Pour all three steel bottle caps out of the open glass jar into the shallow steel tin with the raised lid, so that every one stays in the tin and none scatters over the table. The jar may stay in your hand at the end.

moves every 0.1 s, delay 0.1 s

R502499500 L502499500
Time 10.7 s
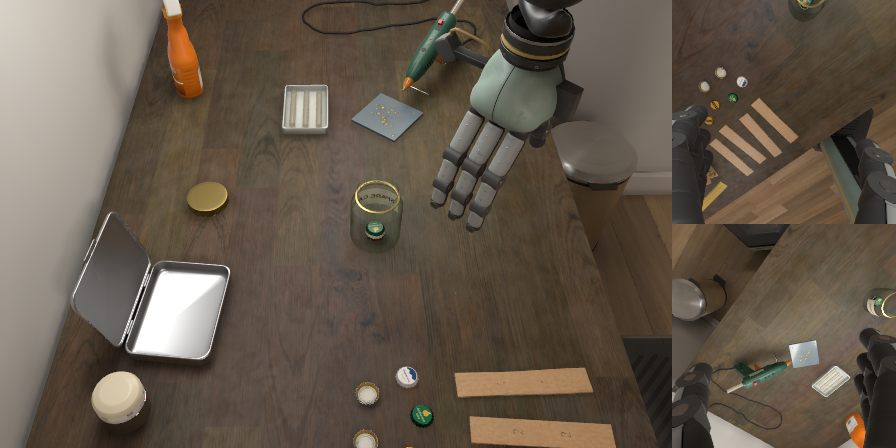C550 R573606454501600500431501428126t500425645i523574647m500574647r477574647e650533452 L549620365500600501569499572126t500576645i523426647m500426647r477426647e585530300

hold
L502502503501499500500
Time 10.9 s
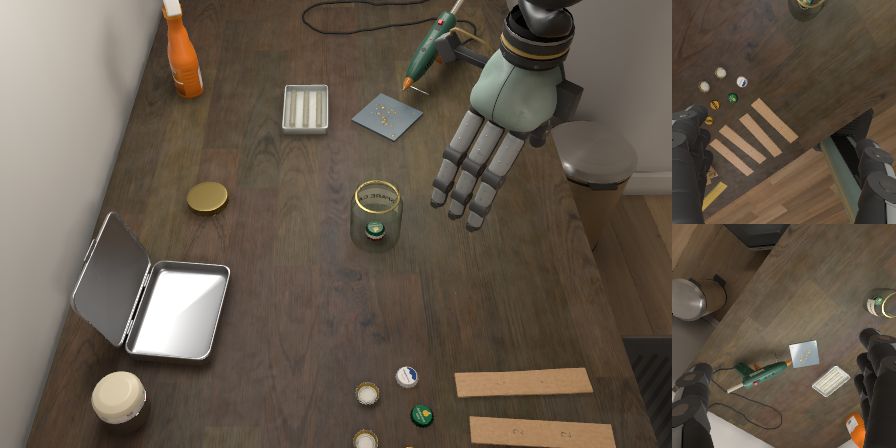C550 R573606454501600500431501428126t500425645i523574647m500574647r477574647e650533452 L549620365501600501569499572126t500576645i523426647m500426647r477426647e585530300

L502506507502498499500
L502509511504497498500
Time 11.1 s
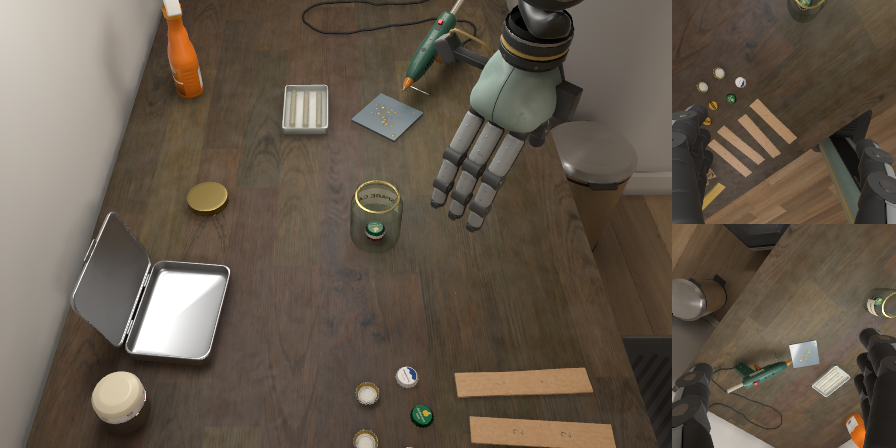C550 R573606454501600500431501428126t500425645i523574647m500574647r477574647e650534452 L549621367501600502568497573126t500576645i523426647m500426647r477426647e584531300

L503513515506495498500
L504517519507494497500e483522496
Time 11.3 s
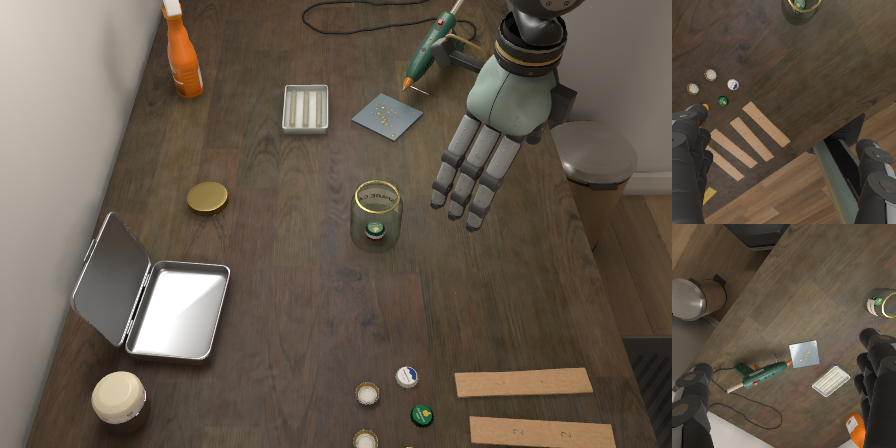C550 R573606454501600500431501428126t500425645i523574647m500574647r477574647e650534452 L549623369503600505566494575126t500576645i523426647m500426647r477426647e583532300

L506519523508492496500e481526496
L506522526510490495500e481531495
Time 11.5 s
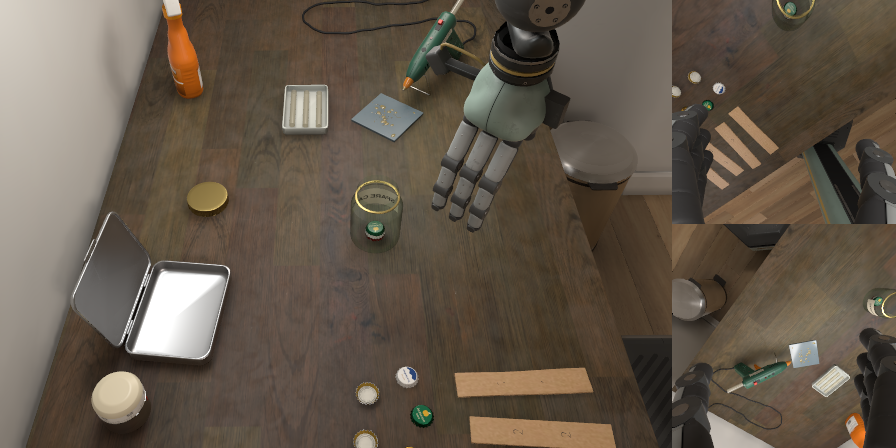C550 R573606454501600500431501428126t500425645i523574647m500574647r477574647e650534452 L551629375506599513560487579126t500576645i523426647m500426647r477426647e577540299

L508523529512487494500e482535494
L509522531513485492500e483539493
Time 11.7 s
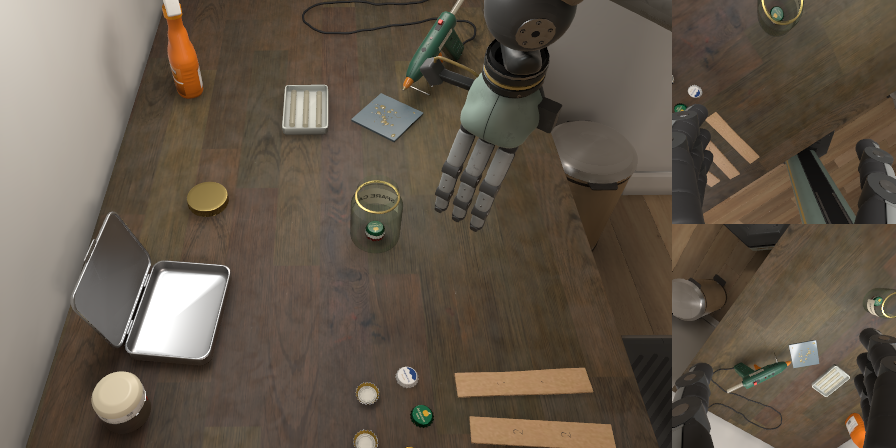C550 R573606454501600500431501428126t500425645i523574647m500574647r477574647e650534452 L551633380508598519554479581126t500576645i523426647m500426647r477426647e575543298

L510521532513483490500e484543492
L511521533514480488500e487548491
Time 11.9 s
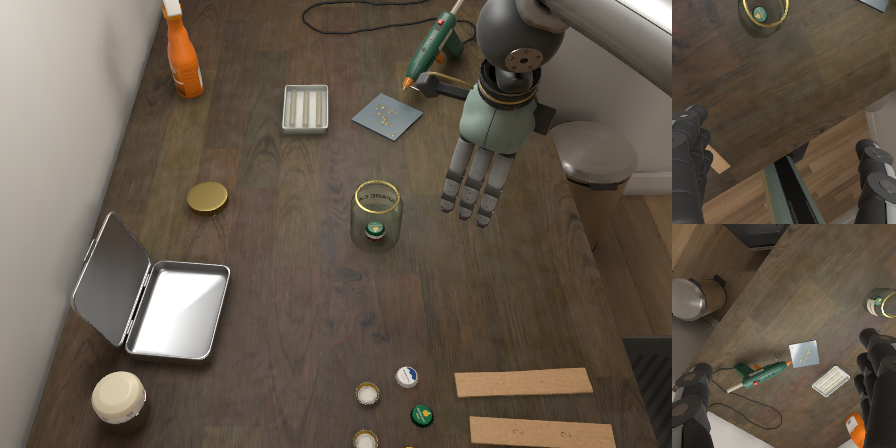C550 R573606454501600500431501428126t500425645i523574647m500574647r477574647e650534452 L554639389513594533539465585126t500576645i523426647m500426647r477426647e570556296

L510519533515477487500e492551489
L508517531515475485500e497552486
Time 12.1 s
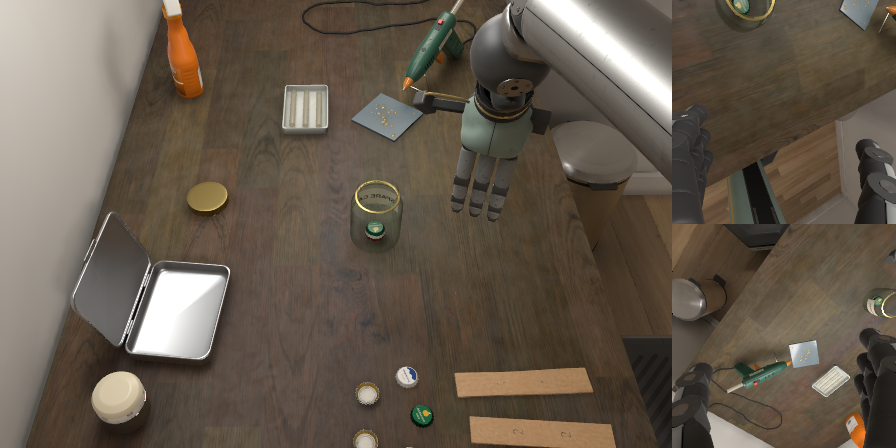C550 R573606454501600500431501428126t500425645i523574647m500574647r477574647e650533452 L556643397515588545519452586126t500576645i523426647m500426647r477426647e568567293

L506514528515473483500e502554486
L503512525515471481500
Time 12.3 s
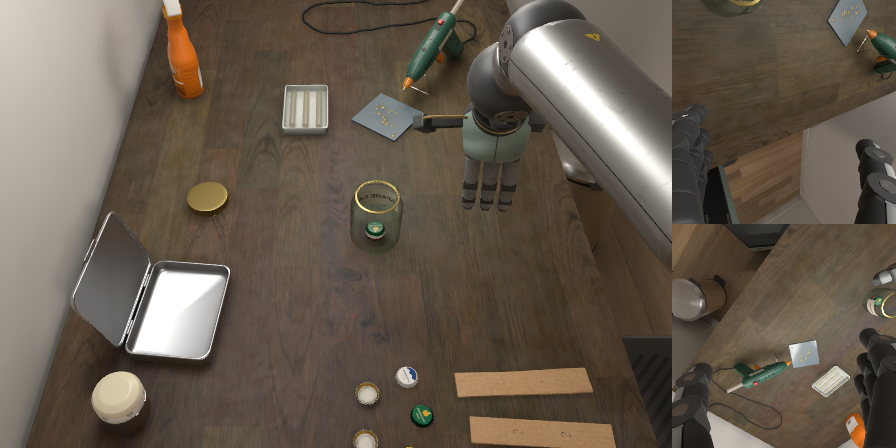C550 R573606454501600500431501428126t500425645i523574647m500574647r477574647e650534452 L556646402516582555501444583126t500576645i523426647m500426647r477426647e568573292

L499510519514470481500e513551485
L495510514513468479500e519549485
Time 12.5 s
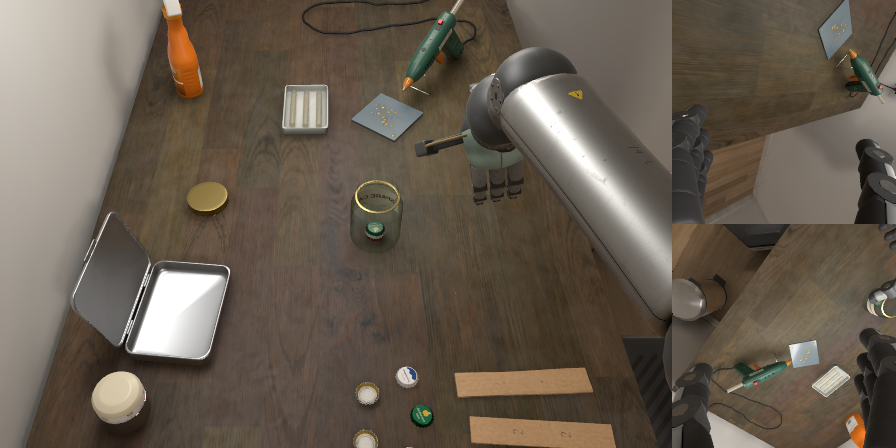C550 R573606454501600500431501428126t500425645i523574647m500574647r477574647e650533452 L556648407514573567475437574126t500576645i523426647m500426647r477426647e570585289

L491509507512468478500e524548485
L487508502512468478500e528545486
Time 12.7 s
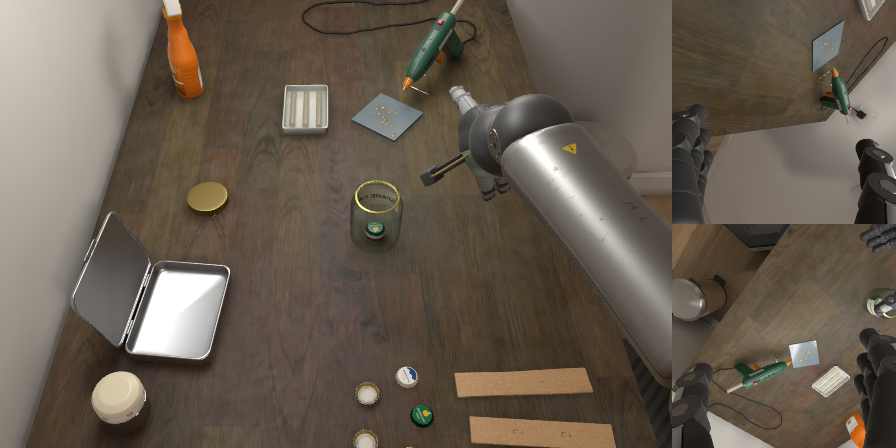C550 R573606454501600500431501428126t500425645i523574647m500574647r477574647e650533452 L554651410508564576447438558126t500576645i523426647m500426647r477426647e574596285

L484510495511468478500e531538486
L482510489511468478500e533533487
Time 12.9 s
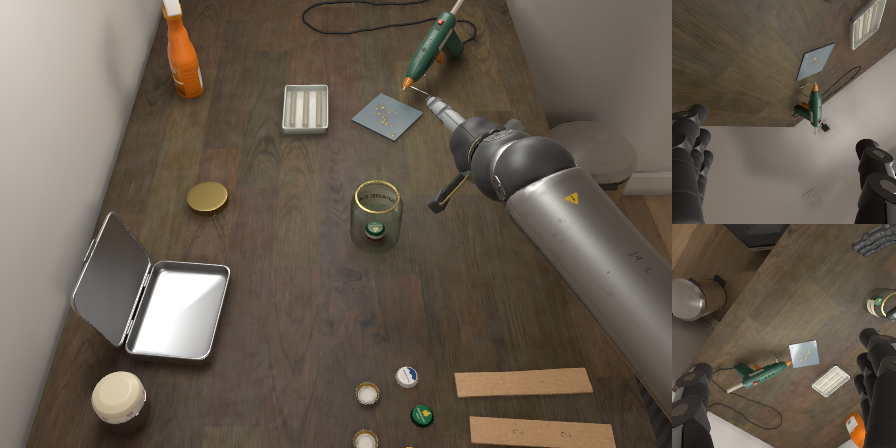C550 R573606454501600500431501428126t500425645i523574647m500574647r477574647e650534452 L550653409499557582425445537126t500576645i523426647m500426647r477426647e580606282

L482510484510470479500e534529488
L483512480509471481500e535525489
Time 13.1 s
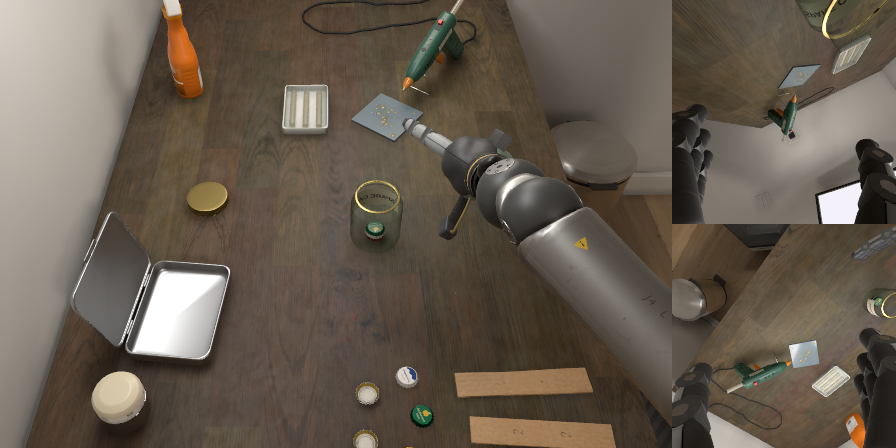C550 R573606454501600500431501428126t500425645i523574647m500574647r477574647e650534452 L544656405485550585408461507126t500576645i523426647m500426647r477426647e592617277

L484512478509473483500e534520491
L485512475508475484500e533517492
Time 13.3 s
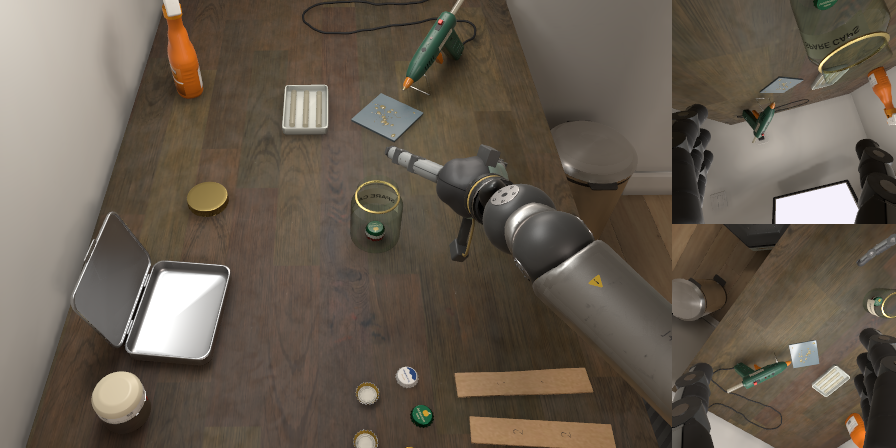C550 R573606454501600500431501428126t500425645i523574647m500574647r477574647e650534452 L541658401477547585405470490126t500576645i523426647m500426647r477426647e595619276

L487511475507478486500e529514494
L489510476506481488500e525510495
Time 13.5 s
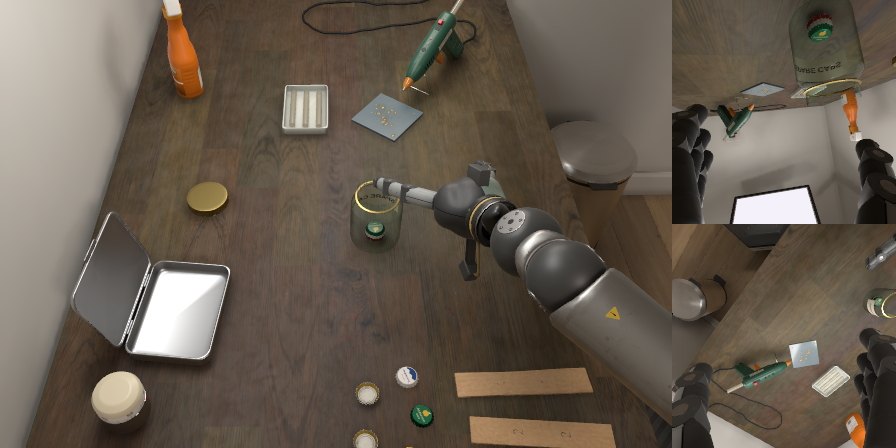C550 R573606454501600500431501428126t500425645i523574647m500574647r477574647e650534452 L537661396467546583406483472126t500576645i523426647m500426647r477426647e603623274

L492508479505484491500e521508497
L494506483503488493500e516505497
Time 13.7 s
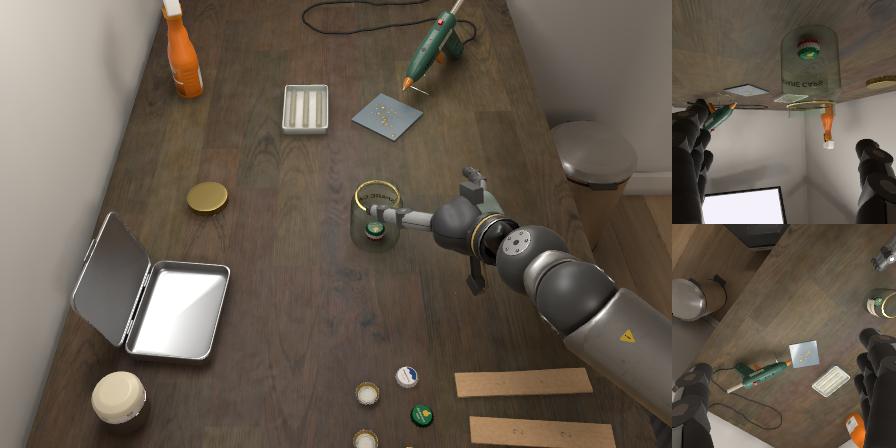C550 R573606454501600500431501428126t500425645i523574647m500574647r477574647e650534452 L535663390460545580409493458126t500576645i523426647m500426647r477426647e609625273

L497505488502492495500e511504499
L499502493501495497500e506502499
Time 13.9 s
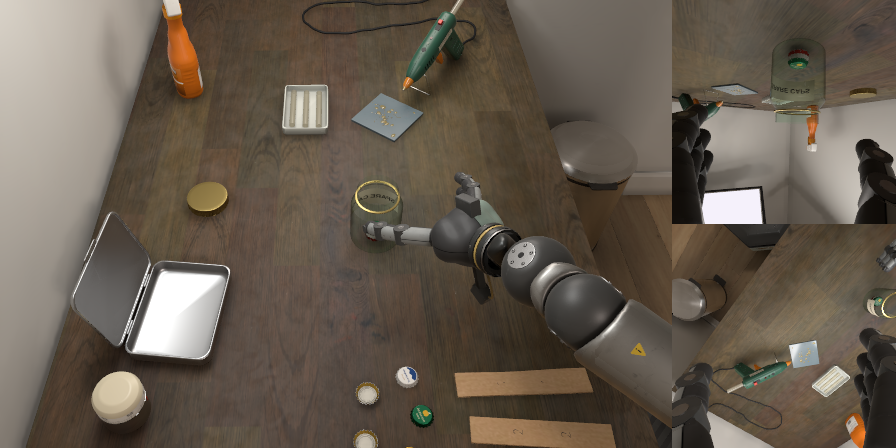C550 R573606454501600500431501428126t500425645i523574647m500574647r477574647e650534452 L533665386455546577413499450126t500576645i523426647m500426647r477426647e614627273

L501500497e502501500
hold
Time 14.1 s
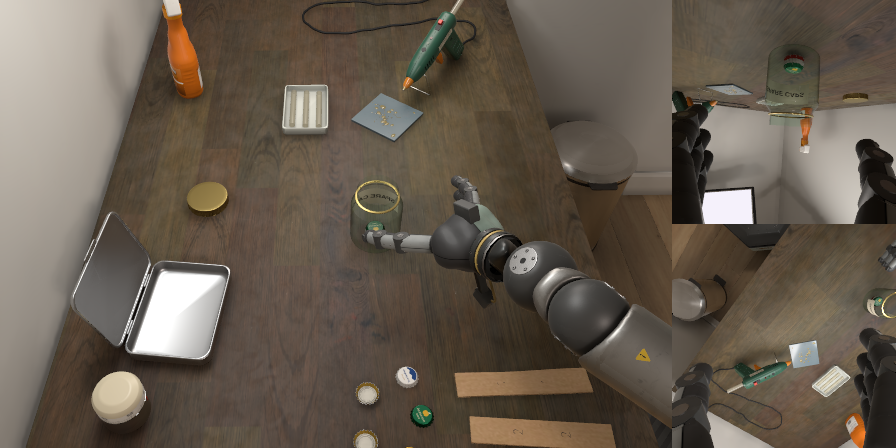C550 R573606454501600500431501428126t500425645i523574647m500574647r477574647e650534452 L533665385454546576414500448126t500576645i523426647m500426647r477426647e615627272

hold
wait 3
L502497501
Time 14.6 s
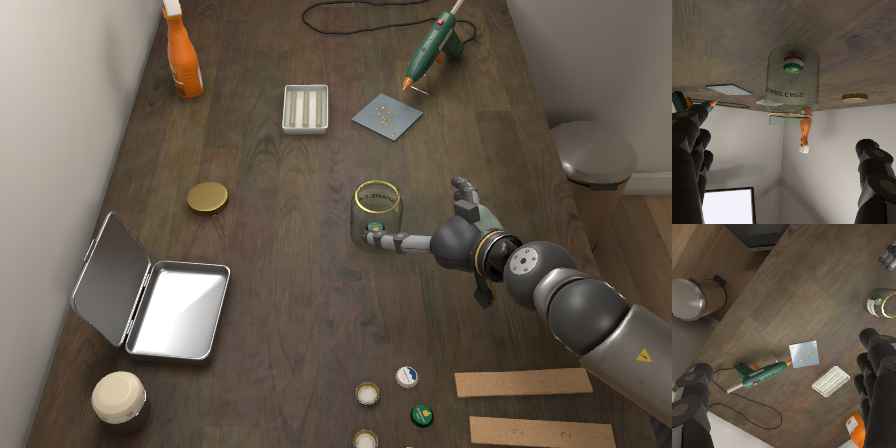C550 R573606454501600500431501428126t500425645i523574647m500574647r477574647e650534452 L533665385454546576414500448126t500576645i523426647m500426647r477426647e615627272

hold
hold
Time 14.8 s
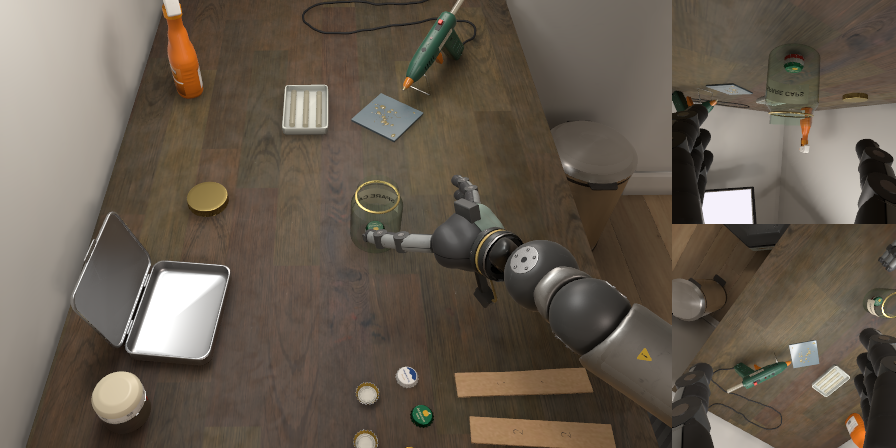C550 R573606454501600500431501428126t500425645i523574647m500574647r477574647e650534452 L533665386454546576414500449126t500576645i523426647m500426647r477426647e615627272

hold
L500505502t500496500i500504500m500504500r500504500
L497512504t500493500i500507500m500507500r500507500
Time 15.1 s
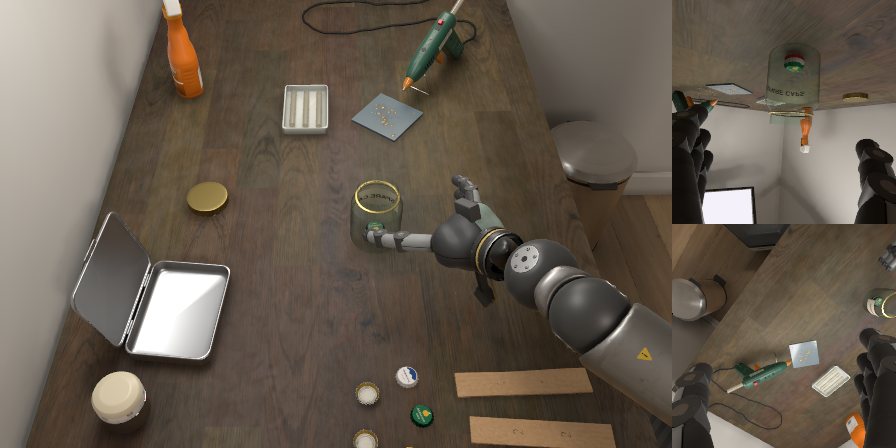C550 R573606454501600500431501428126t500425645i523574647m500574647r477574647e650534452 L533665386454546576414500449126t500576645i523426647m500426647r477426647e614628273

L493518508t500490500i500510500m500510500r500510500
L490523512t500489500i500510500m500510500r500510500
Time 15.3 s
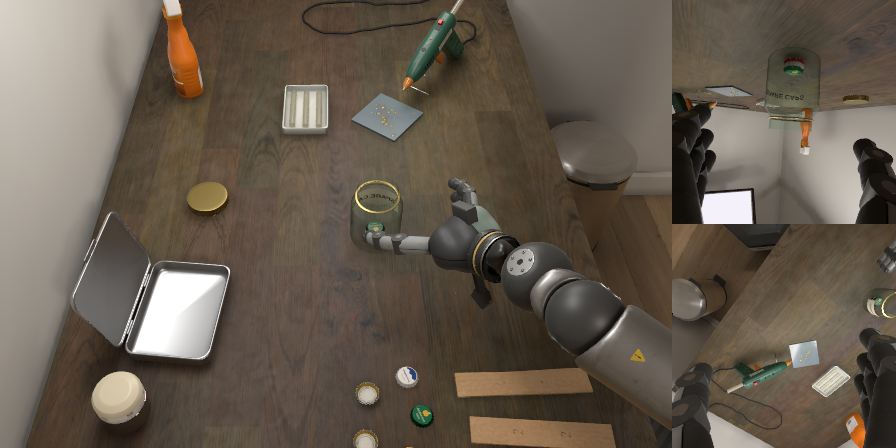C550 R573606454501600500431501428126t500425645i523574647m500574647r477574647e650534452 L532667386454546576414500448124t500572645i523430647m500430647r477430647e614628273

R502500500 L488525515t500491500i500510500m500510500r500510500
L488523516t500492500i500504500m500504500r500504500
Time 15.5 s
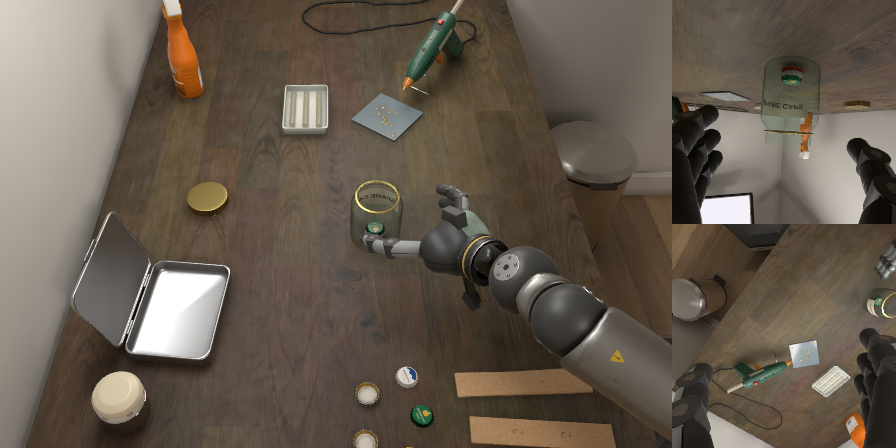C550 R573606454501600500431501428126t500425645i523574647m500574647r477574647e650534452 L529674390454546576414500449109t500564645i523438647m500438647r477438647e610633278

L487519519t500494500i500504500m500504500r500504500
L487514521t500495500i500504500m500504500r500504500
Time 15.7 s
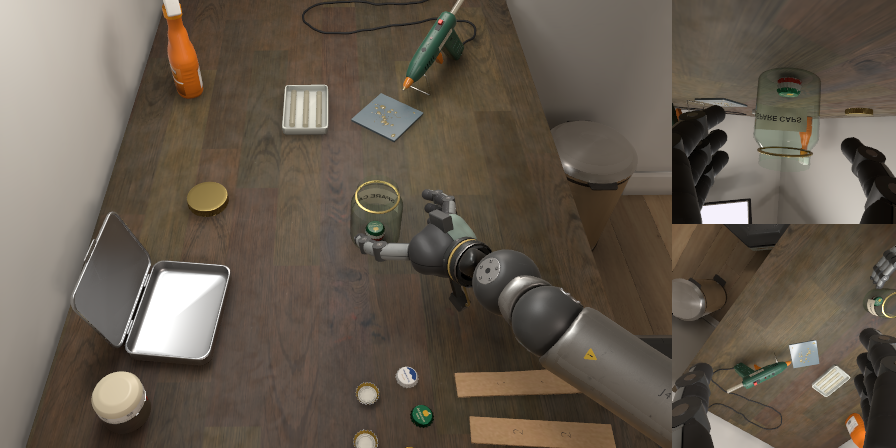C550 R573606454501600500431501428126t500425645i523574647m500574647r477574647e650534452 L526678393454546576414500448102t500561646i523441647m500441647r477441647e608634280

L488508520t500501500
L491503516t500500499i500504500m500504500r500504500
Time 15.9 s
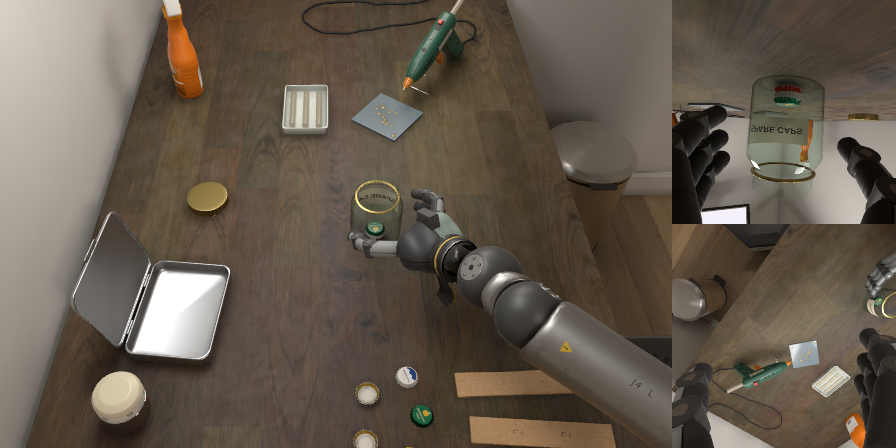C550 R573606454501600500431501428126t500425645i523574647m500574647r477574647e650534452 L523682397454546576414500449098t500558646i523443647m500443647r477443647e604638284

L495500511t500498499i500504500m500504500r500504500
L497499507i500504500m500504500r500504500
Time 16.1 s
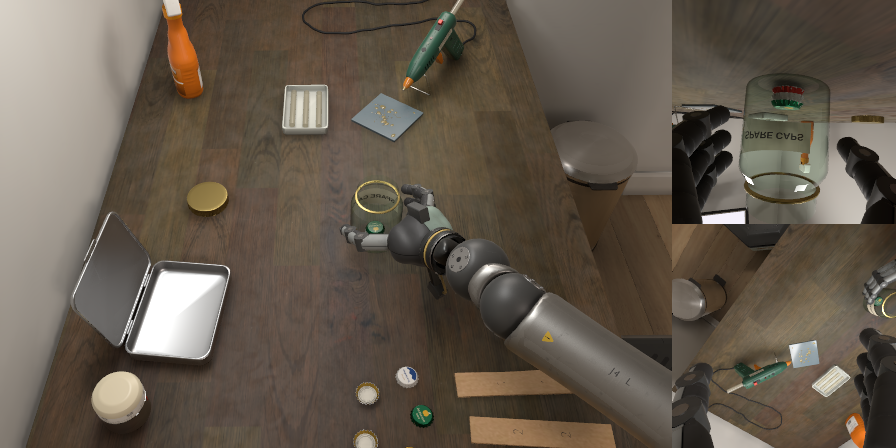C550 R573606454501600500431501428126t500425645i523574647m500574647r477574647e650534452 L520683402454546576414500448095t500558645i523445647m500445647r477445647e601640288

Lt500496500i500504500m500504500r500504500
L501498501t500496500i500505500m500505500r500505500
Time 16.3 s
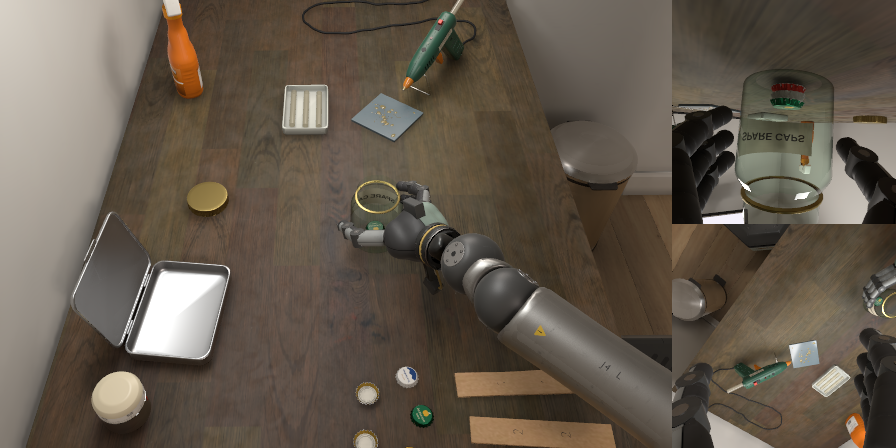C550 R573606454501600500431501428126t500425645i523574647m500574647r477574647e650534452 L520683403454546576414500448092t500557645i523447647m500447647r477447647e600640289

Lt500496500
Lt500496500i500505500m500505500r500505500
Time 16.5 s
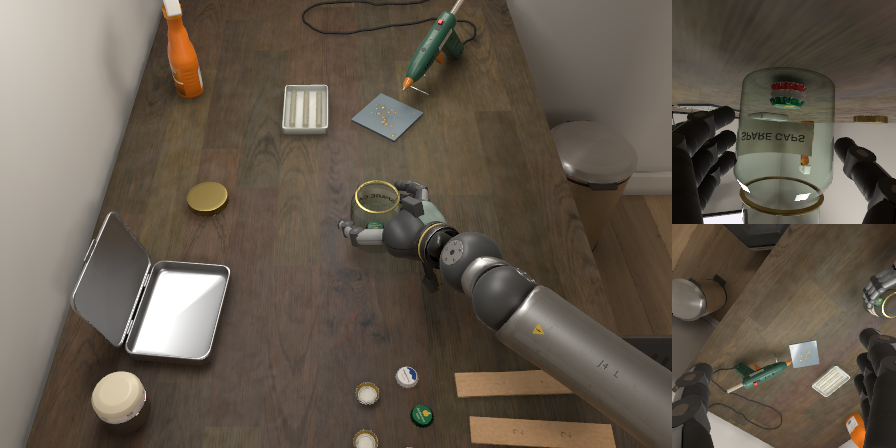C550 R573606454501600500431501428126t500425645i523574647m500574647r477574647e650534452 L519683403454546576414500448086t500554645i523450647m500450647r477450647e600640289

Lt500496500i500505500m500505500r500505500
Lt500496500i500505500m500505500r500505500
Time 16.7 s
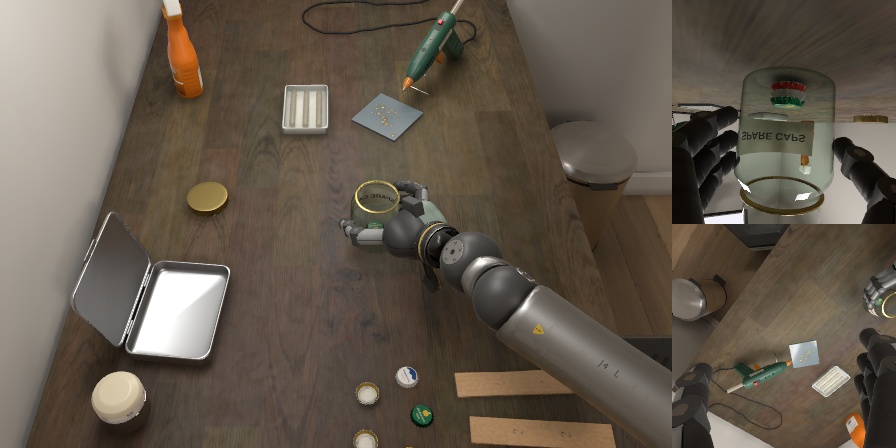C550 R573606454501600500431501428126t500425645i523574647m500574647r477574647e650534452 L519683403454546576414500448083t500553645i523452647m500452647r477452647e600640289

Lt500496500i500505500m500505500r500505500
Lt500496500i500505500m500500499r500505500
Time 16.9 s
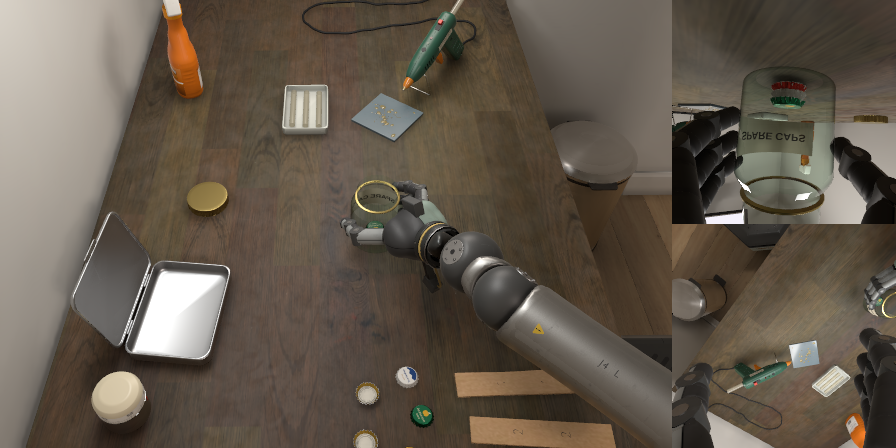C550 R573606454501600500431501428126t500425645i523574647m500574647r477574647e650534452 L519683403454546576414500448078t500551645i523456647m500455647r477456647e600640289

Lt500496500i500505500m500499500r500505500
Lt500501500i500500499r500505500
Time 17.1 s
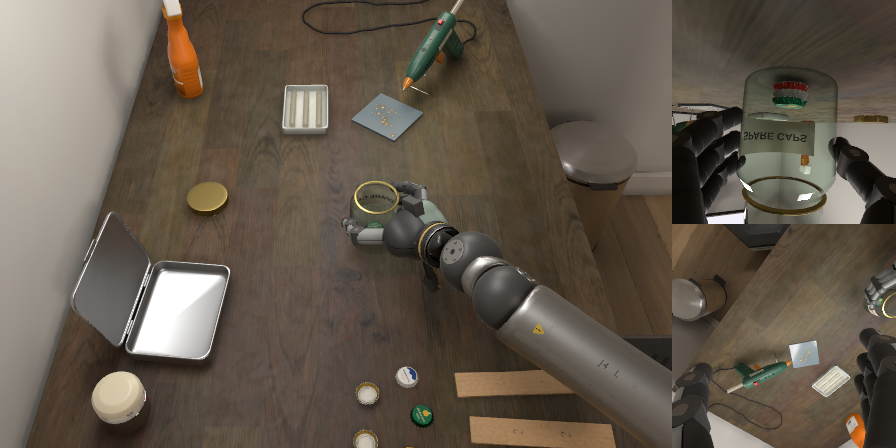C550 R573606454501600500431501428126t500425645i523574647m500574647r477574647e650534452 L520683403454546576414500448076t500550645i523457647m500456647r477458647e600640289

Lt500501500r500505500
Lt500498500m500501500r500500499
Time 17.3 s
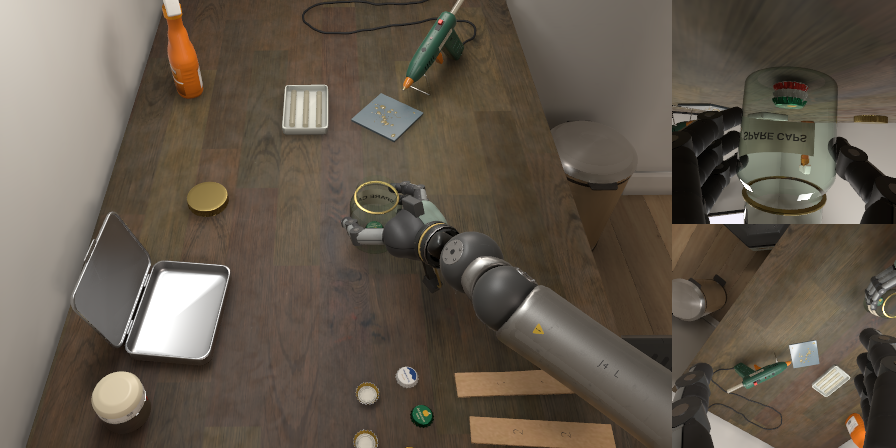C550 R573606454501600500431501428126t500425645i523574647m500574647r477574647e650534452 L519683403454546576414500448078t500550645i523457646m500455647r477461647e600640289

Lt500487500i500506500m500506500r500504500
Lt500476498i500511500m500511500r500509499
L501498500t500470495i500515499m500514499r500514498
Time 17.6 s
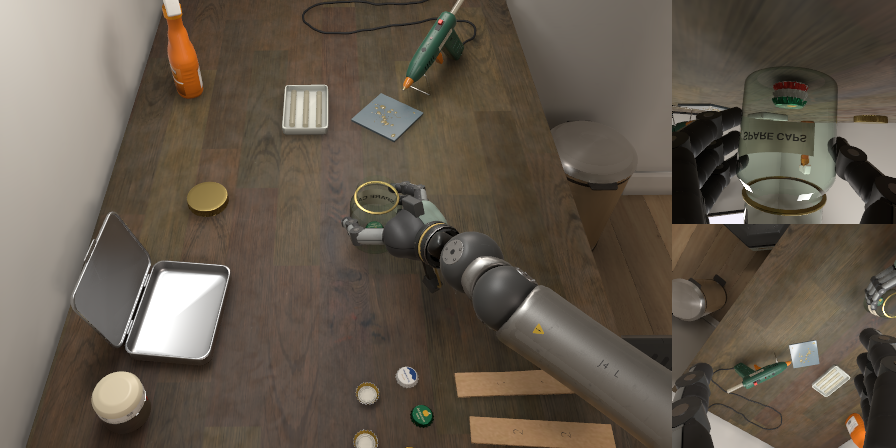C550 R573606454501600500431501428126t500425645i523574647m500574647r477574647e650534452 L519683403454546576414500448074t500548645i523458646m500456647r477460647e600640289

L500491500501499500500i500515499m500514499r500515498
L497483499502497499500t500472495i500517498m500516498r500517497
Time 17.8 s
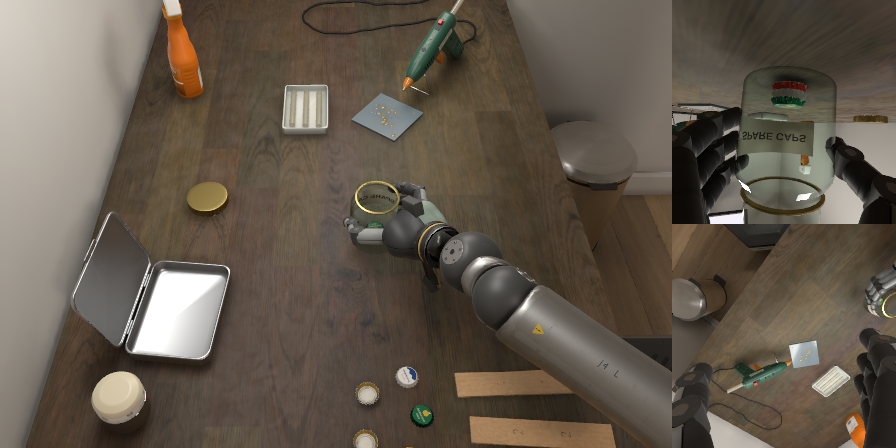C550 R573606454501600500431501428126t500425645i523574647m500574647r477574647e650534452 L519683403454546576414501448072t500546645i523458646m500456647r477461647e600640289

L493480499504493496500i500518498
L490482498506489493500r500515498
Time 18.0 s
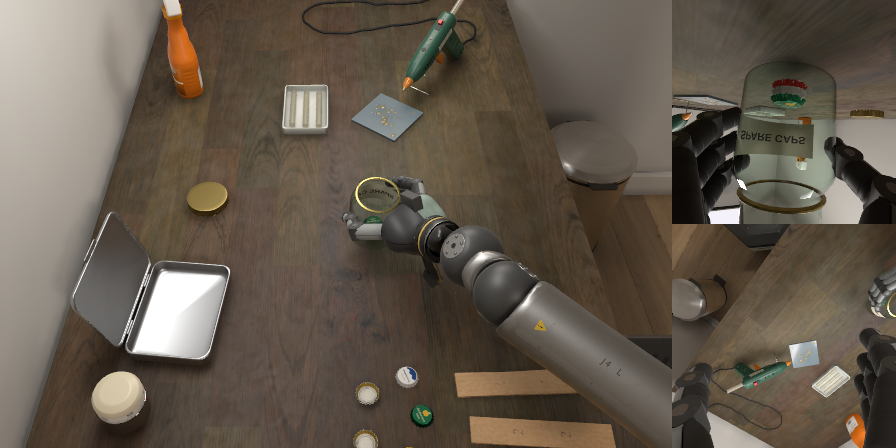C550 R573606454501600500431501428126t500425645i523574647m500574647r477574647e650534452 L518678403452545575417505444070t500545645i523458646m500457647r477462646e600640289

L487484498507487492500
L486486498508486492500
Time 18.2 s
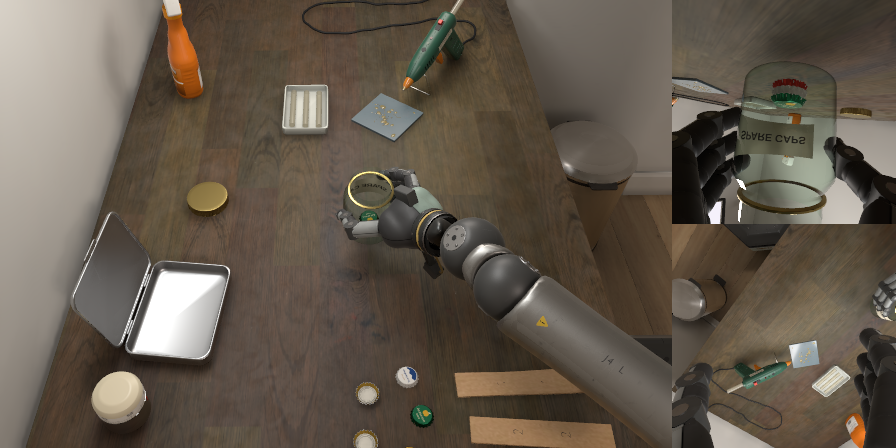C550 R573606454501600500431501428126t500425645i523574647m500574647r477574647e650534452 L514675402447544573424513437070t500545645i523458646m500457647r477462646e600642290

L484489498508485492500
L482491498508486492500
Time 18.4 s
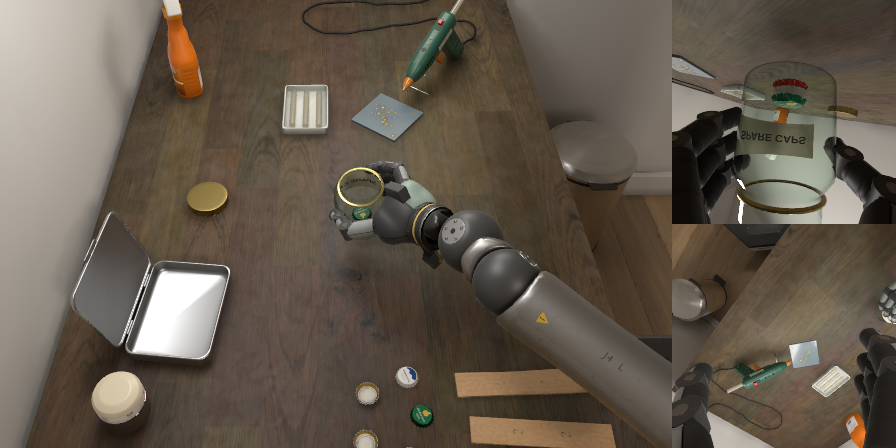C550 R573606454501600500431501428126t500425645i523574647m500574647r477574647e650534452 L512673402443543570430520431070t500545645i523458646m500457647r477462646e601643291

L480492497508486491500
L478492496508486491500
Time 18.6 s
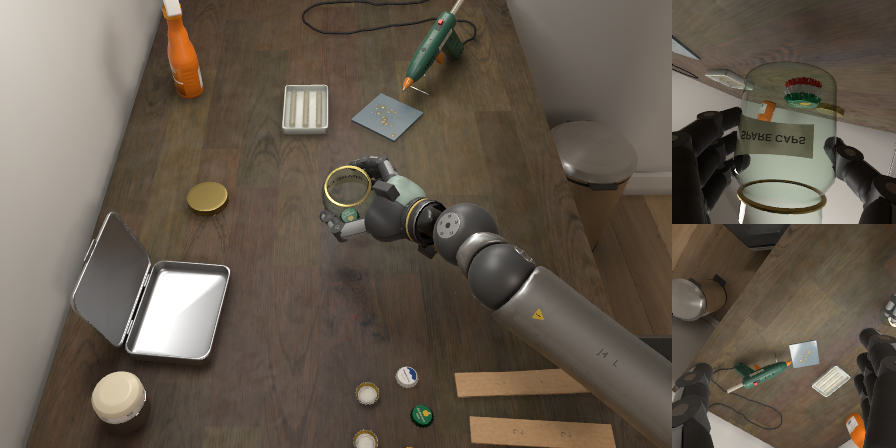C550 R573606454501600500431501428126t500425645i523574647m500574647r477574647e650534452 L506671401438543566442531425070t500545645i523458646m500457647r477462646e600646295

L477493496508485492500
L475495496507485492500
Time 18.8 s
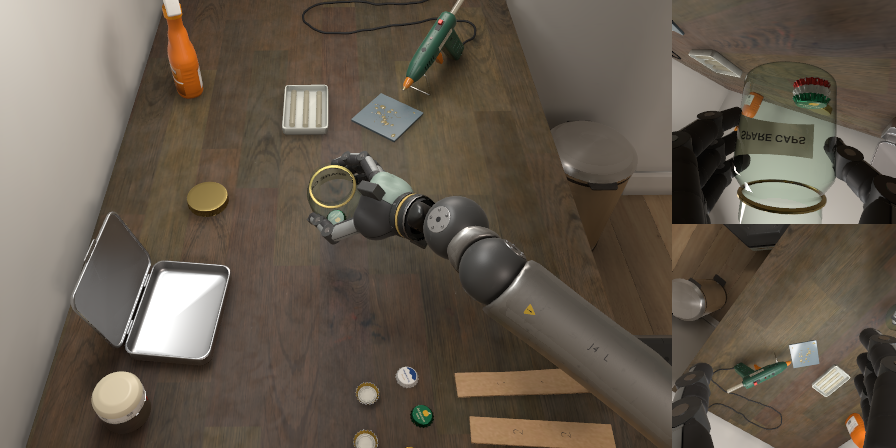C550 R573606454501600500431501428126t500425645i523574647m500574647r477574647e650534452 L500670399434543561453539421070t500545645i523458646m500457647r477462646e599649299

L474496496507486492500
L472496495508486491500
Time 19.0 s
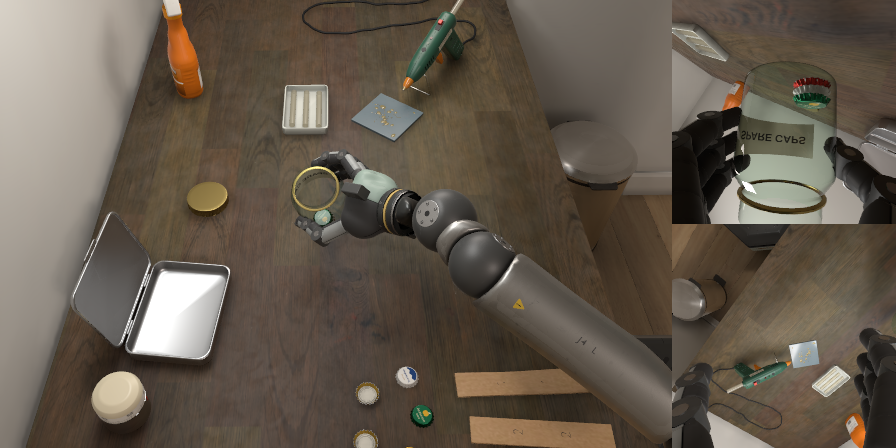C550 R573606454501600500431501428126t500425645i523574647m500574647r477574647e650534452 L496670399431544557461544419070t500545645i523458646m500458647r477462646e599650301

L472497494508486491500
L471497494508486491500
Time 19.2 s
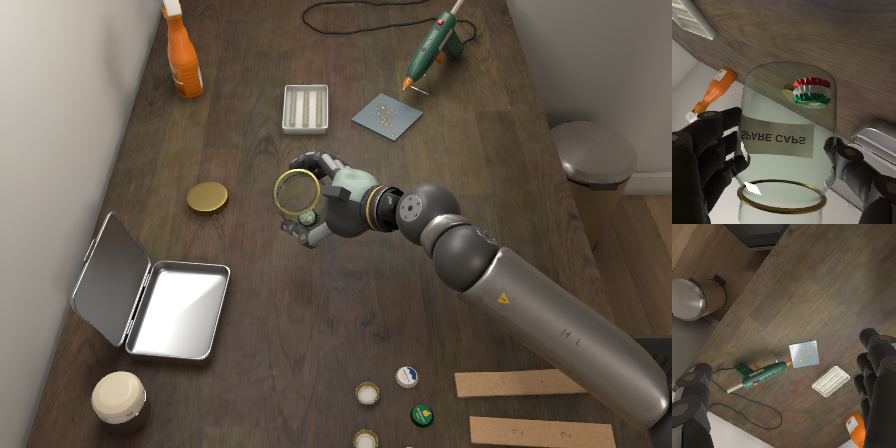C550 R573606454501600500431501428126t500425645i523574647m500574647r477574647e650533452 L489669397428546553474552419070t500545645i523458646m500458647r477462646e596651305

L472497495507486492500
L471497495508486492500
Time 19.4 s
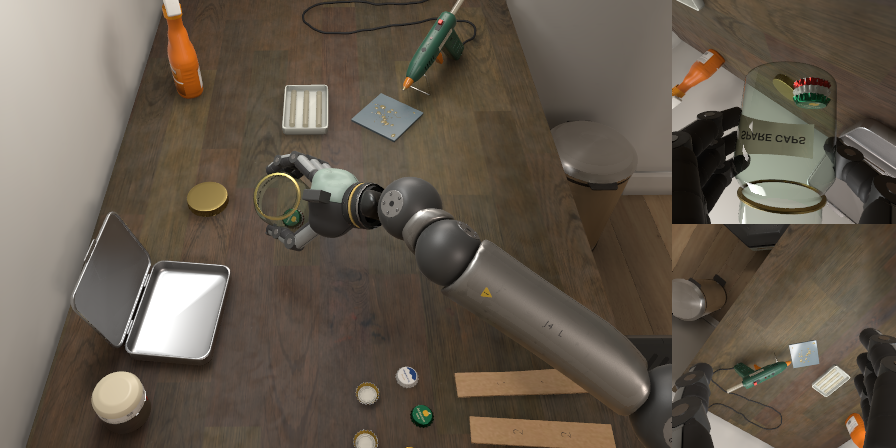C550 R573606454501600500431501428126t500425645i523574647m500574647r477574647e650533452 L482669396426548548486559420070t500545645i523458646m500458647r477462646e594652310

L472499495508486492500
L472499494507486491500
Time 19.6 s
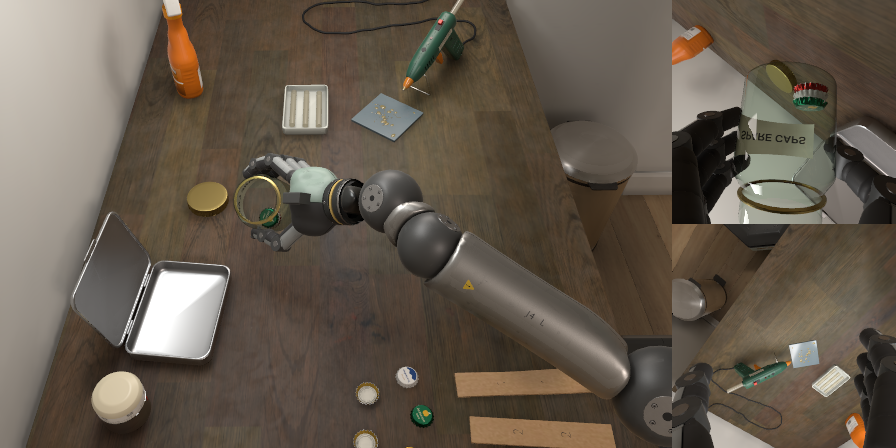C550 R573606454501600500431501428126t500425645i523574647m500574647r477574647e650533452 L475670395424549543498564423070t500545645i523458646m500458647r477462646e591653315

L474500495507486491500
L475499495508486492500
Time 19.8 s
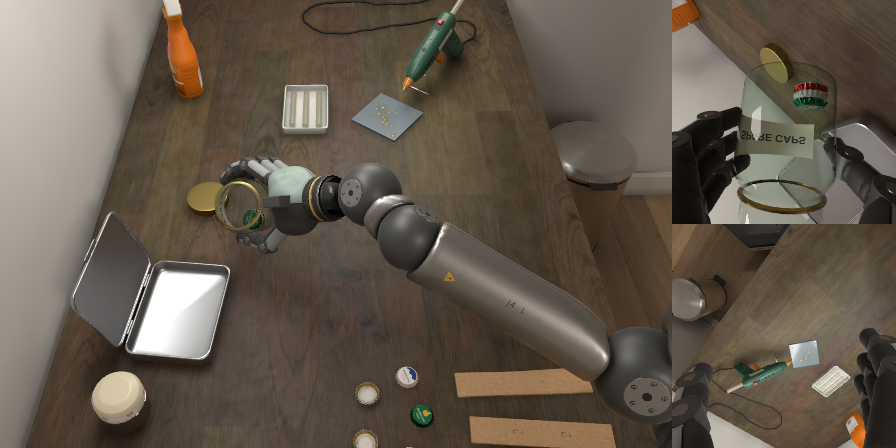C550 R573606454501600500431501428126t500425645i523574647m500574647r477574647e650533452 L467670393424553536514569429070t500545645i523458646m500458647r477462646e586653324

L477500496508486492500
L478499496507486492500
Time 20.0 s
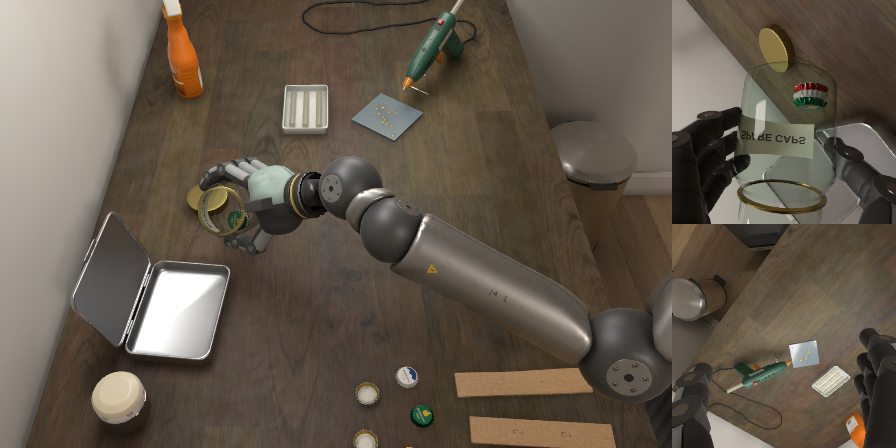C550 R573606454501600500431501428126t500425645i523574647m500574647r477574647e650533452 L462671392424556532526572436070t500545645i523458646m500458647r477462646e583652329

L480500496507486492500
L481500496508485491500
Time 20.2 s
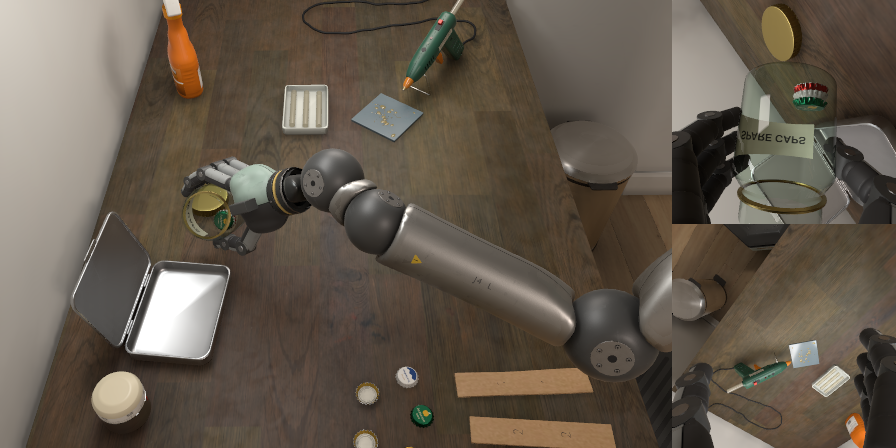C550 R573606454501600500431501428126t500425645i523574647m500574647r477574647e650533452 L458671391424559528535573441070t500545645i523458646m500458647r477462646e581651332

L483500496508485491500
L487499497508486492500
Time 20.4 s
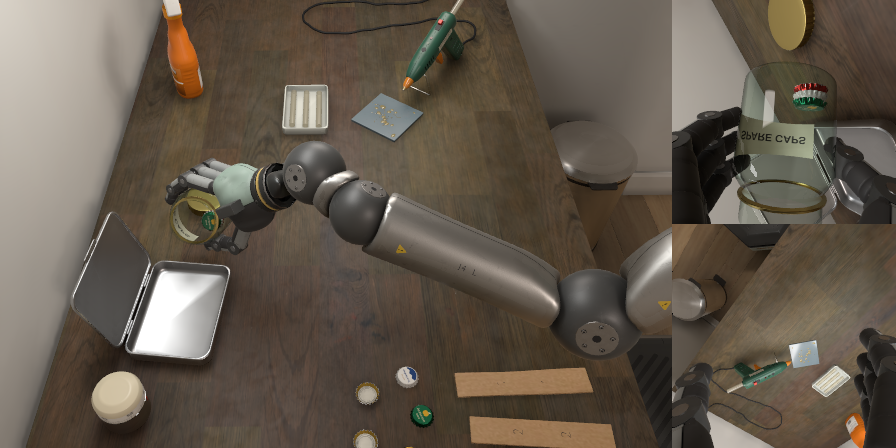C550 R573606454501600500431501428126t500425645i523574647m500574647r477574647e650533452 L454672390425562523546573450070t500545645i523458646m500458647r477462646e578650337

L489500497508486492500
L491500497508486491500
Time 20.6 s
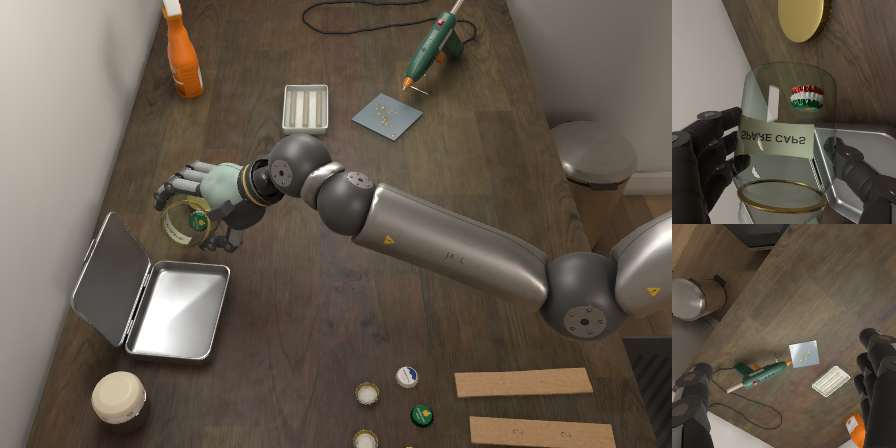C550 R573606454501600500431501428126t500425645i523574647m500574647r477574647e650533452 L451673389427566519556573460070t500545645i523458646m500458647r477462646e575648342

L494500498507486491500
L496500499507486492500
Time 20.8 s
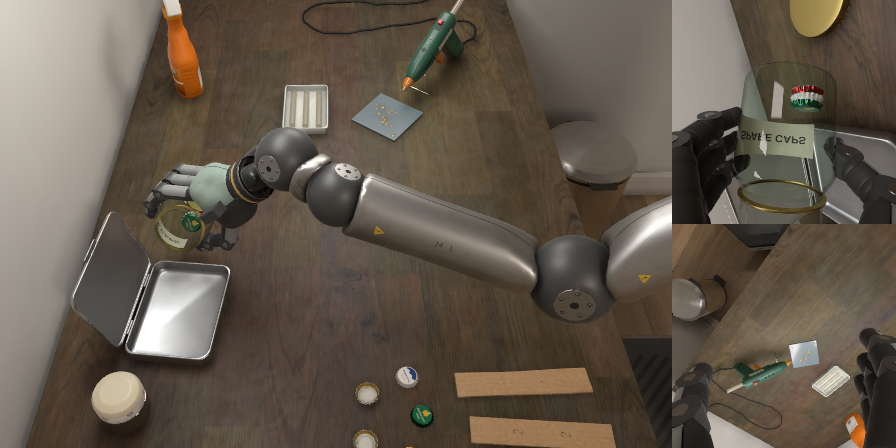C550 R573606454501600500431501428126t500425645i523574647m500574647r477574647e650533452 L448674389431571515567570474070t500545645i523458646m500458647r477462646e572644348

L498499499505489494500
L500498500504493496500
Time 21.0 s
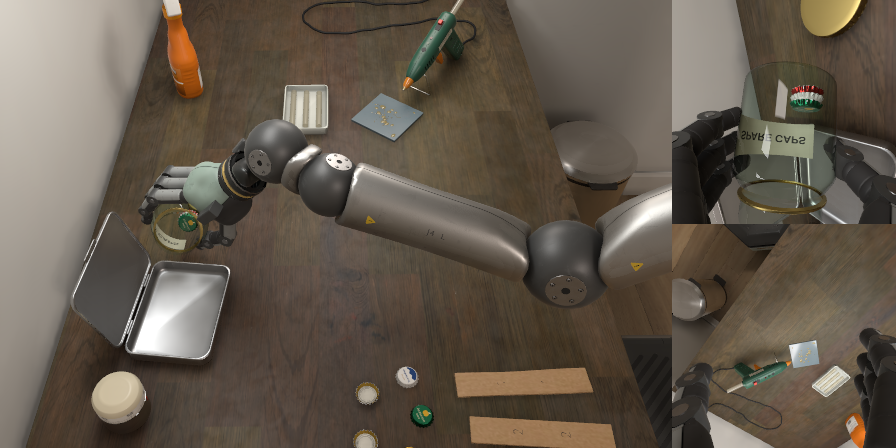C550 R573606454501600500431501428126t500425645i523574647m500574647r477574647e650533452 L447675388434574512572567483070t500545645i523458646m500458647r477462646e570643351

L502498500502497498500
hold
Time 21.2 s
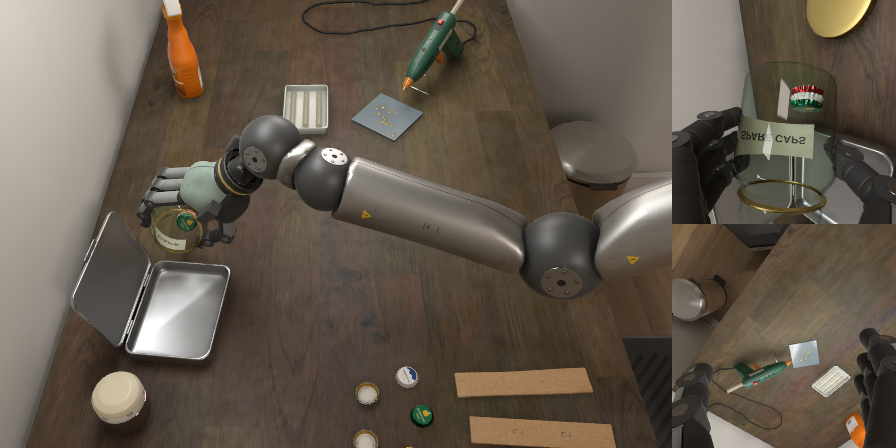C550 R573606454501600500431501428126t500425645i523574647m500574647r477574647e650533452 L447675388435575512574566486070t500545645i523458646m500458647r477462646e570642351

hold
L502497499504500501500
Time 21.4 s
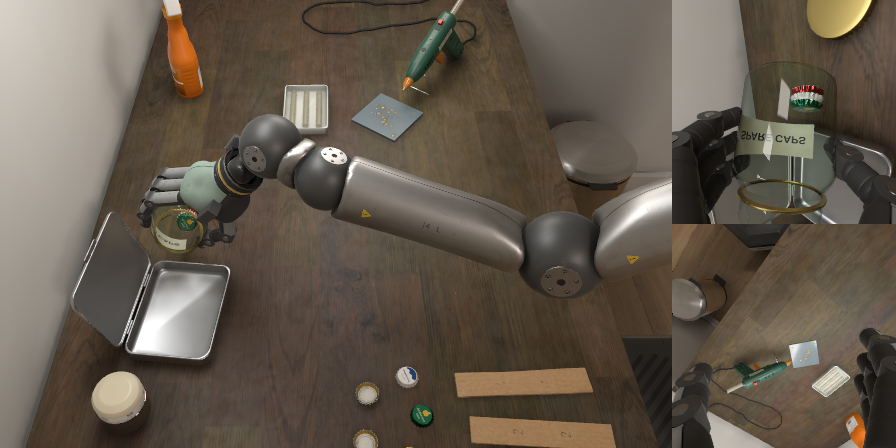C550 R573606454501600500431501428126t500425645i523574647m500574647r477574647e650533452 L447675388435575511574566486070t500545645i523458646m500458647r477462646e570642352

L502497498510501502500
L502501497514502502500
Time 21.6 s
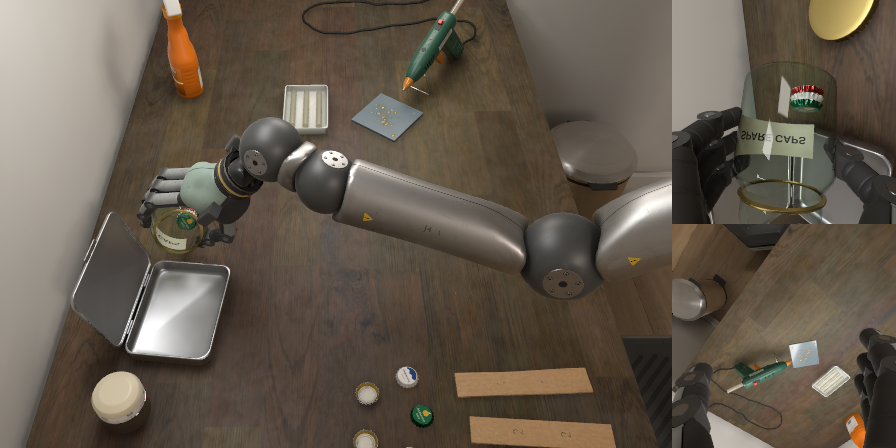C550 R573606454501600500431501428126t500425645i523574647m500574647r477574647e650533452 L447675388434574515573567489070t500545645i523458646m500458647r477462646e571643352

L502504495517503502500
L502505494519503502500
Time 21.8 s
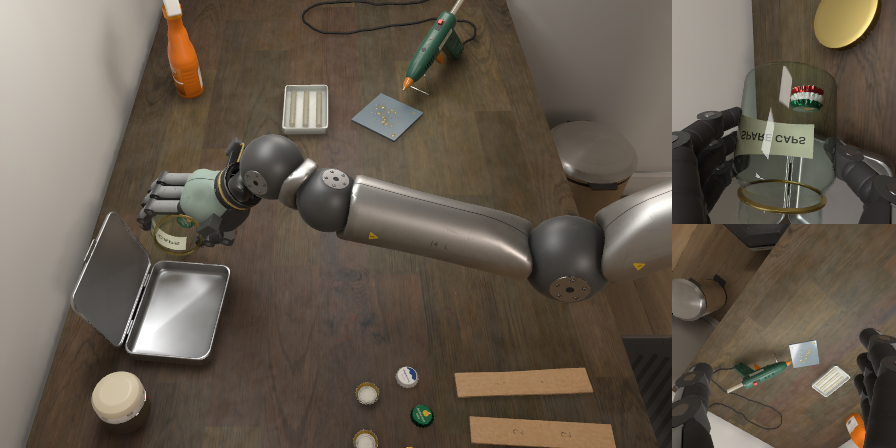C550 R573606454501600500431501428126t500425645i523574647m500574647r477574647e650533452 L447675388433571524572569496070t500545645i523458646m500458647r477462646e573645352

L502502494519503502500
L502500494519502502500
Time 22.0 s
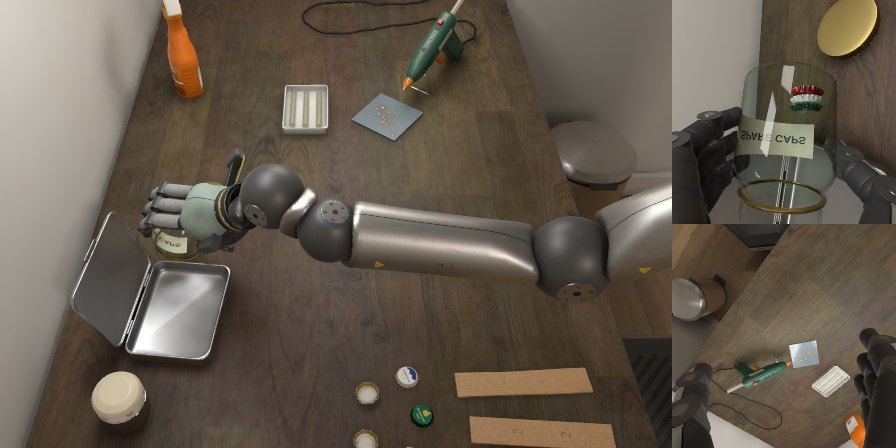C550 R573606454501600500431501428126t500425645i523574647m500574647r477574647e650533452 L448677386433563538571571507070t500545645i523458646m500458647r477462646e575647354

L502500494518501503500
L502501493517501503500
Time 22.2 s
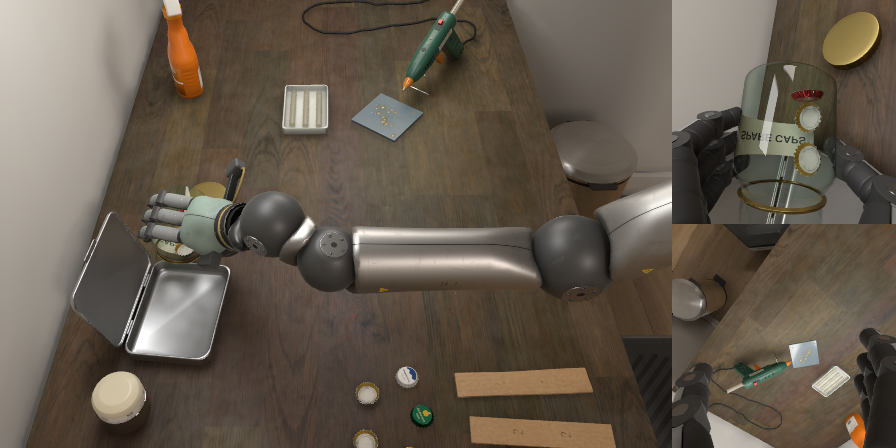C550 R573606454501600500431501428126t500425645i523574647m500574647r477574647e650533452 L448677386432558545570570514070t500545645i523458646m500458647r477462646e575647355

L503501493517501502500
L502499494515500502500
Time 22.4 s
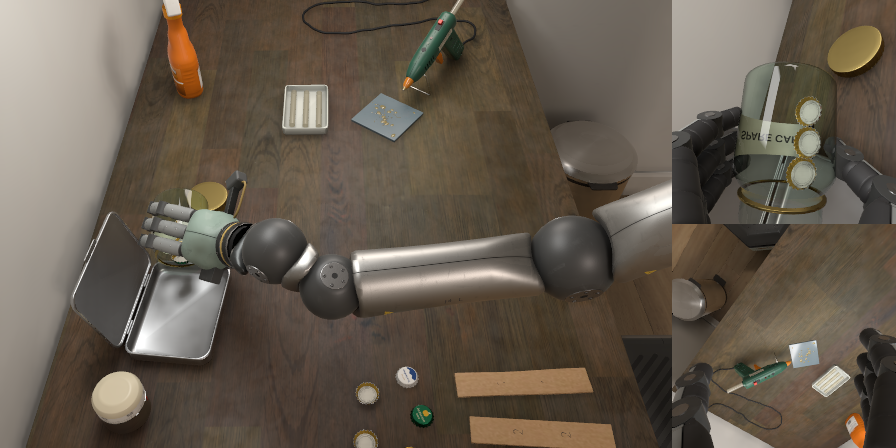C550 R573606454501600500431501428126t500425645i523574647m500574647r477574647e650533452 L448678384431550553568570522070t500545645i523458646m500458647r477462646e575647354

L502500494514500502500
L502500494513500502500
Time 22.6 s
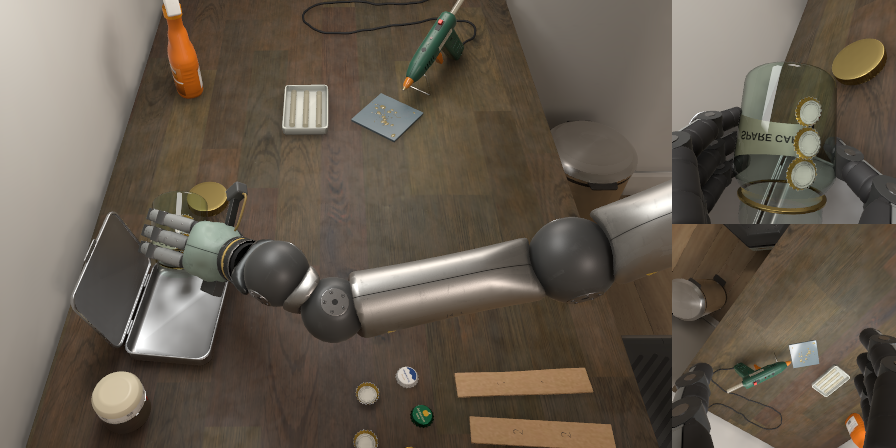C550 R573606454501600500431501428126t500425645i523574647m500574647r477574647e650533452 L448678383431543558567568530070t500545645i523458646m500458647r477462646e575647354

L503500494513500502500
L503499494513500502500
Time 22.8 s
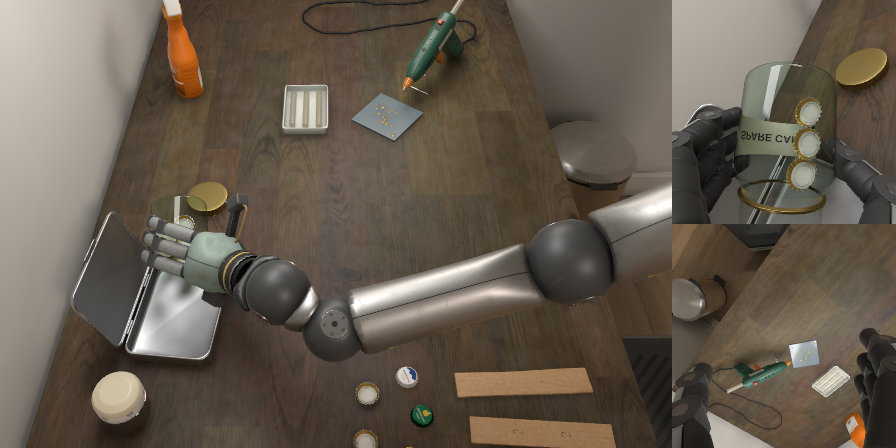C550 R573606454501600500431501428126t500425645i523574647m500574647r477574647e650533452 L448678382430535562566565537070t500545645i523458646m500458647r477462646e574646352

L503499494514500502500
L502499493514500502500
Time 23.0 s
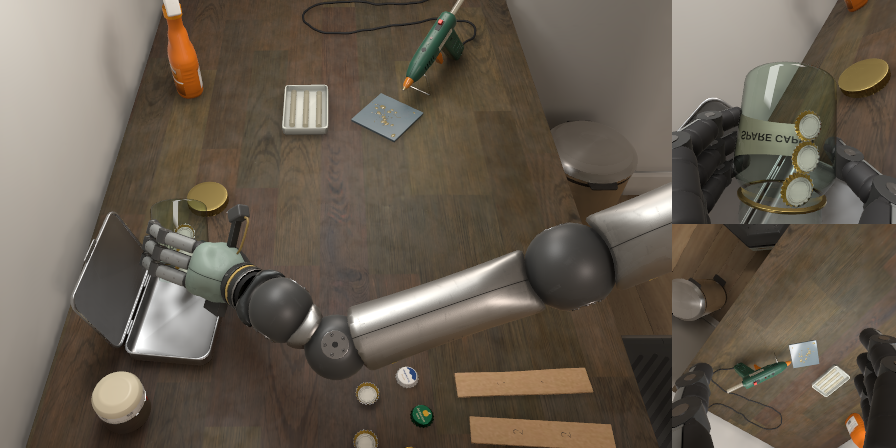C550 R573606454501600500431501428126t500425645i523574647m500574647r477574647e650533452 L448678381429528565565562544070t500545645i523458646m500458647r477462646e573645350

L503499494513501501500
L503497494511500501500
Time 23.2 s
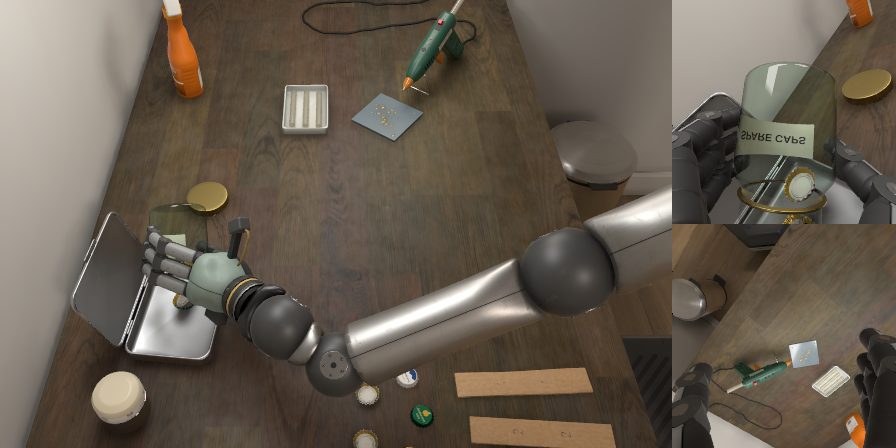C550 R573606454501600500431501428126t500425645i523574647m500574647r477574647e650533452 L448678379429520568564558550070t500545645i523458646m500458647r477462646e571643347

L503499491509499501500e485481474
L502497494508500501500e483474471
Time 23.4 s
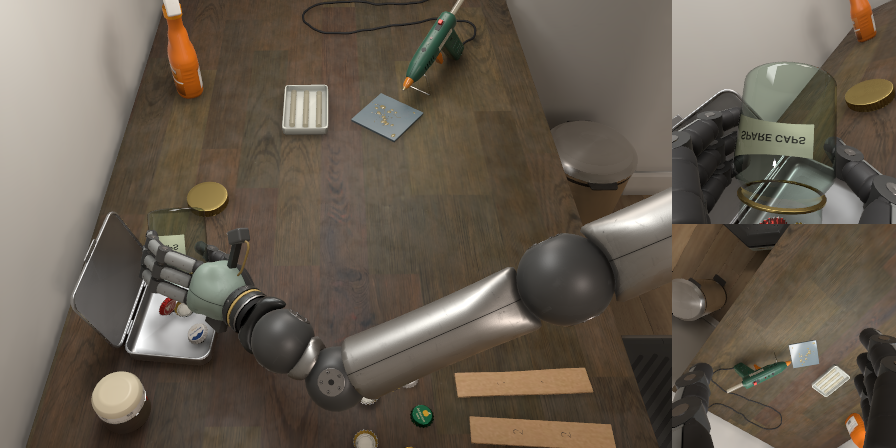C550 R573606454501600500431501428126t500425645i523574647m500574647r477574647e650533452 L448678378429514569563554555070t500545645i523458646m500458647r477462646e569640343

L501492496507500502500e491486487
L505492502507501502500e502504507
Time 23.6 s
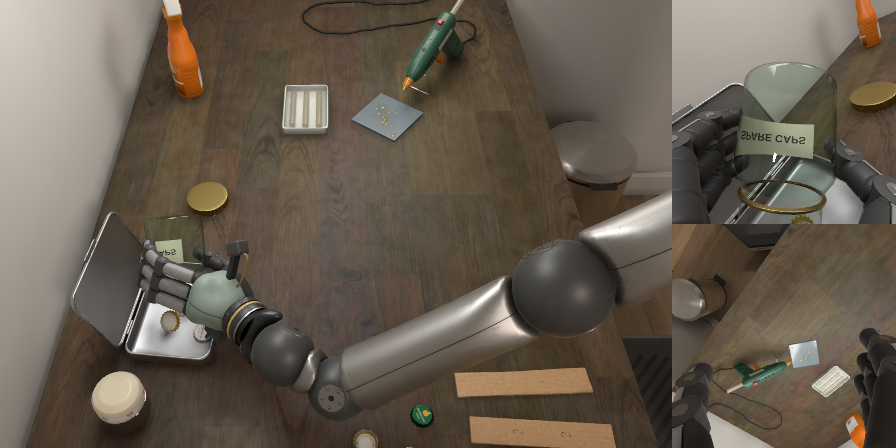C550 R573606454501600500431501428126t500425645i523574647m500574647r477574647e650533452 L448678376428509569563552558070t500545645i523458646m500458647r477462646e565635336

L507500499506500500500e504507504
L506499497506500500500e502501491
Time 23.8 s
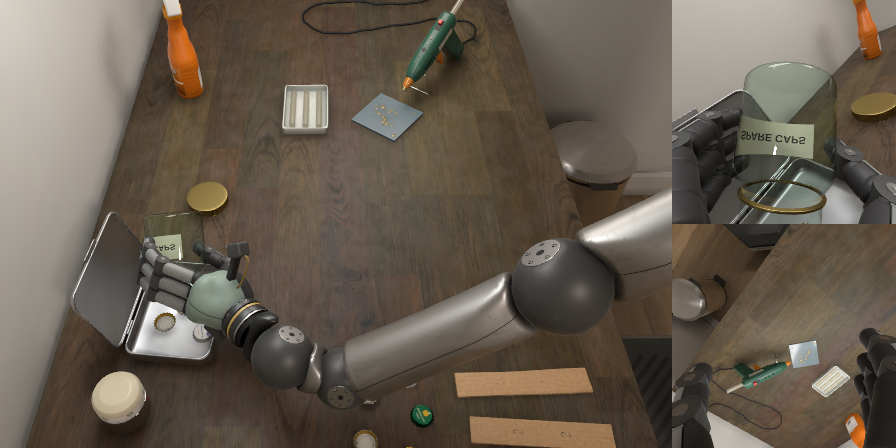C550 R573606454501600500431501428126t500425645i523574647m500574647r477574647e650533452 L449678376429504570562549561070t500545645i523458646m500458647r477462646e566636337

L503494496506500501500e502500492
L503493497506500501500e502503504
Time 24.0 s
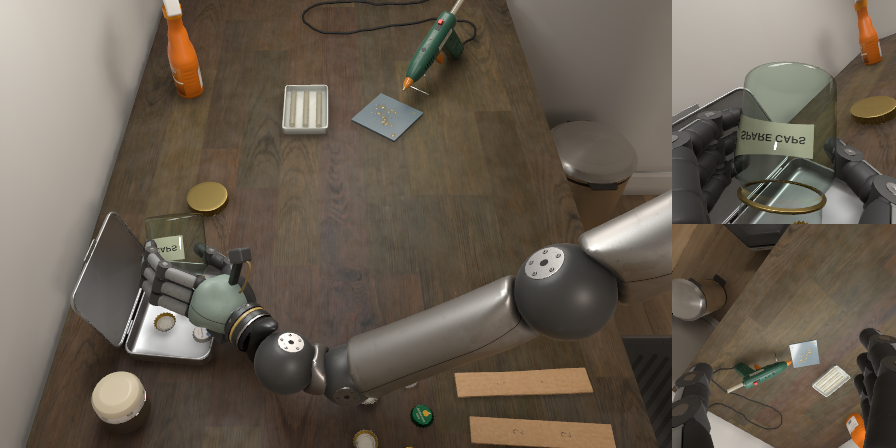C550 R573606454501600500431501428126t500425645i523574647m500574647r477574647e650533452 L449677376429501570562547563070t500545645i523458646m500458647r477462646e566636335

L503496499504500501500
hold
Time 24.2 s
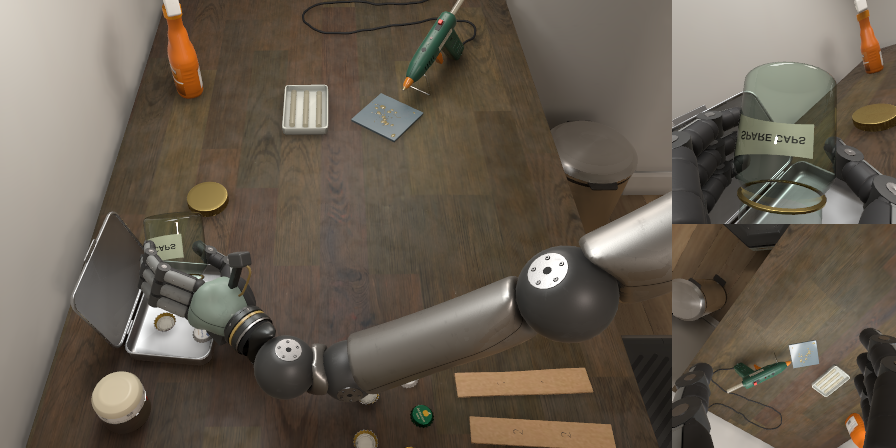C550 R573606453501600500431501428126t500425645i523574647m500574647r477574647e650533452 L449677375429497570562545564070t500545645i523458646m500458647r477462646e566637335

L503497501
hold
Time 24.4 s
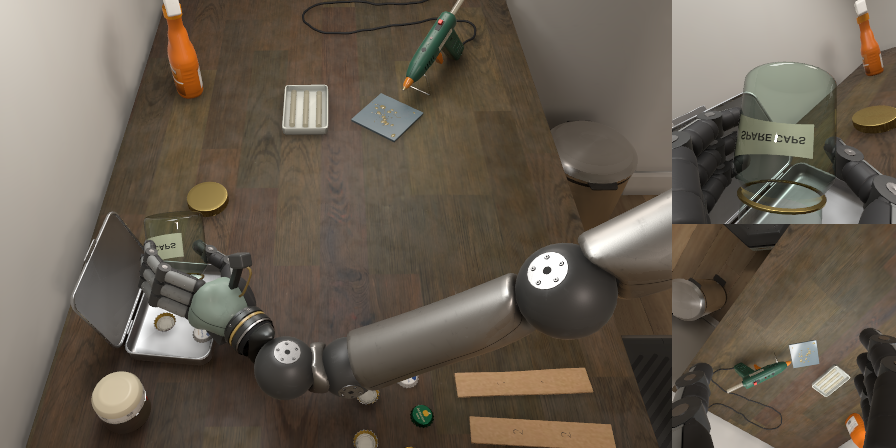C550 R573606454501600500431501428126t500425645i523574647m500574647r477574647e650533452 L449677376429497570562545565070t500545645i523458646m500458647r477462646e566637336

hold
hold
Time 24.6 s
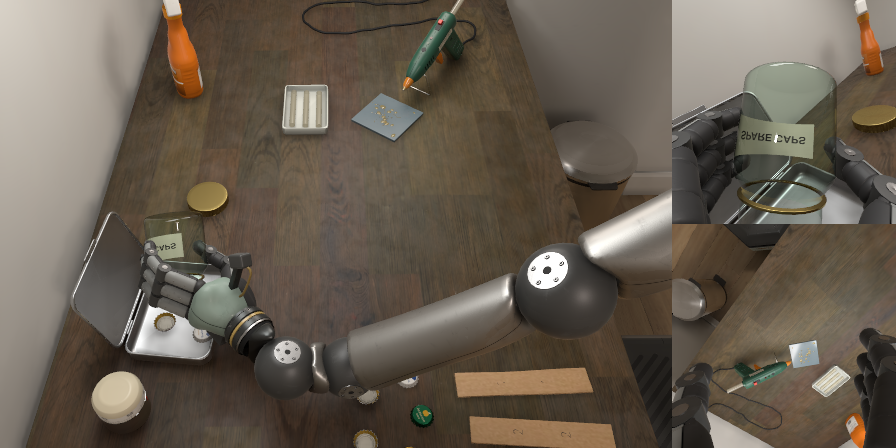C550 R573606454501600500431501428126t500425645i523574647m500574647r477574647e650533452 L449677375429497570562545565070t500545645i523458646m500458647r477462646e566637336

L504497500
L505496500
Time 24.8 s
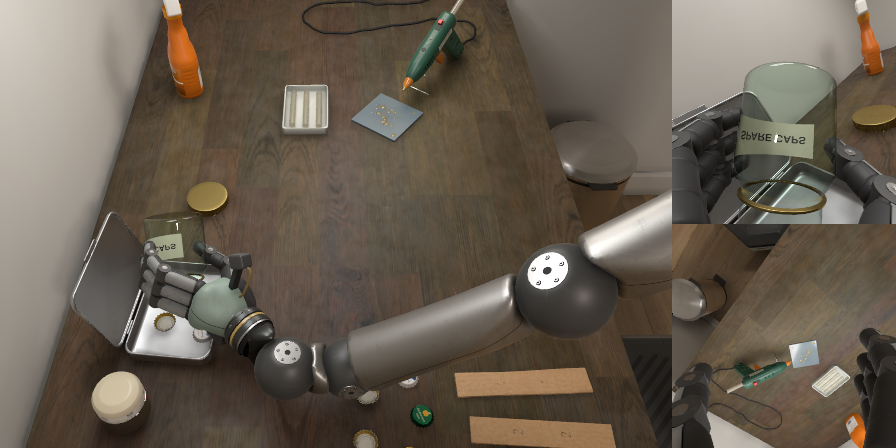C550 R573606454501600500431501428126t500425645i523574647m500574647r477574647e650533452 L449677375429497570562545565070t500545645i523458646m500458647r477462646e566637336

L505495500501500500500
hold
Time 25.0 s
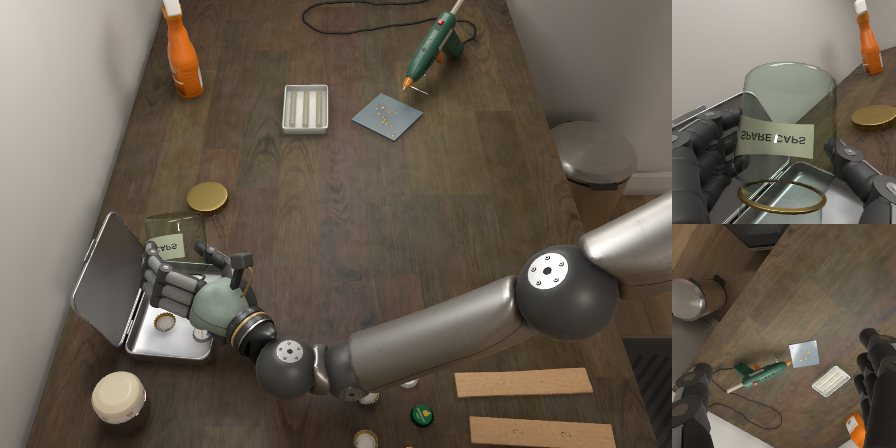C550 R573606454501600500431501428126t500425645i523574647m500574647r477574647e650533452 L449676375429496570562544565070t500545645i523458646m500458647r477462646e567637336

L503497500500500500500
hold
L502496500499500500500
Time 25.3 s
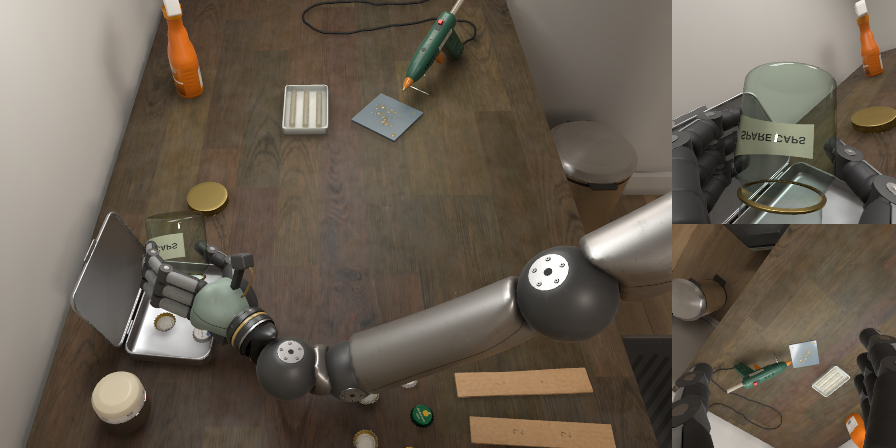C550 R573606454501600500431501428126t500425645i523574647m500574647r477574647e650533452 L449676375429496570562544565070t500545645i523458646m500458647r477462646e567637336

L502491499496500500500e498499511
L503484499493500500500e499501522
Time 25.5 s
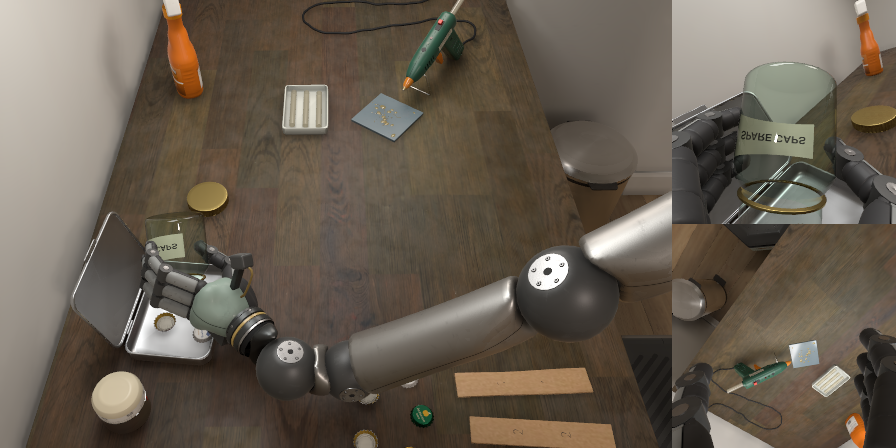C550 R573606454501600500431501428126t500425645i523574647m500574647r477574647e650533452 L449676375429497570562544565070t500545645i523458646m500458647r477462646e566637336

L503479504490501501500e502505533
L503478506485502502500e505506536
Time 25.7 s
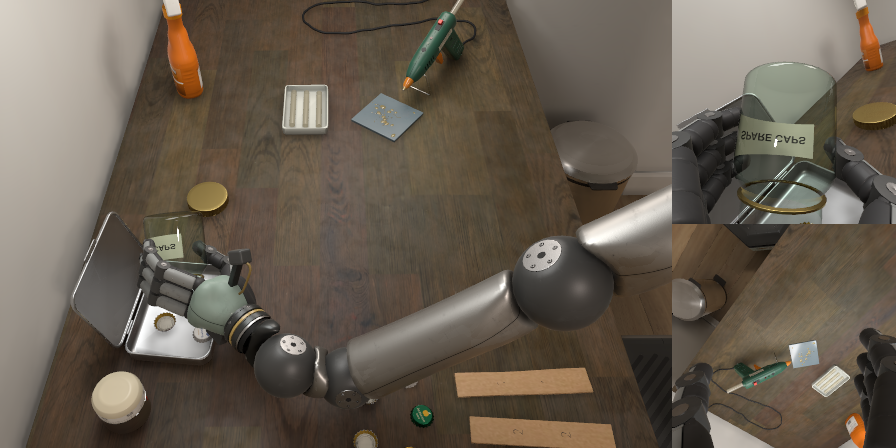C550 R573606454501600500431501428126t500425645i523574647m500574647r477574647e650533452 L449674374429501570562548562070t500545645i523458646m500458647r477462646e566638341

L502481504482501502500
L501483501481501502500
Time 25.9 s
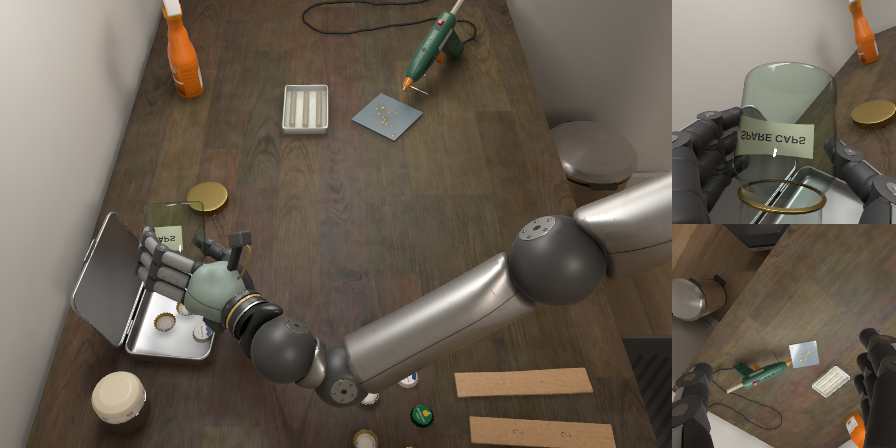C550 R573606454501600500431501428126t500425645i523574647m500574647r477574647e650534452 L449670376430508571563555556070t500545645i523458646m500458647r477462646e567639350

L501486501482501501500
L501487502482501501500
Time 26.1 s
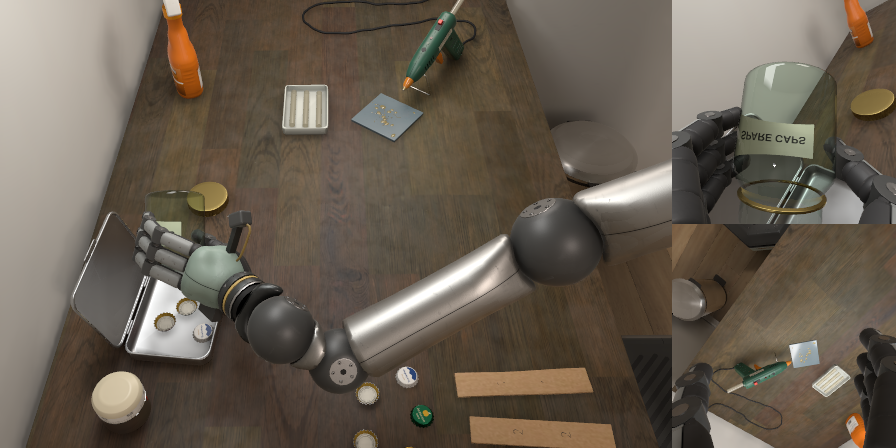C550 R573606454501600500431501428126t500425645i523574647m500574647r477574647e650533452 L449667377431520569562565544070t500545645i523458646m500458647r477462646e569640358

L501488504482501502500
L501488505481501502500
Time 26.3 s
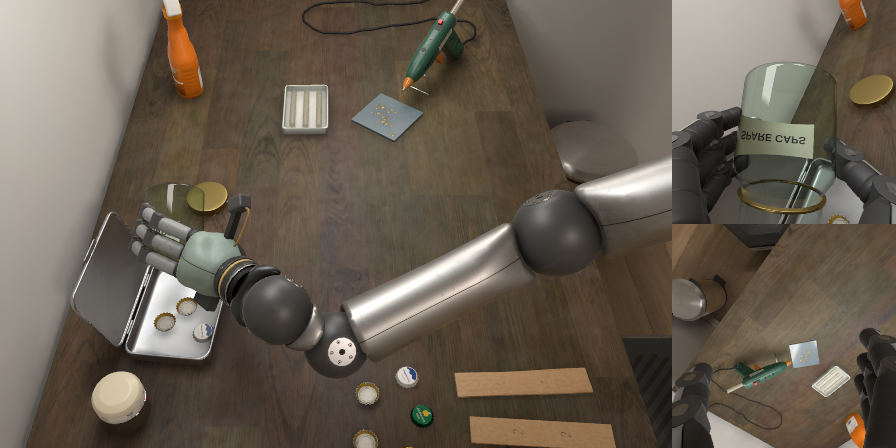C550 R573606454501600500431501428126t500425645i523574647m500574647r477574647e650533452 L449665377431529566563570534070t500545645i523458646m500458647r477462646e570641360

L501489506481501501500
L501490506482501501500
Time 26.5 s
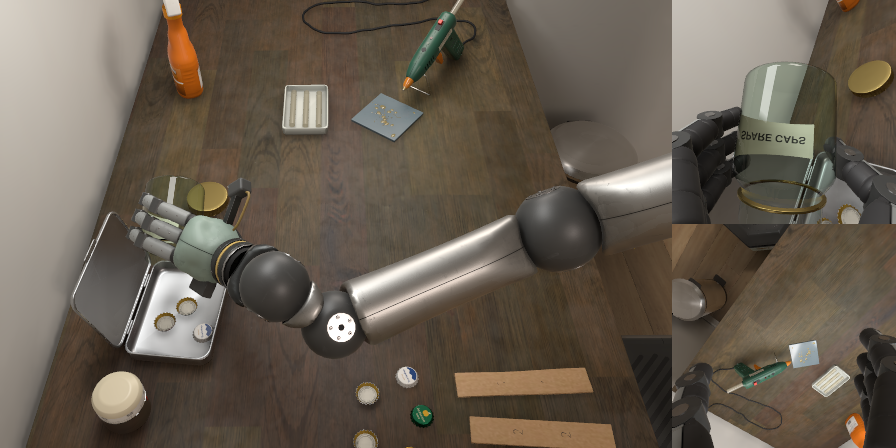C550 R573606454501600500431501428126t500425645i523574647m500574647r477574647e650533452 L449663378431536563562574525070t500545645i523458646m500458647r477462646e571642361

L501491505482501502500
L501491506481501502500
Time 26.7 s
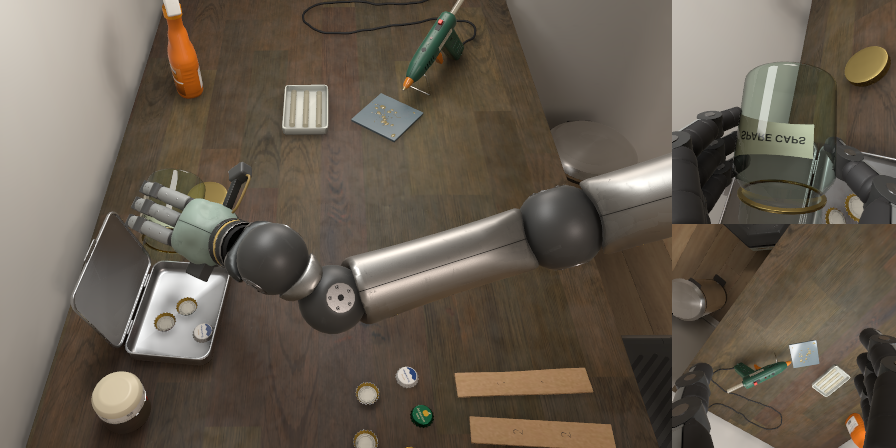C550 R573606454501600500431501428126t500425645i523574647m500574647r477574647e650533452 L449662380432545558562577514070t500545645i523458646m500458647r477462646e572643362

L501492507481501501500
L501492508481501501500
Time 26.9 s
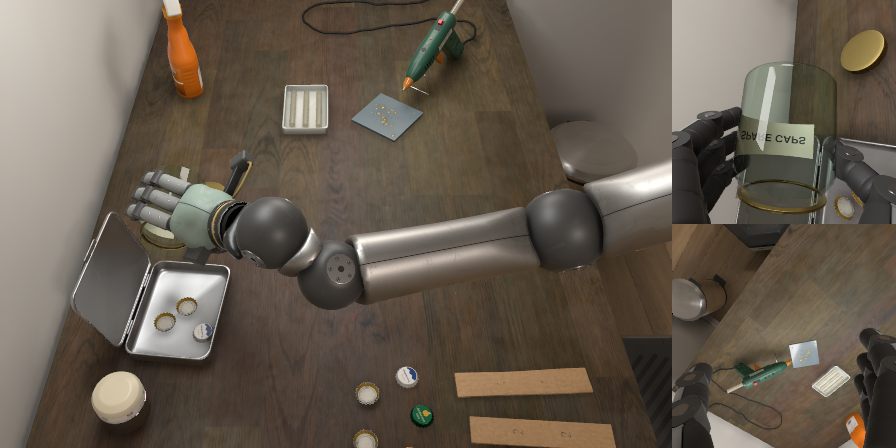C550 R573606454501600500431501428126t500425645i523574647m500574647r477574647e650533452 L448660381432553550561579499070t500545645i523458646m500458647r477462646e573644361

L501493507481501501500
L501493507482502502500
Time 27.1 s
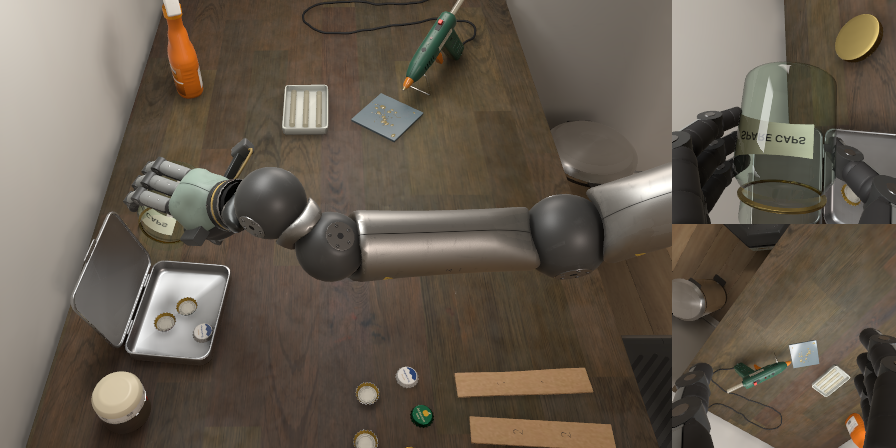C550 R573606454501600500431501428126t500425645i523574647m500574647r477574647e650533452 L448660382432559544561579490070t500545645i523458646m500458647r477462646e573645360

L501494507481502502500
L501495508481501501500
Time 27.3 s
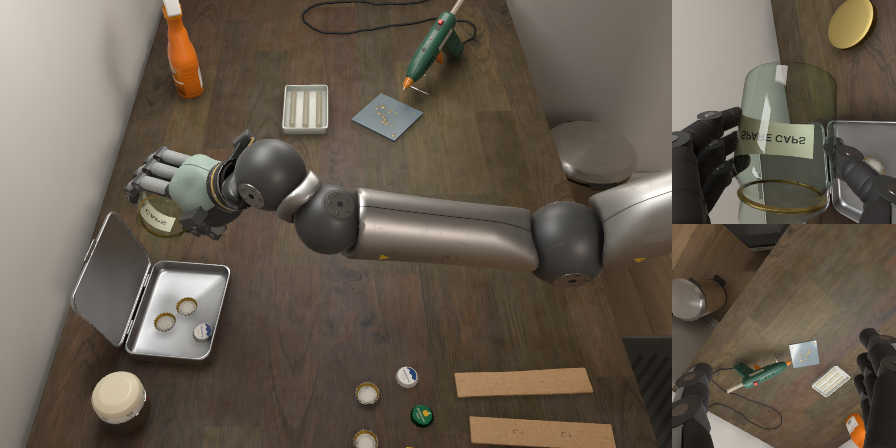C550 R573606454501600500431501428126t500425645i523574647m500574647r477574647e650533452 L448658384432565534560576475070t500545645i523458646m500458647r477462646e572644355

L501495508482501501500
L501495508482501501500
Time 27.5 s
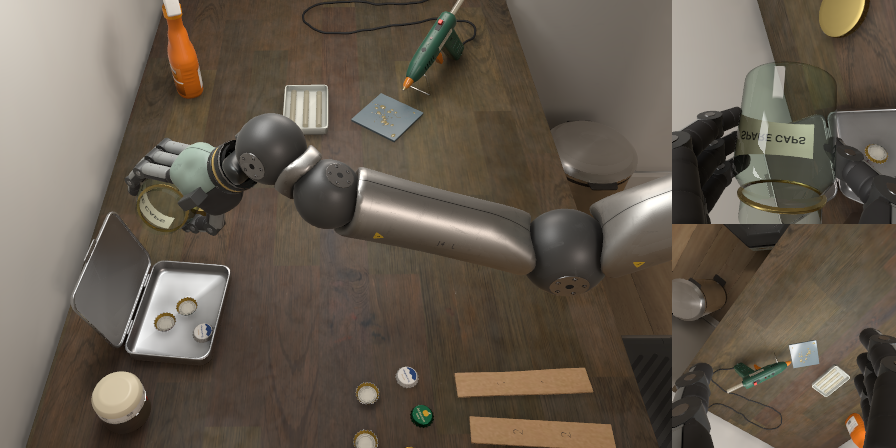C550 R573606454501600500431501428126t500425645i523574647m500574647r477574647e650533452 L448658386432569525559572463070t500545645i523458646m500458647r477462646e571643352

L501495508482501501500
L501496508482502501500
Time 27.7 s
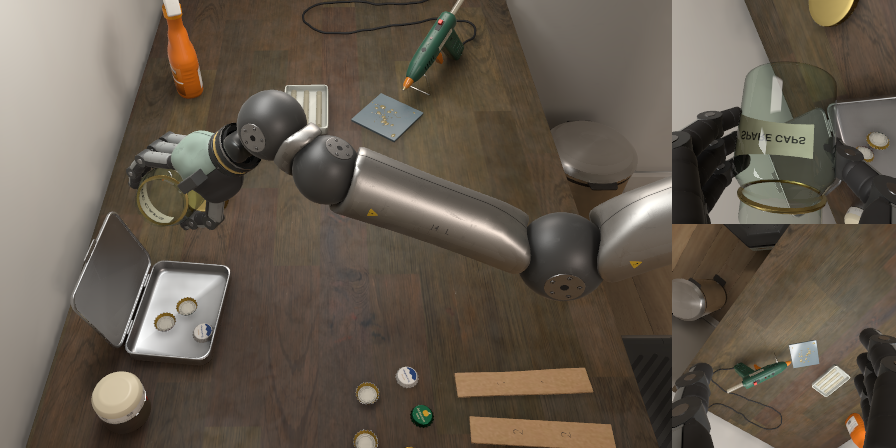C550 R573606454501600500431501428126t500425645i523574647m500574647r477574647e650533452 L448657387432571518559568455070t500545645i523458646m500458647r477462646e569642351

L502497508481502501500
L501496508482501502500
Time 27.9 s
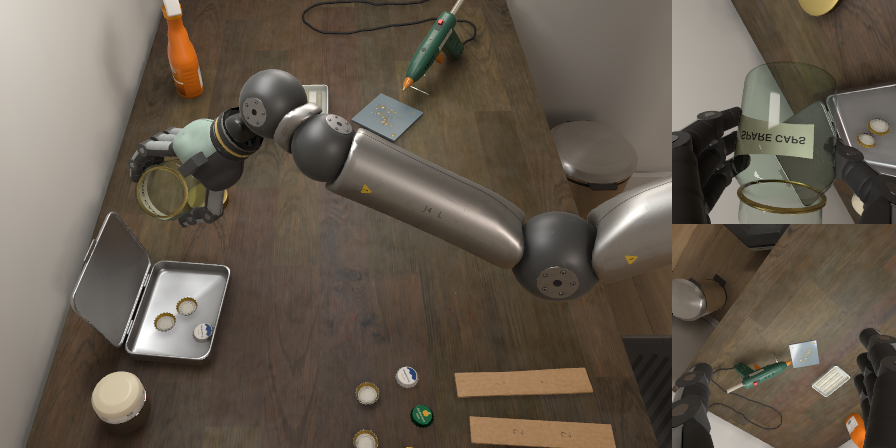C550 R573606454501600500431501428126t500425645i523574647m500574647r477574647e650533452 L447657389431573506557559443070t500545645i523458646m500458647r477462646e565637348

L501497508482501502500
L501497507481502501500
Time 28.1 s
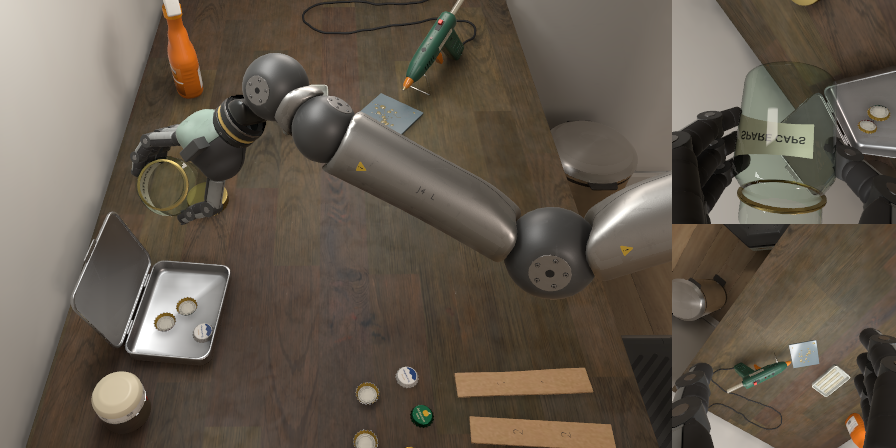C550 R573606454501600500431501428126t500425645i523574647m500574647r477574647e650533452 L447657391430572496556551435070t500545645i523458646m500458647r477462646e563633348

L502497507481502501500
L502497507481501501500
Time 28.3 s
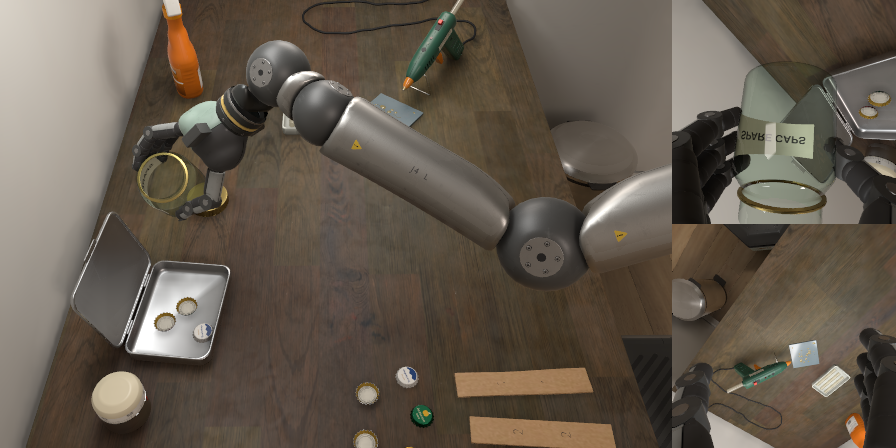C550 R573606454501600500431501428126t500425645i523574647m500574647r477574647e650533452 L447657392430571489555543429070t500545645i523458646m500458647r477462646e561631348

L502498507481501501500
L501498506481502501500
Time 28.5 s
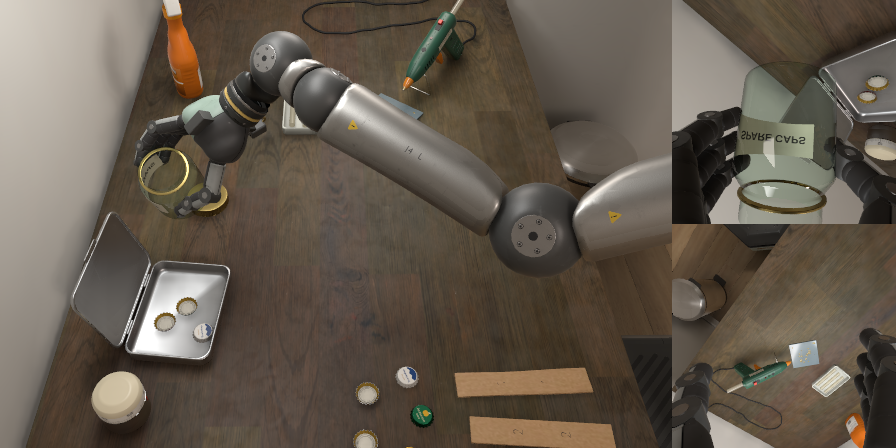C550 R573606454501600500431501428126t500425645i523574647m500574647r477574647e650533452 L447657393430568479554533423070t500545645i523458646m500458647r477462646e559627350

L501498505482502501500
L502498505483501501500
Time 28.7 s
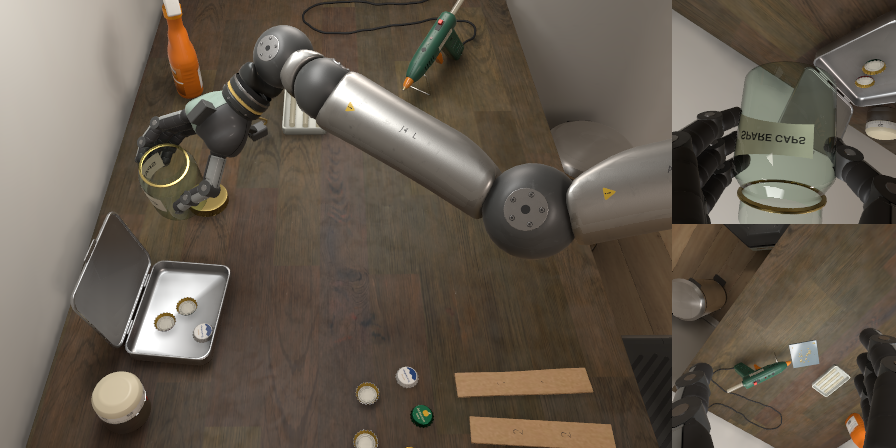C550 R573606454501600500431501428126t500425645i523574647m500574647r477574647e650533452 L447657394429564470553521418070t500545645i523458646m500458647r477462646e557623353

L502498505485501501500
L502497503490501501500
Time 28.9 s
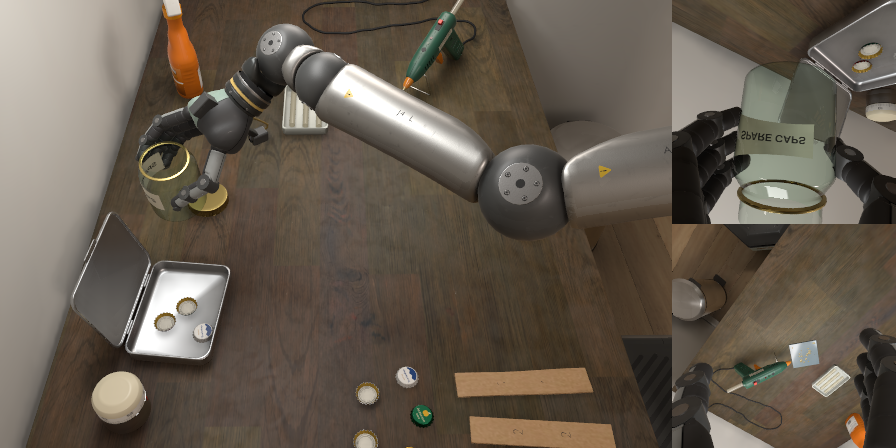C550 R573606454501600500431501428126t500425645i523574647m500574647r477574647e650533452 L446657395428559463552510415070t500545645i523458646m500458647r477462646e556619356

L502497501494501501500
L502498500
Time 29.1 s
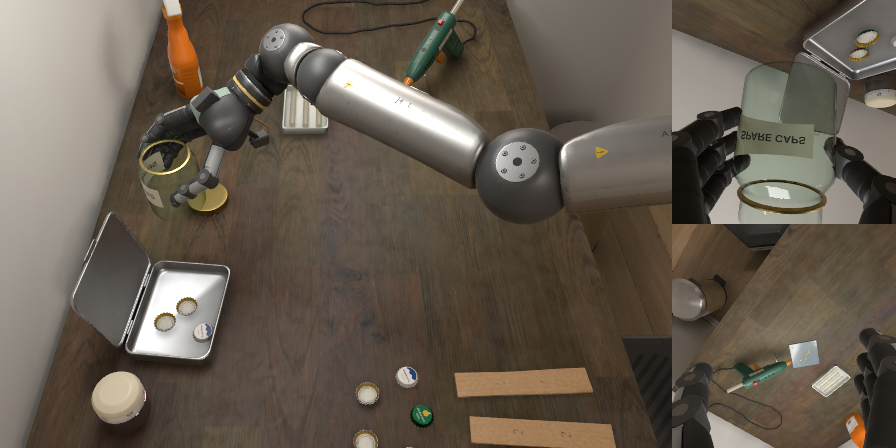C550 R573606454501600500431501428126t500425645i523574647m500574647r477574647e650533452 L446656396428555458552503414070t500545645i523458646m500458647r477462646e556617359

L502498500500500500500
hold
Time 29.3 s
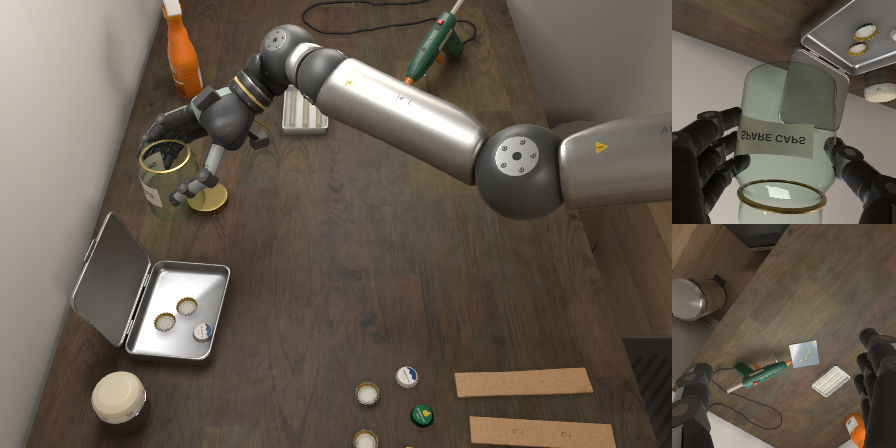C550 R573606454501600500431501428126t500425645i523574647m500574647r477574647e650533452 L446656396427554457551501414070t500545645i523458646m500458647r477462646e556617359

L503498500
hold
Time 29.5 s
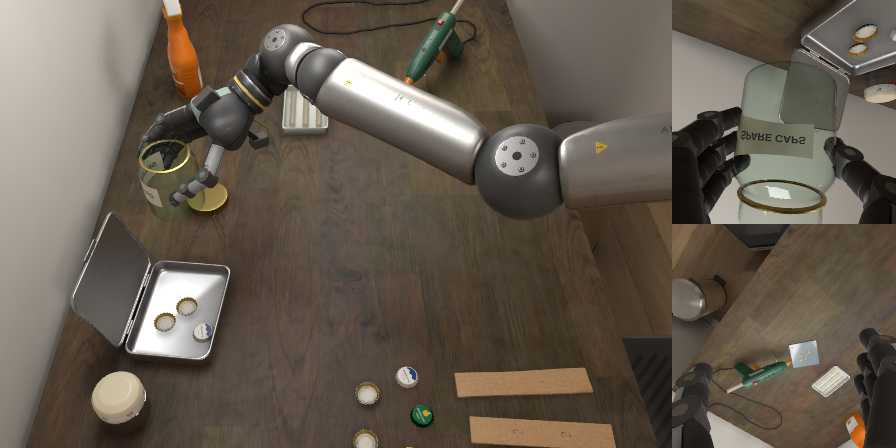C550 R573606454501600500431501428126t500425645i523574647m500574647r477574647e650533452 L446656396428554457552502414070t500545645i523458646m500458647r477462646e556617360

hold
hold
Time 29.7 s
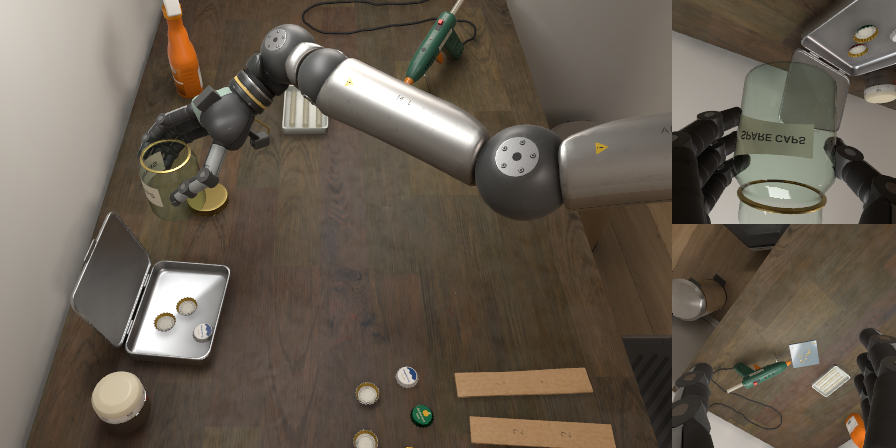C550 R573606454501600500431501428126t500425645i523574647m500574647r477574647e650533452 L446656396428554457552502414070t500545645i523458646m500458647r477462646e556617359

hold
hold
Lt500473496i500518497r500514499
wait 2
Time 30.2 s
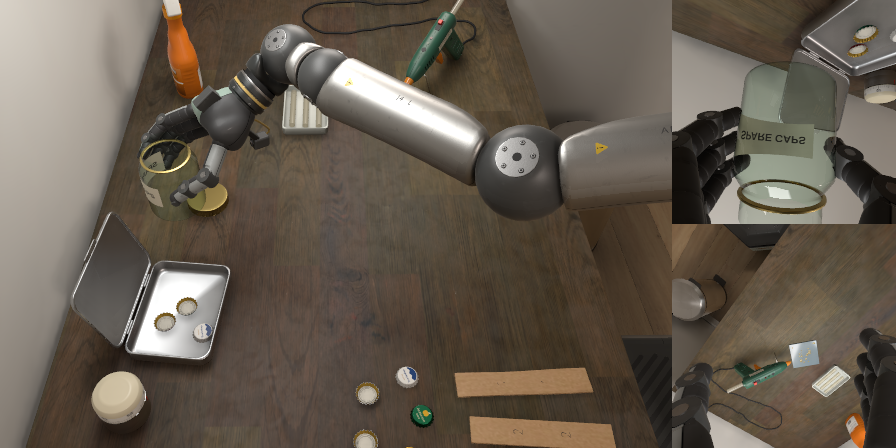C550 R573606454501600500431501428126t500425645i523574647m500574647r477574647e650533452 L446656396428554457552502414070t500545645i523458646m500458647r477462647e556617359

hold
hold
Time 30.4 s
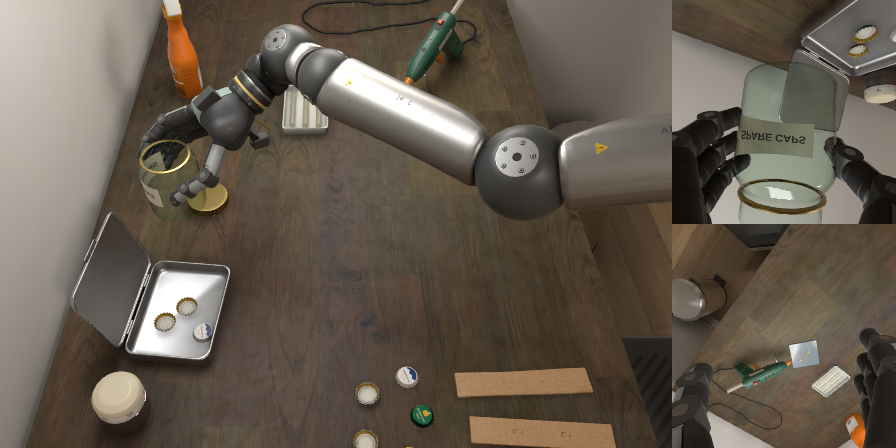C550 R573606454501600500431501428126t500425645i523574647m500574647r477574647e650533452 L446656396428554457552502414070t500545645i523458646m500458647r477462647e556617359

hold
hold
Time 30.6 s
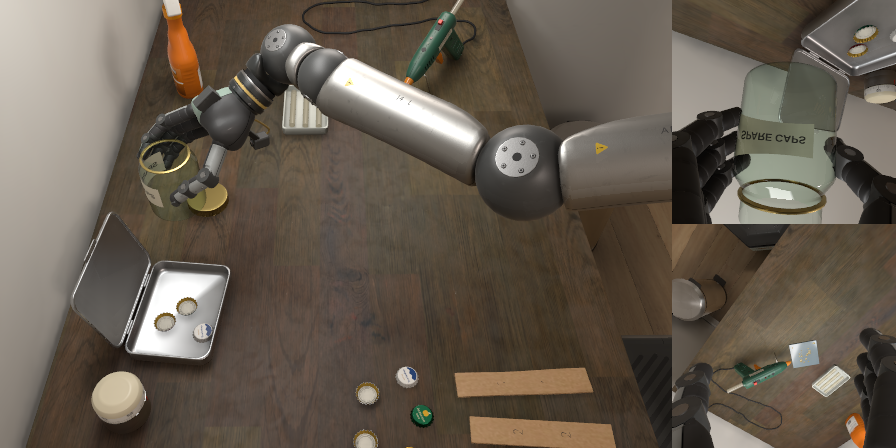C550 R573606454501600500431501428126t500425645i523574647m500574647r477574647e650533452 L446656396428554457552502414070t500545645i523458646m500458647r477462647e556617359

hold
hold
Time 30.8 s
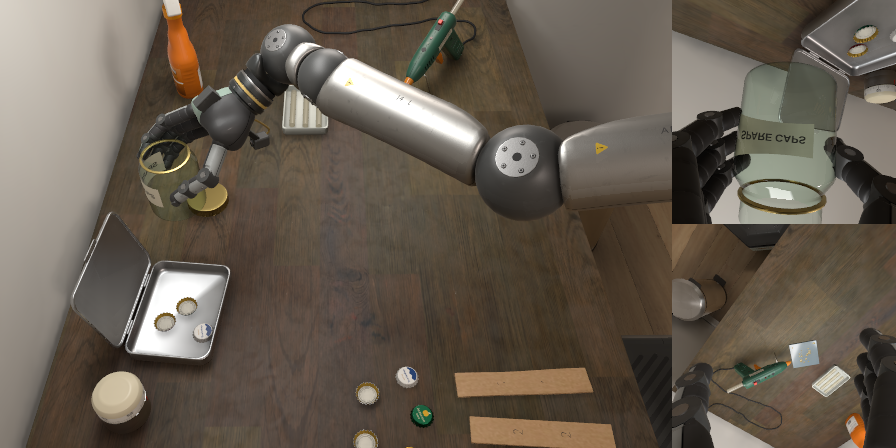C550 R573606454501600500431501428126t500425645i523574647m500574647r477574647e650533452 L446656396428554457552502414070t500545645i523458646m500458647r477462647e556617359

done
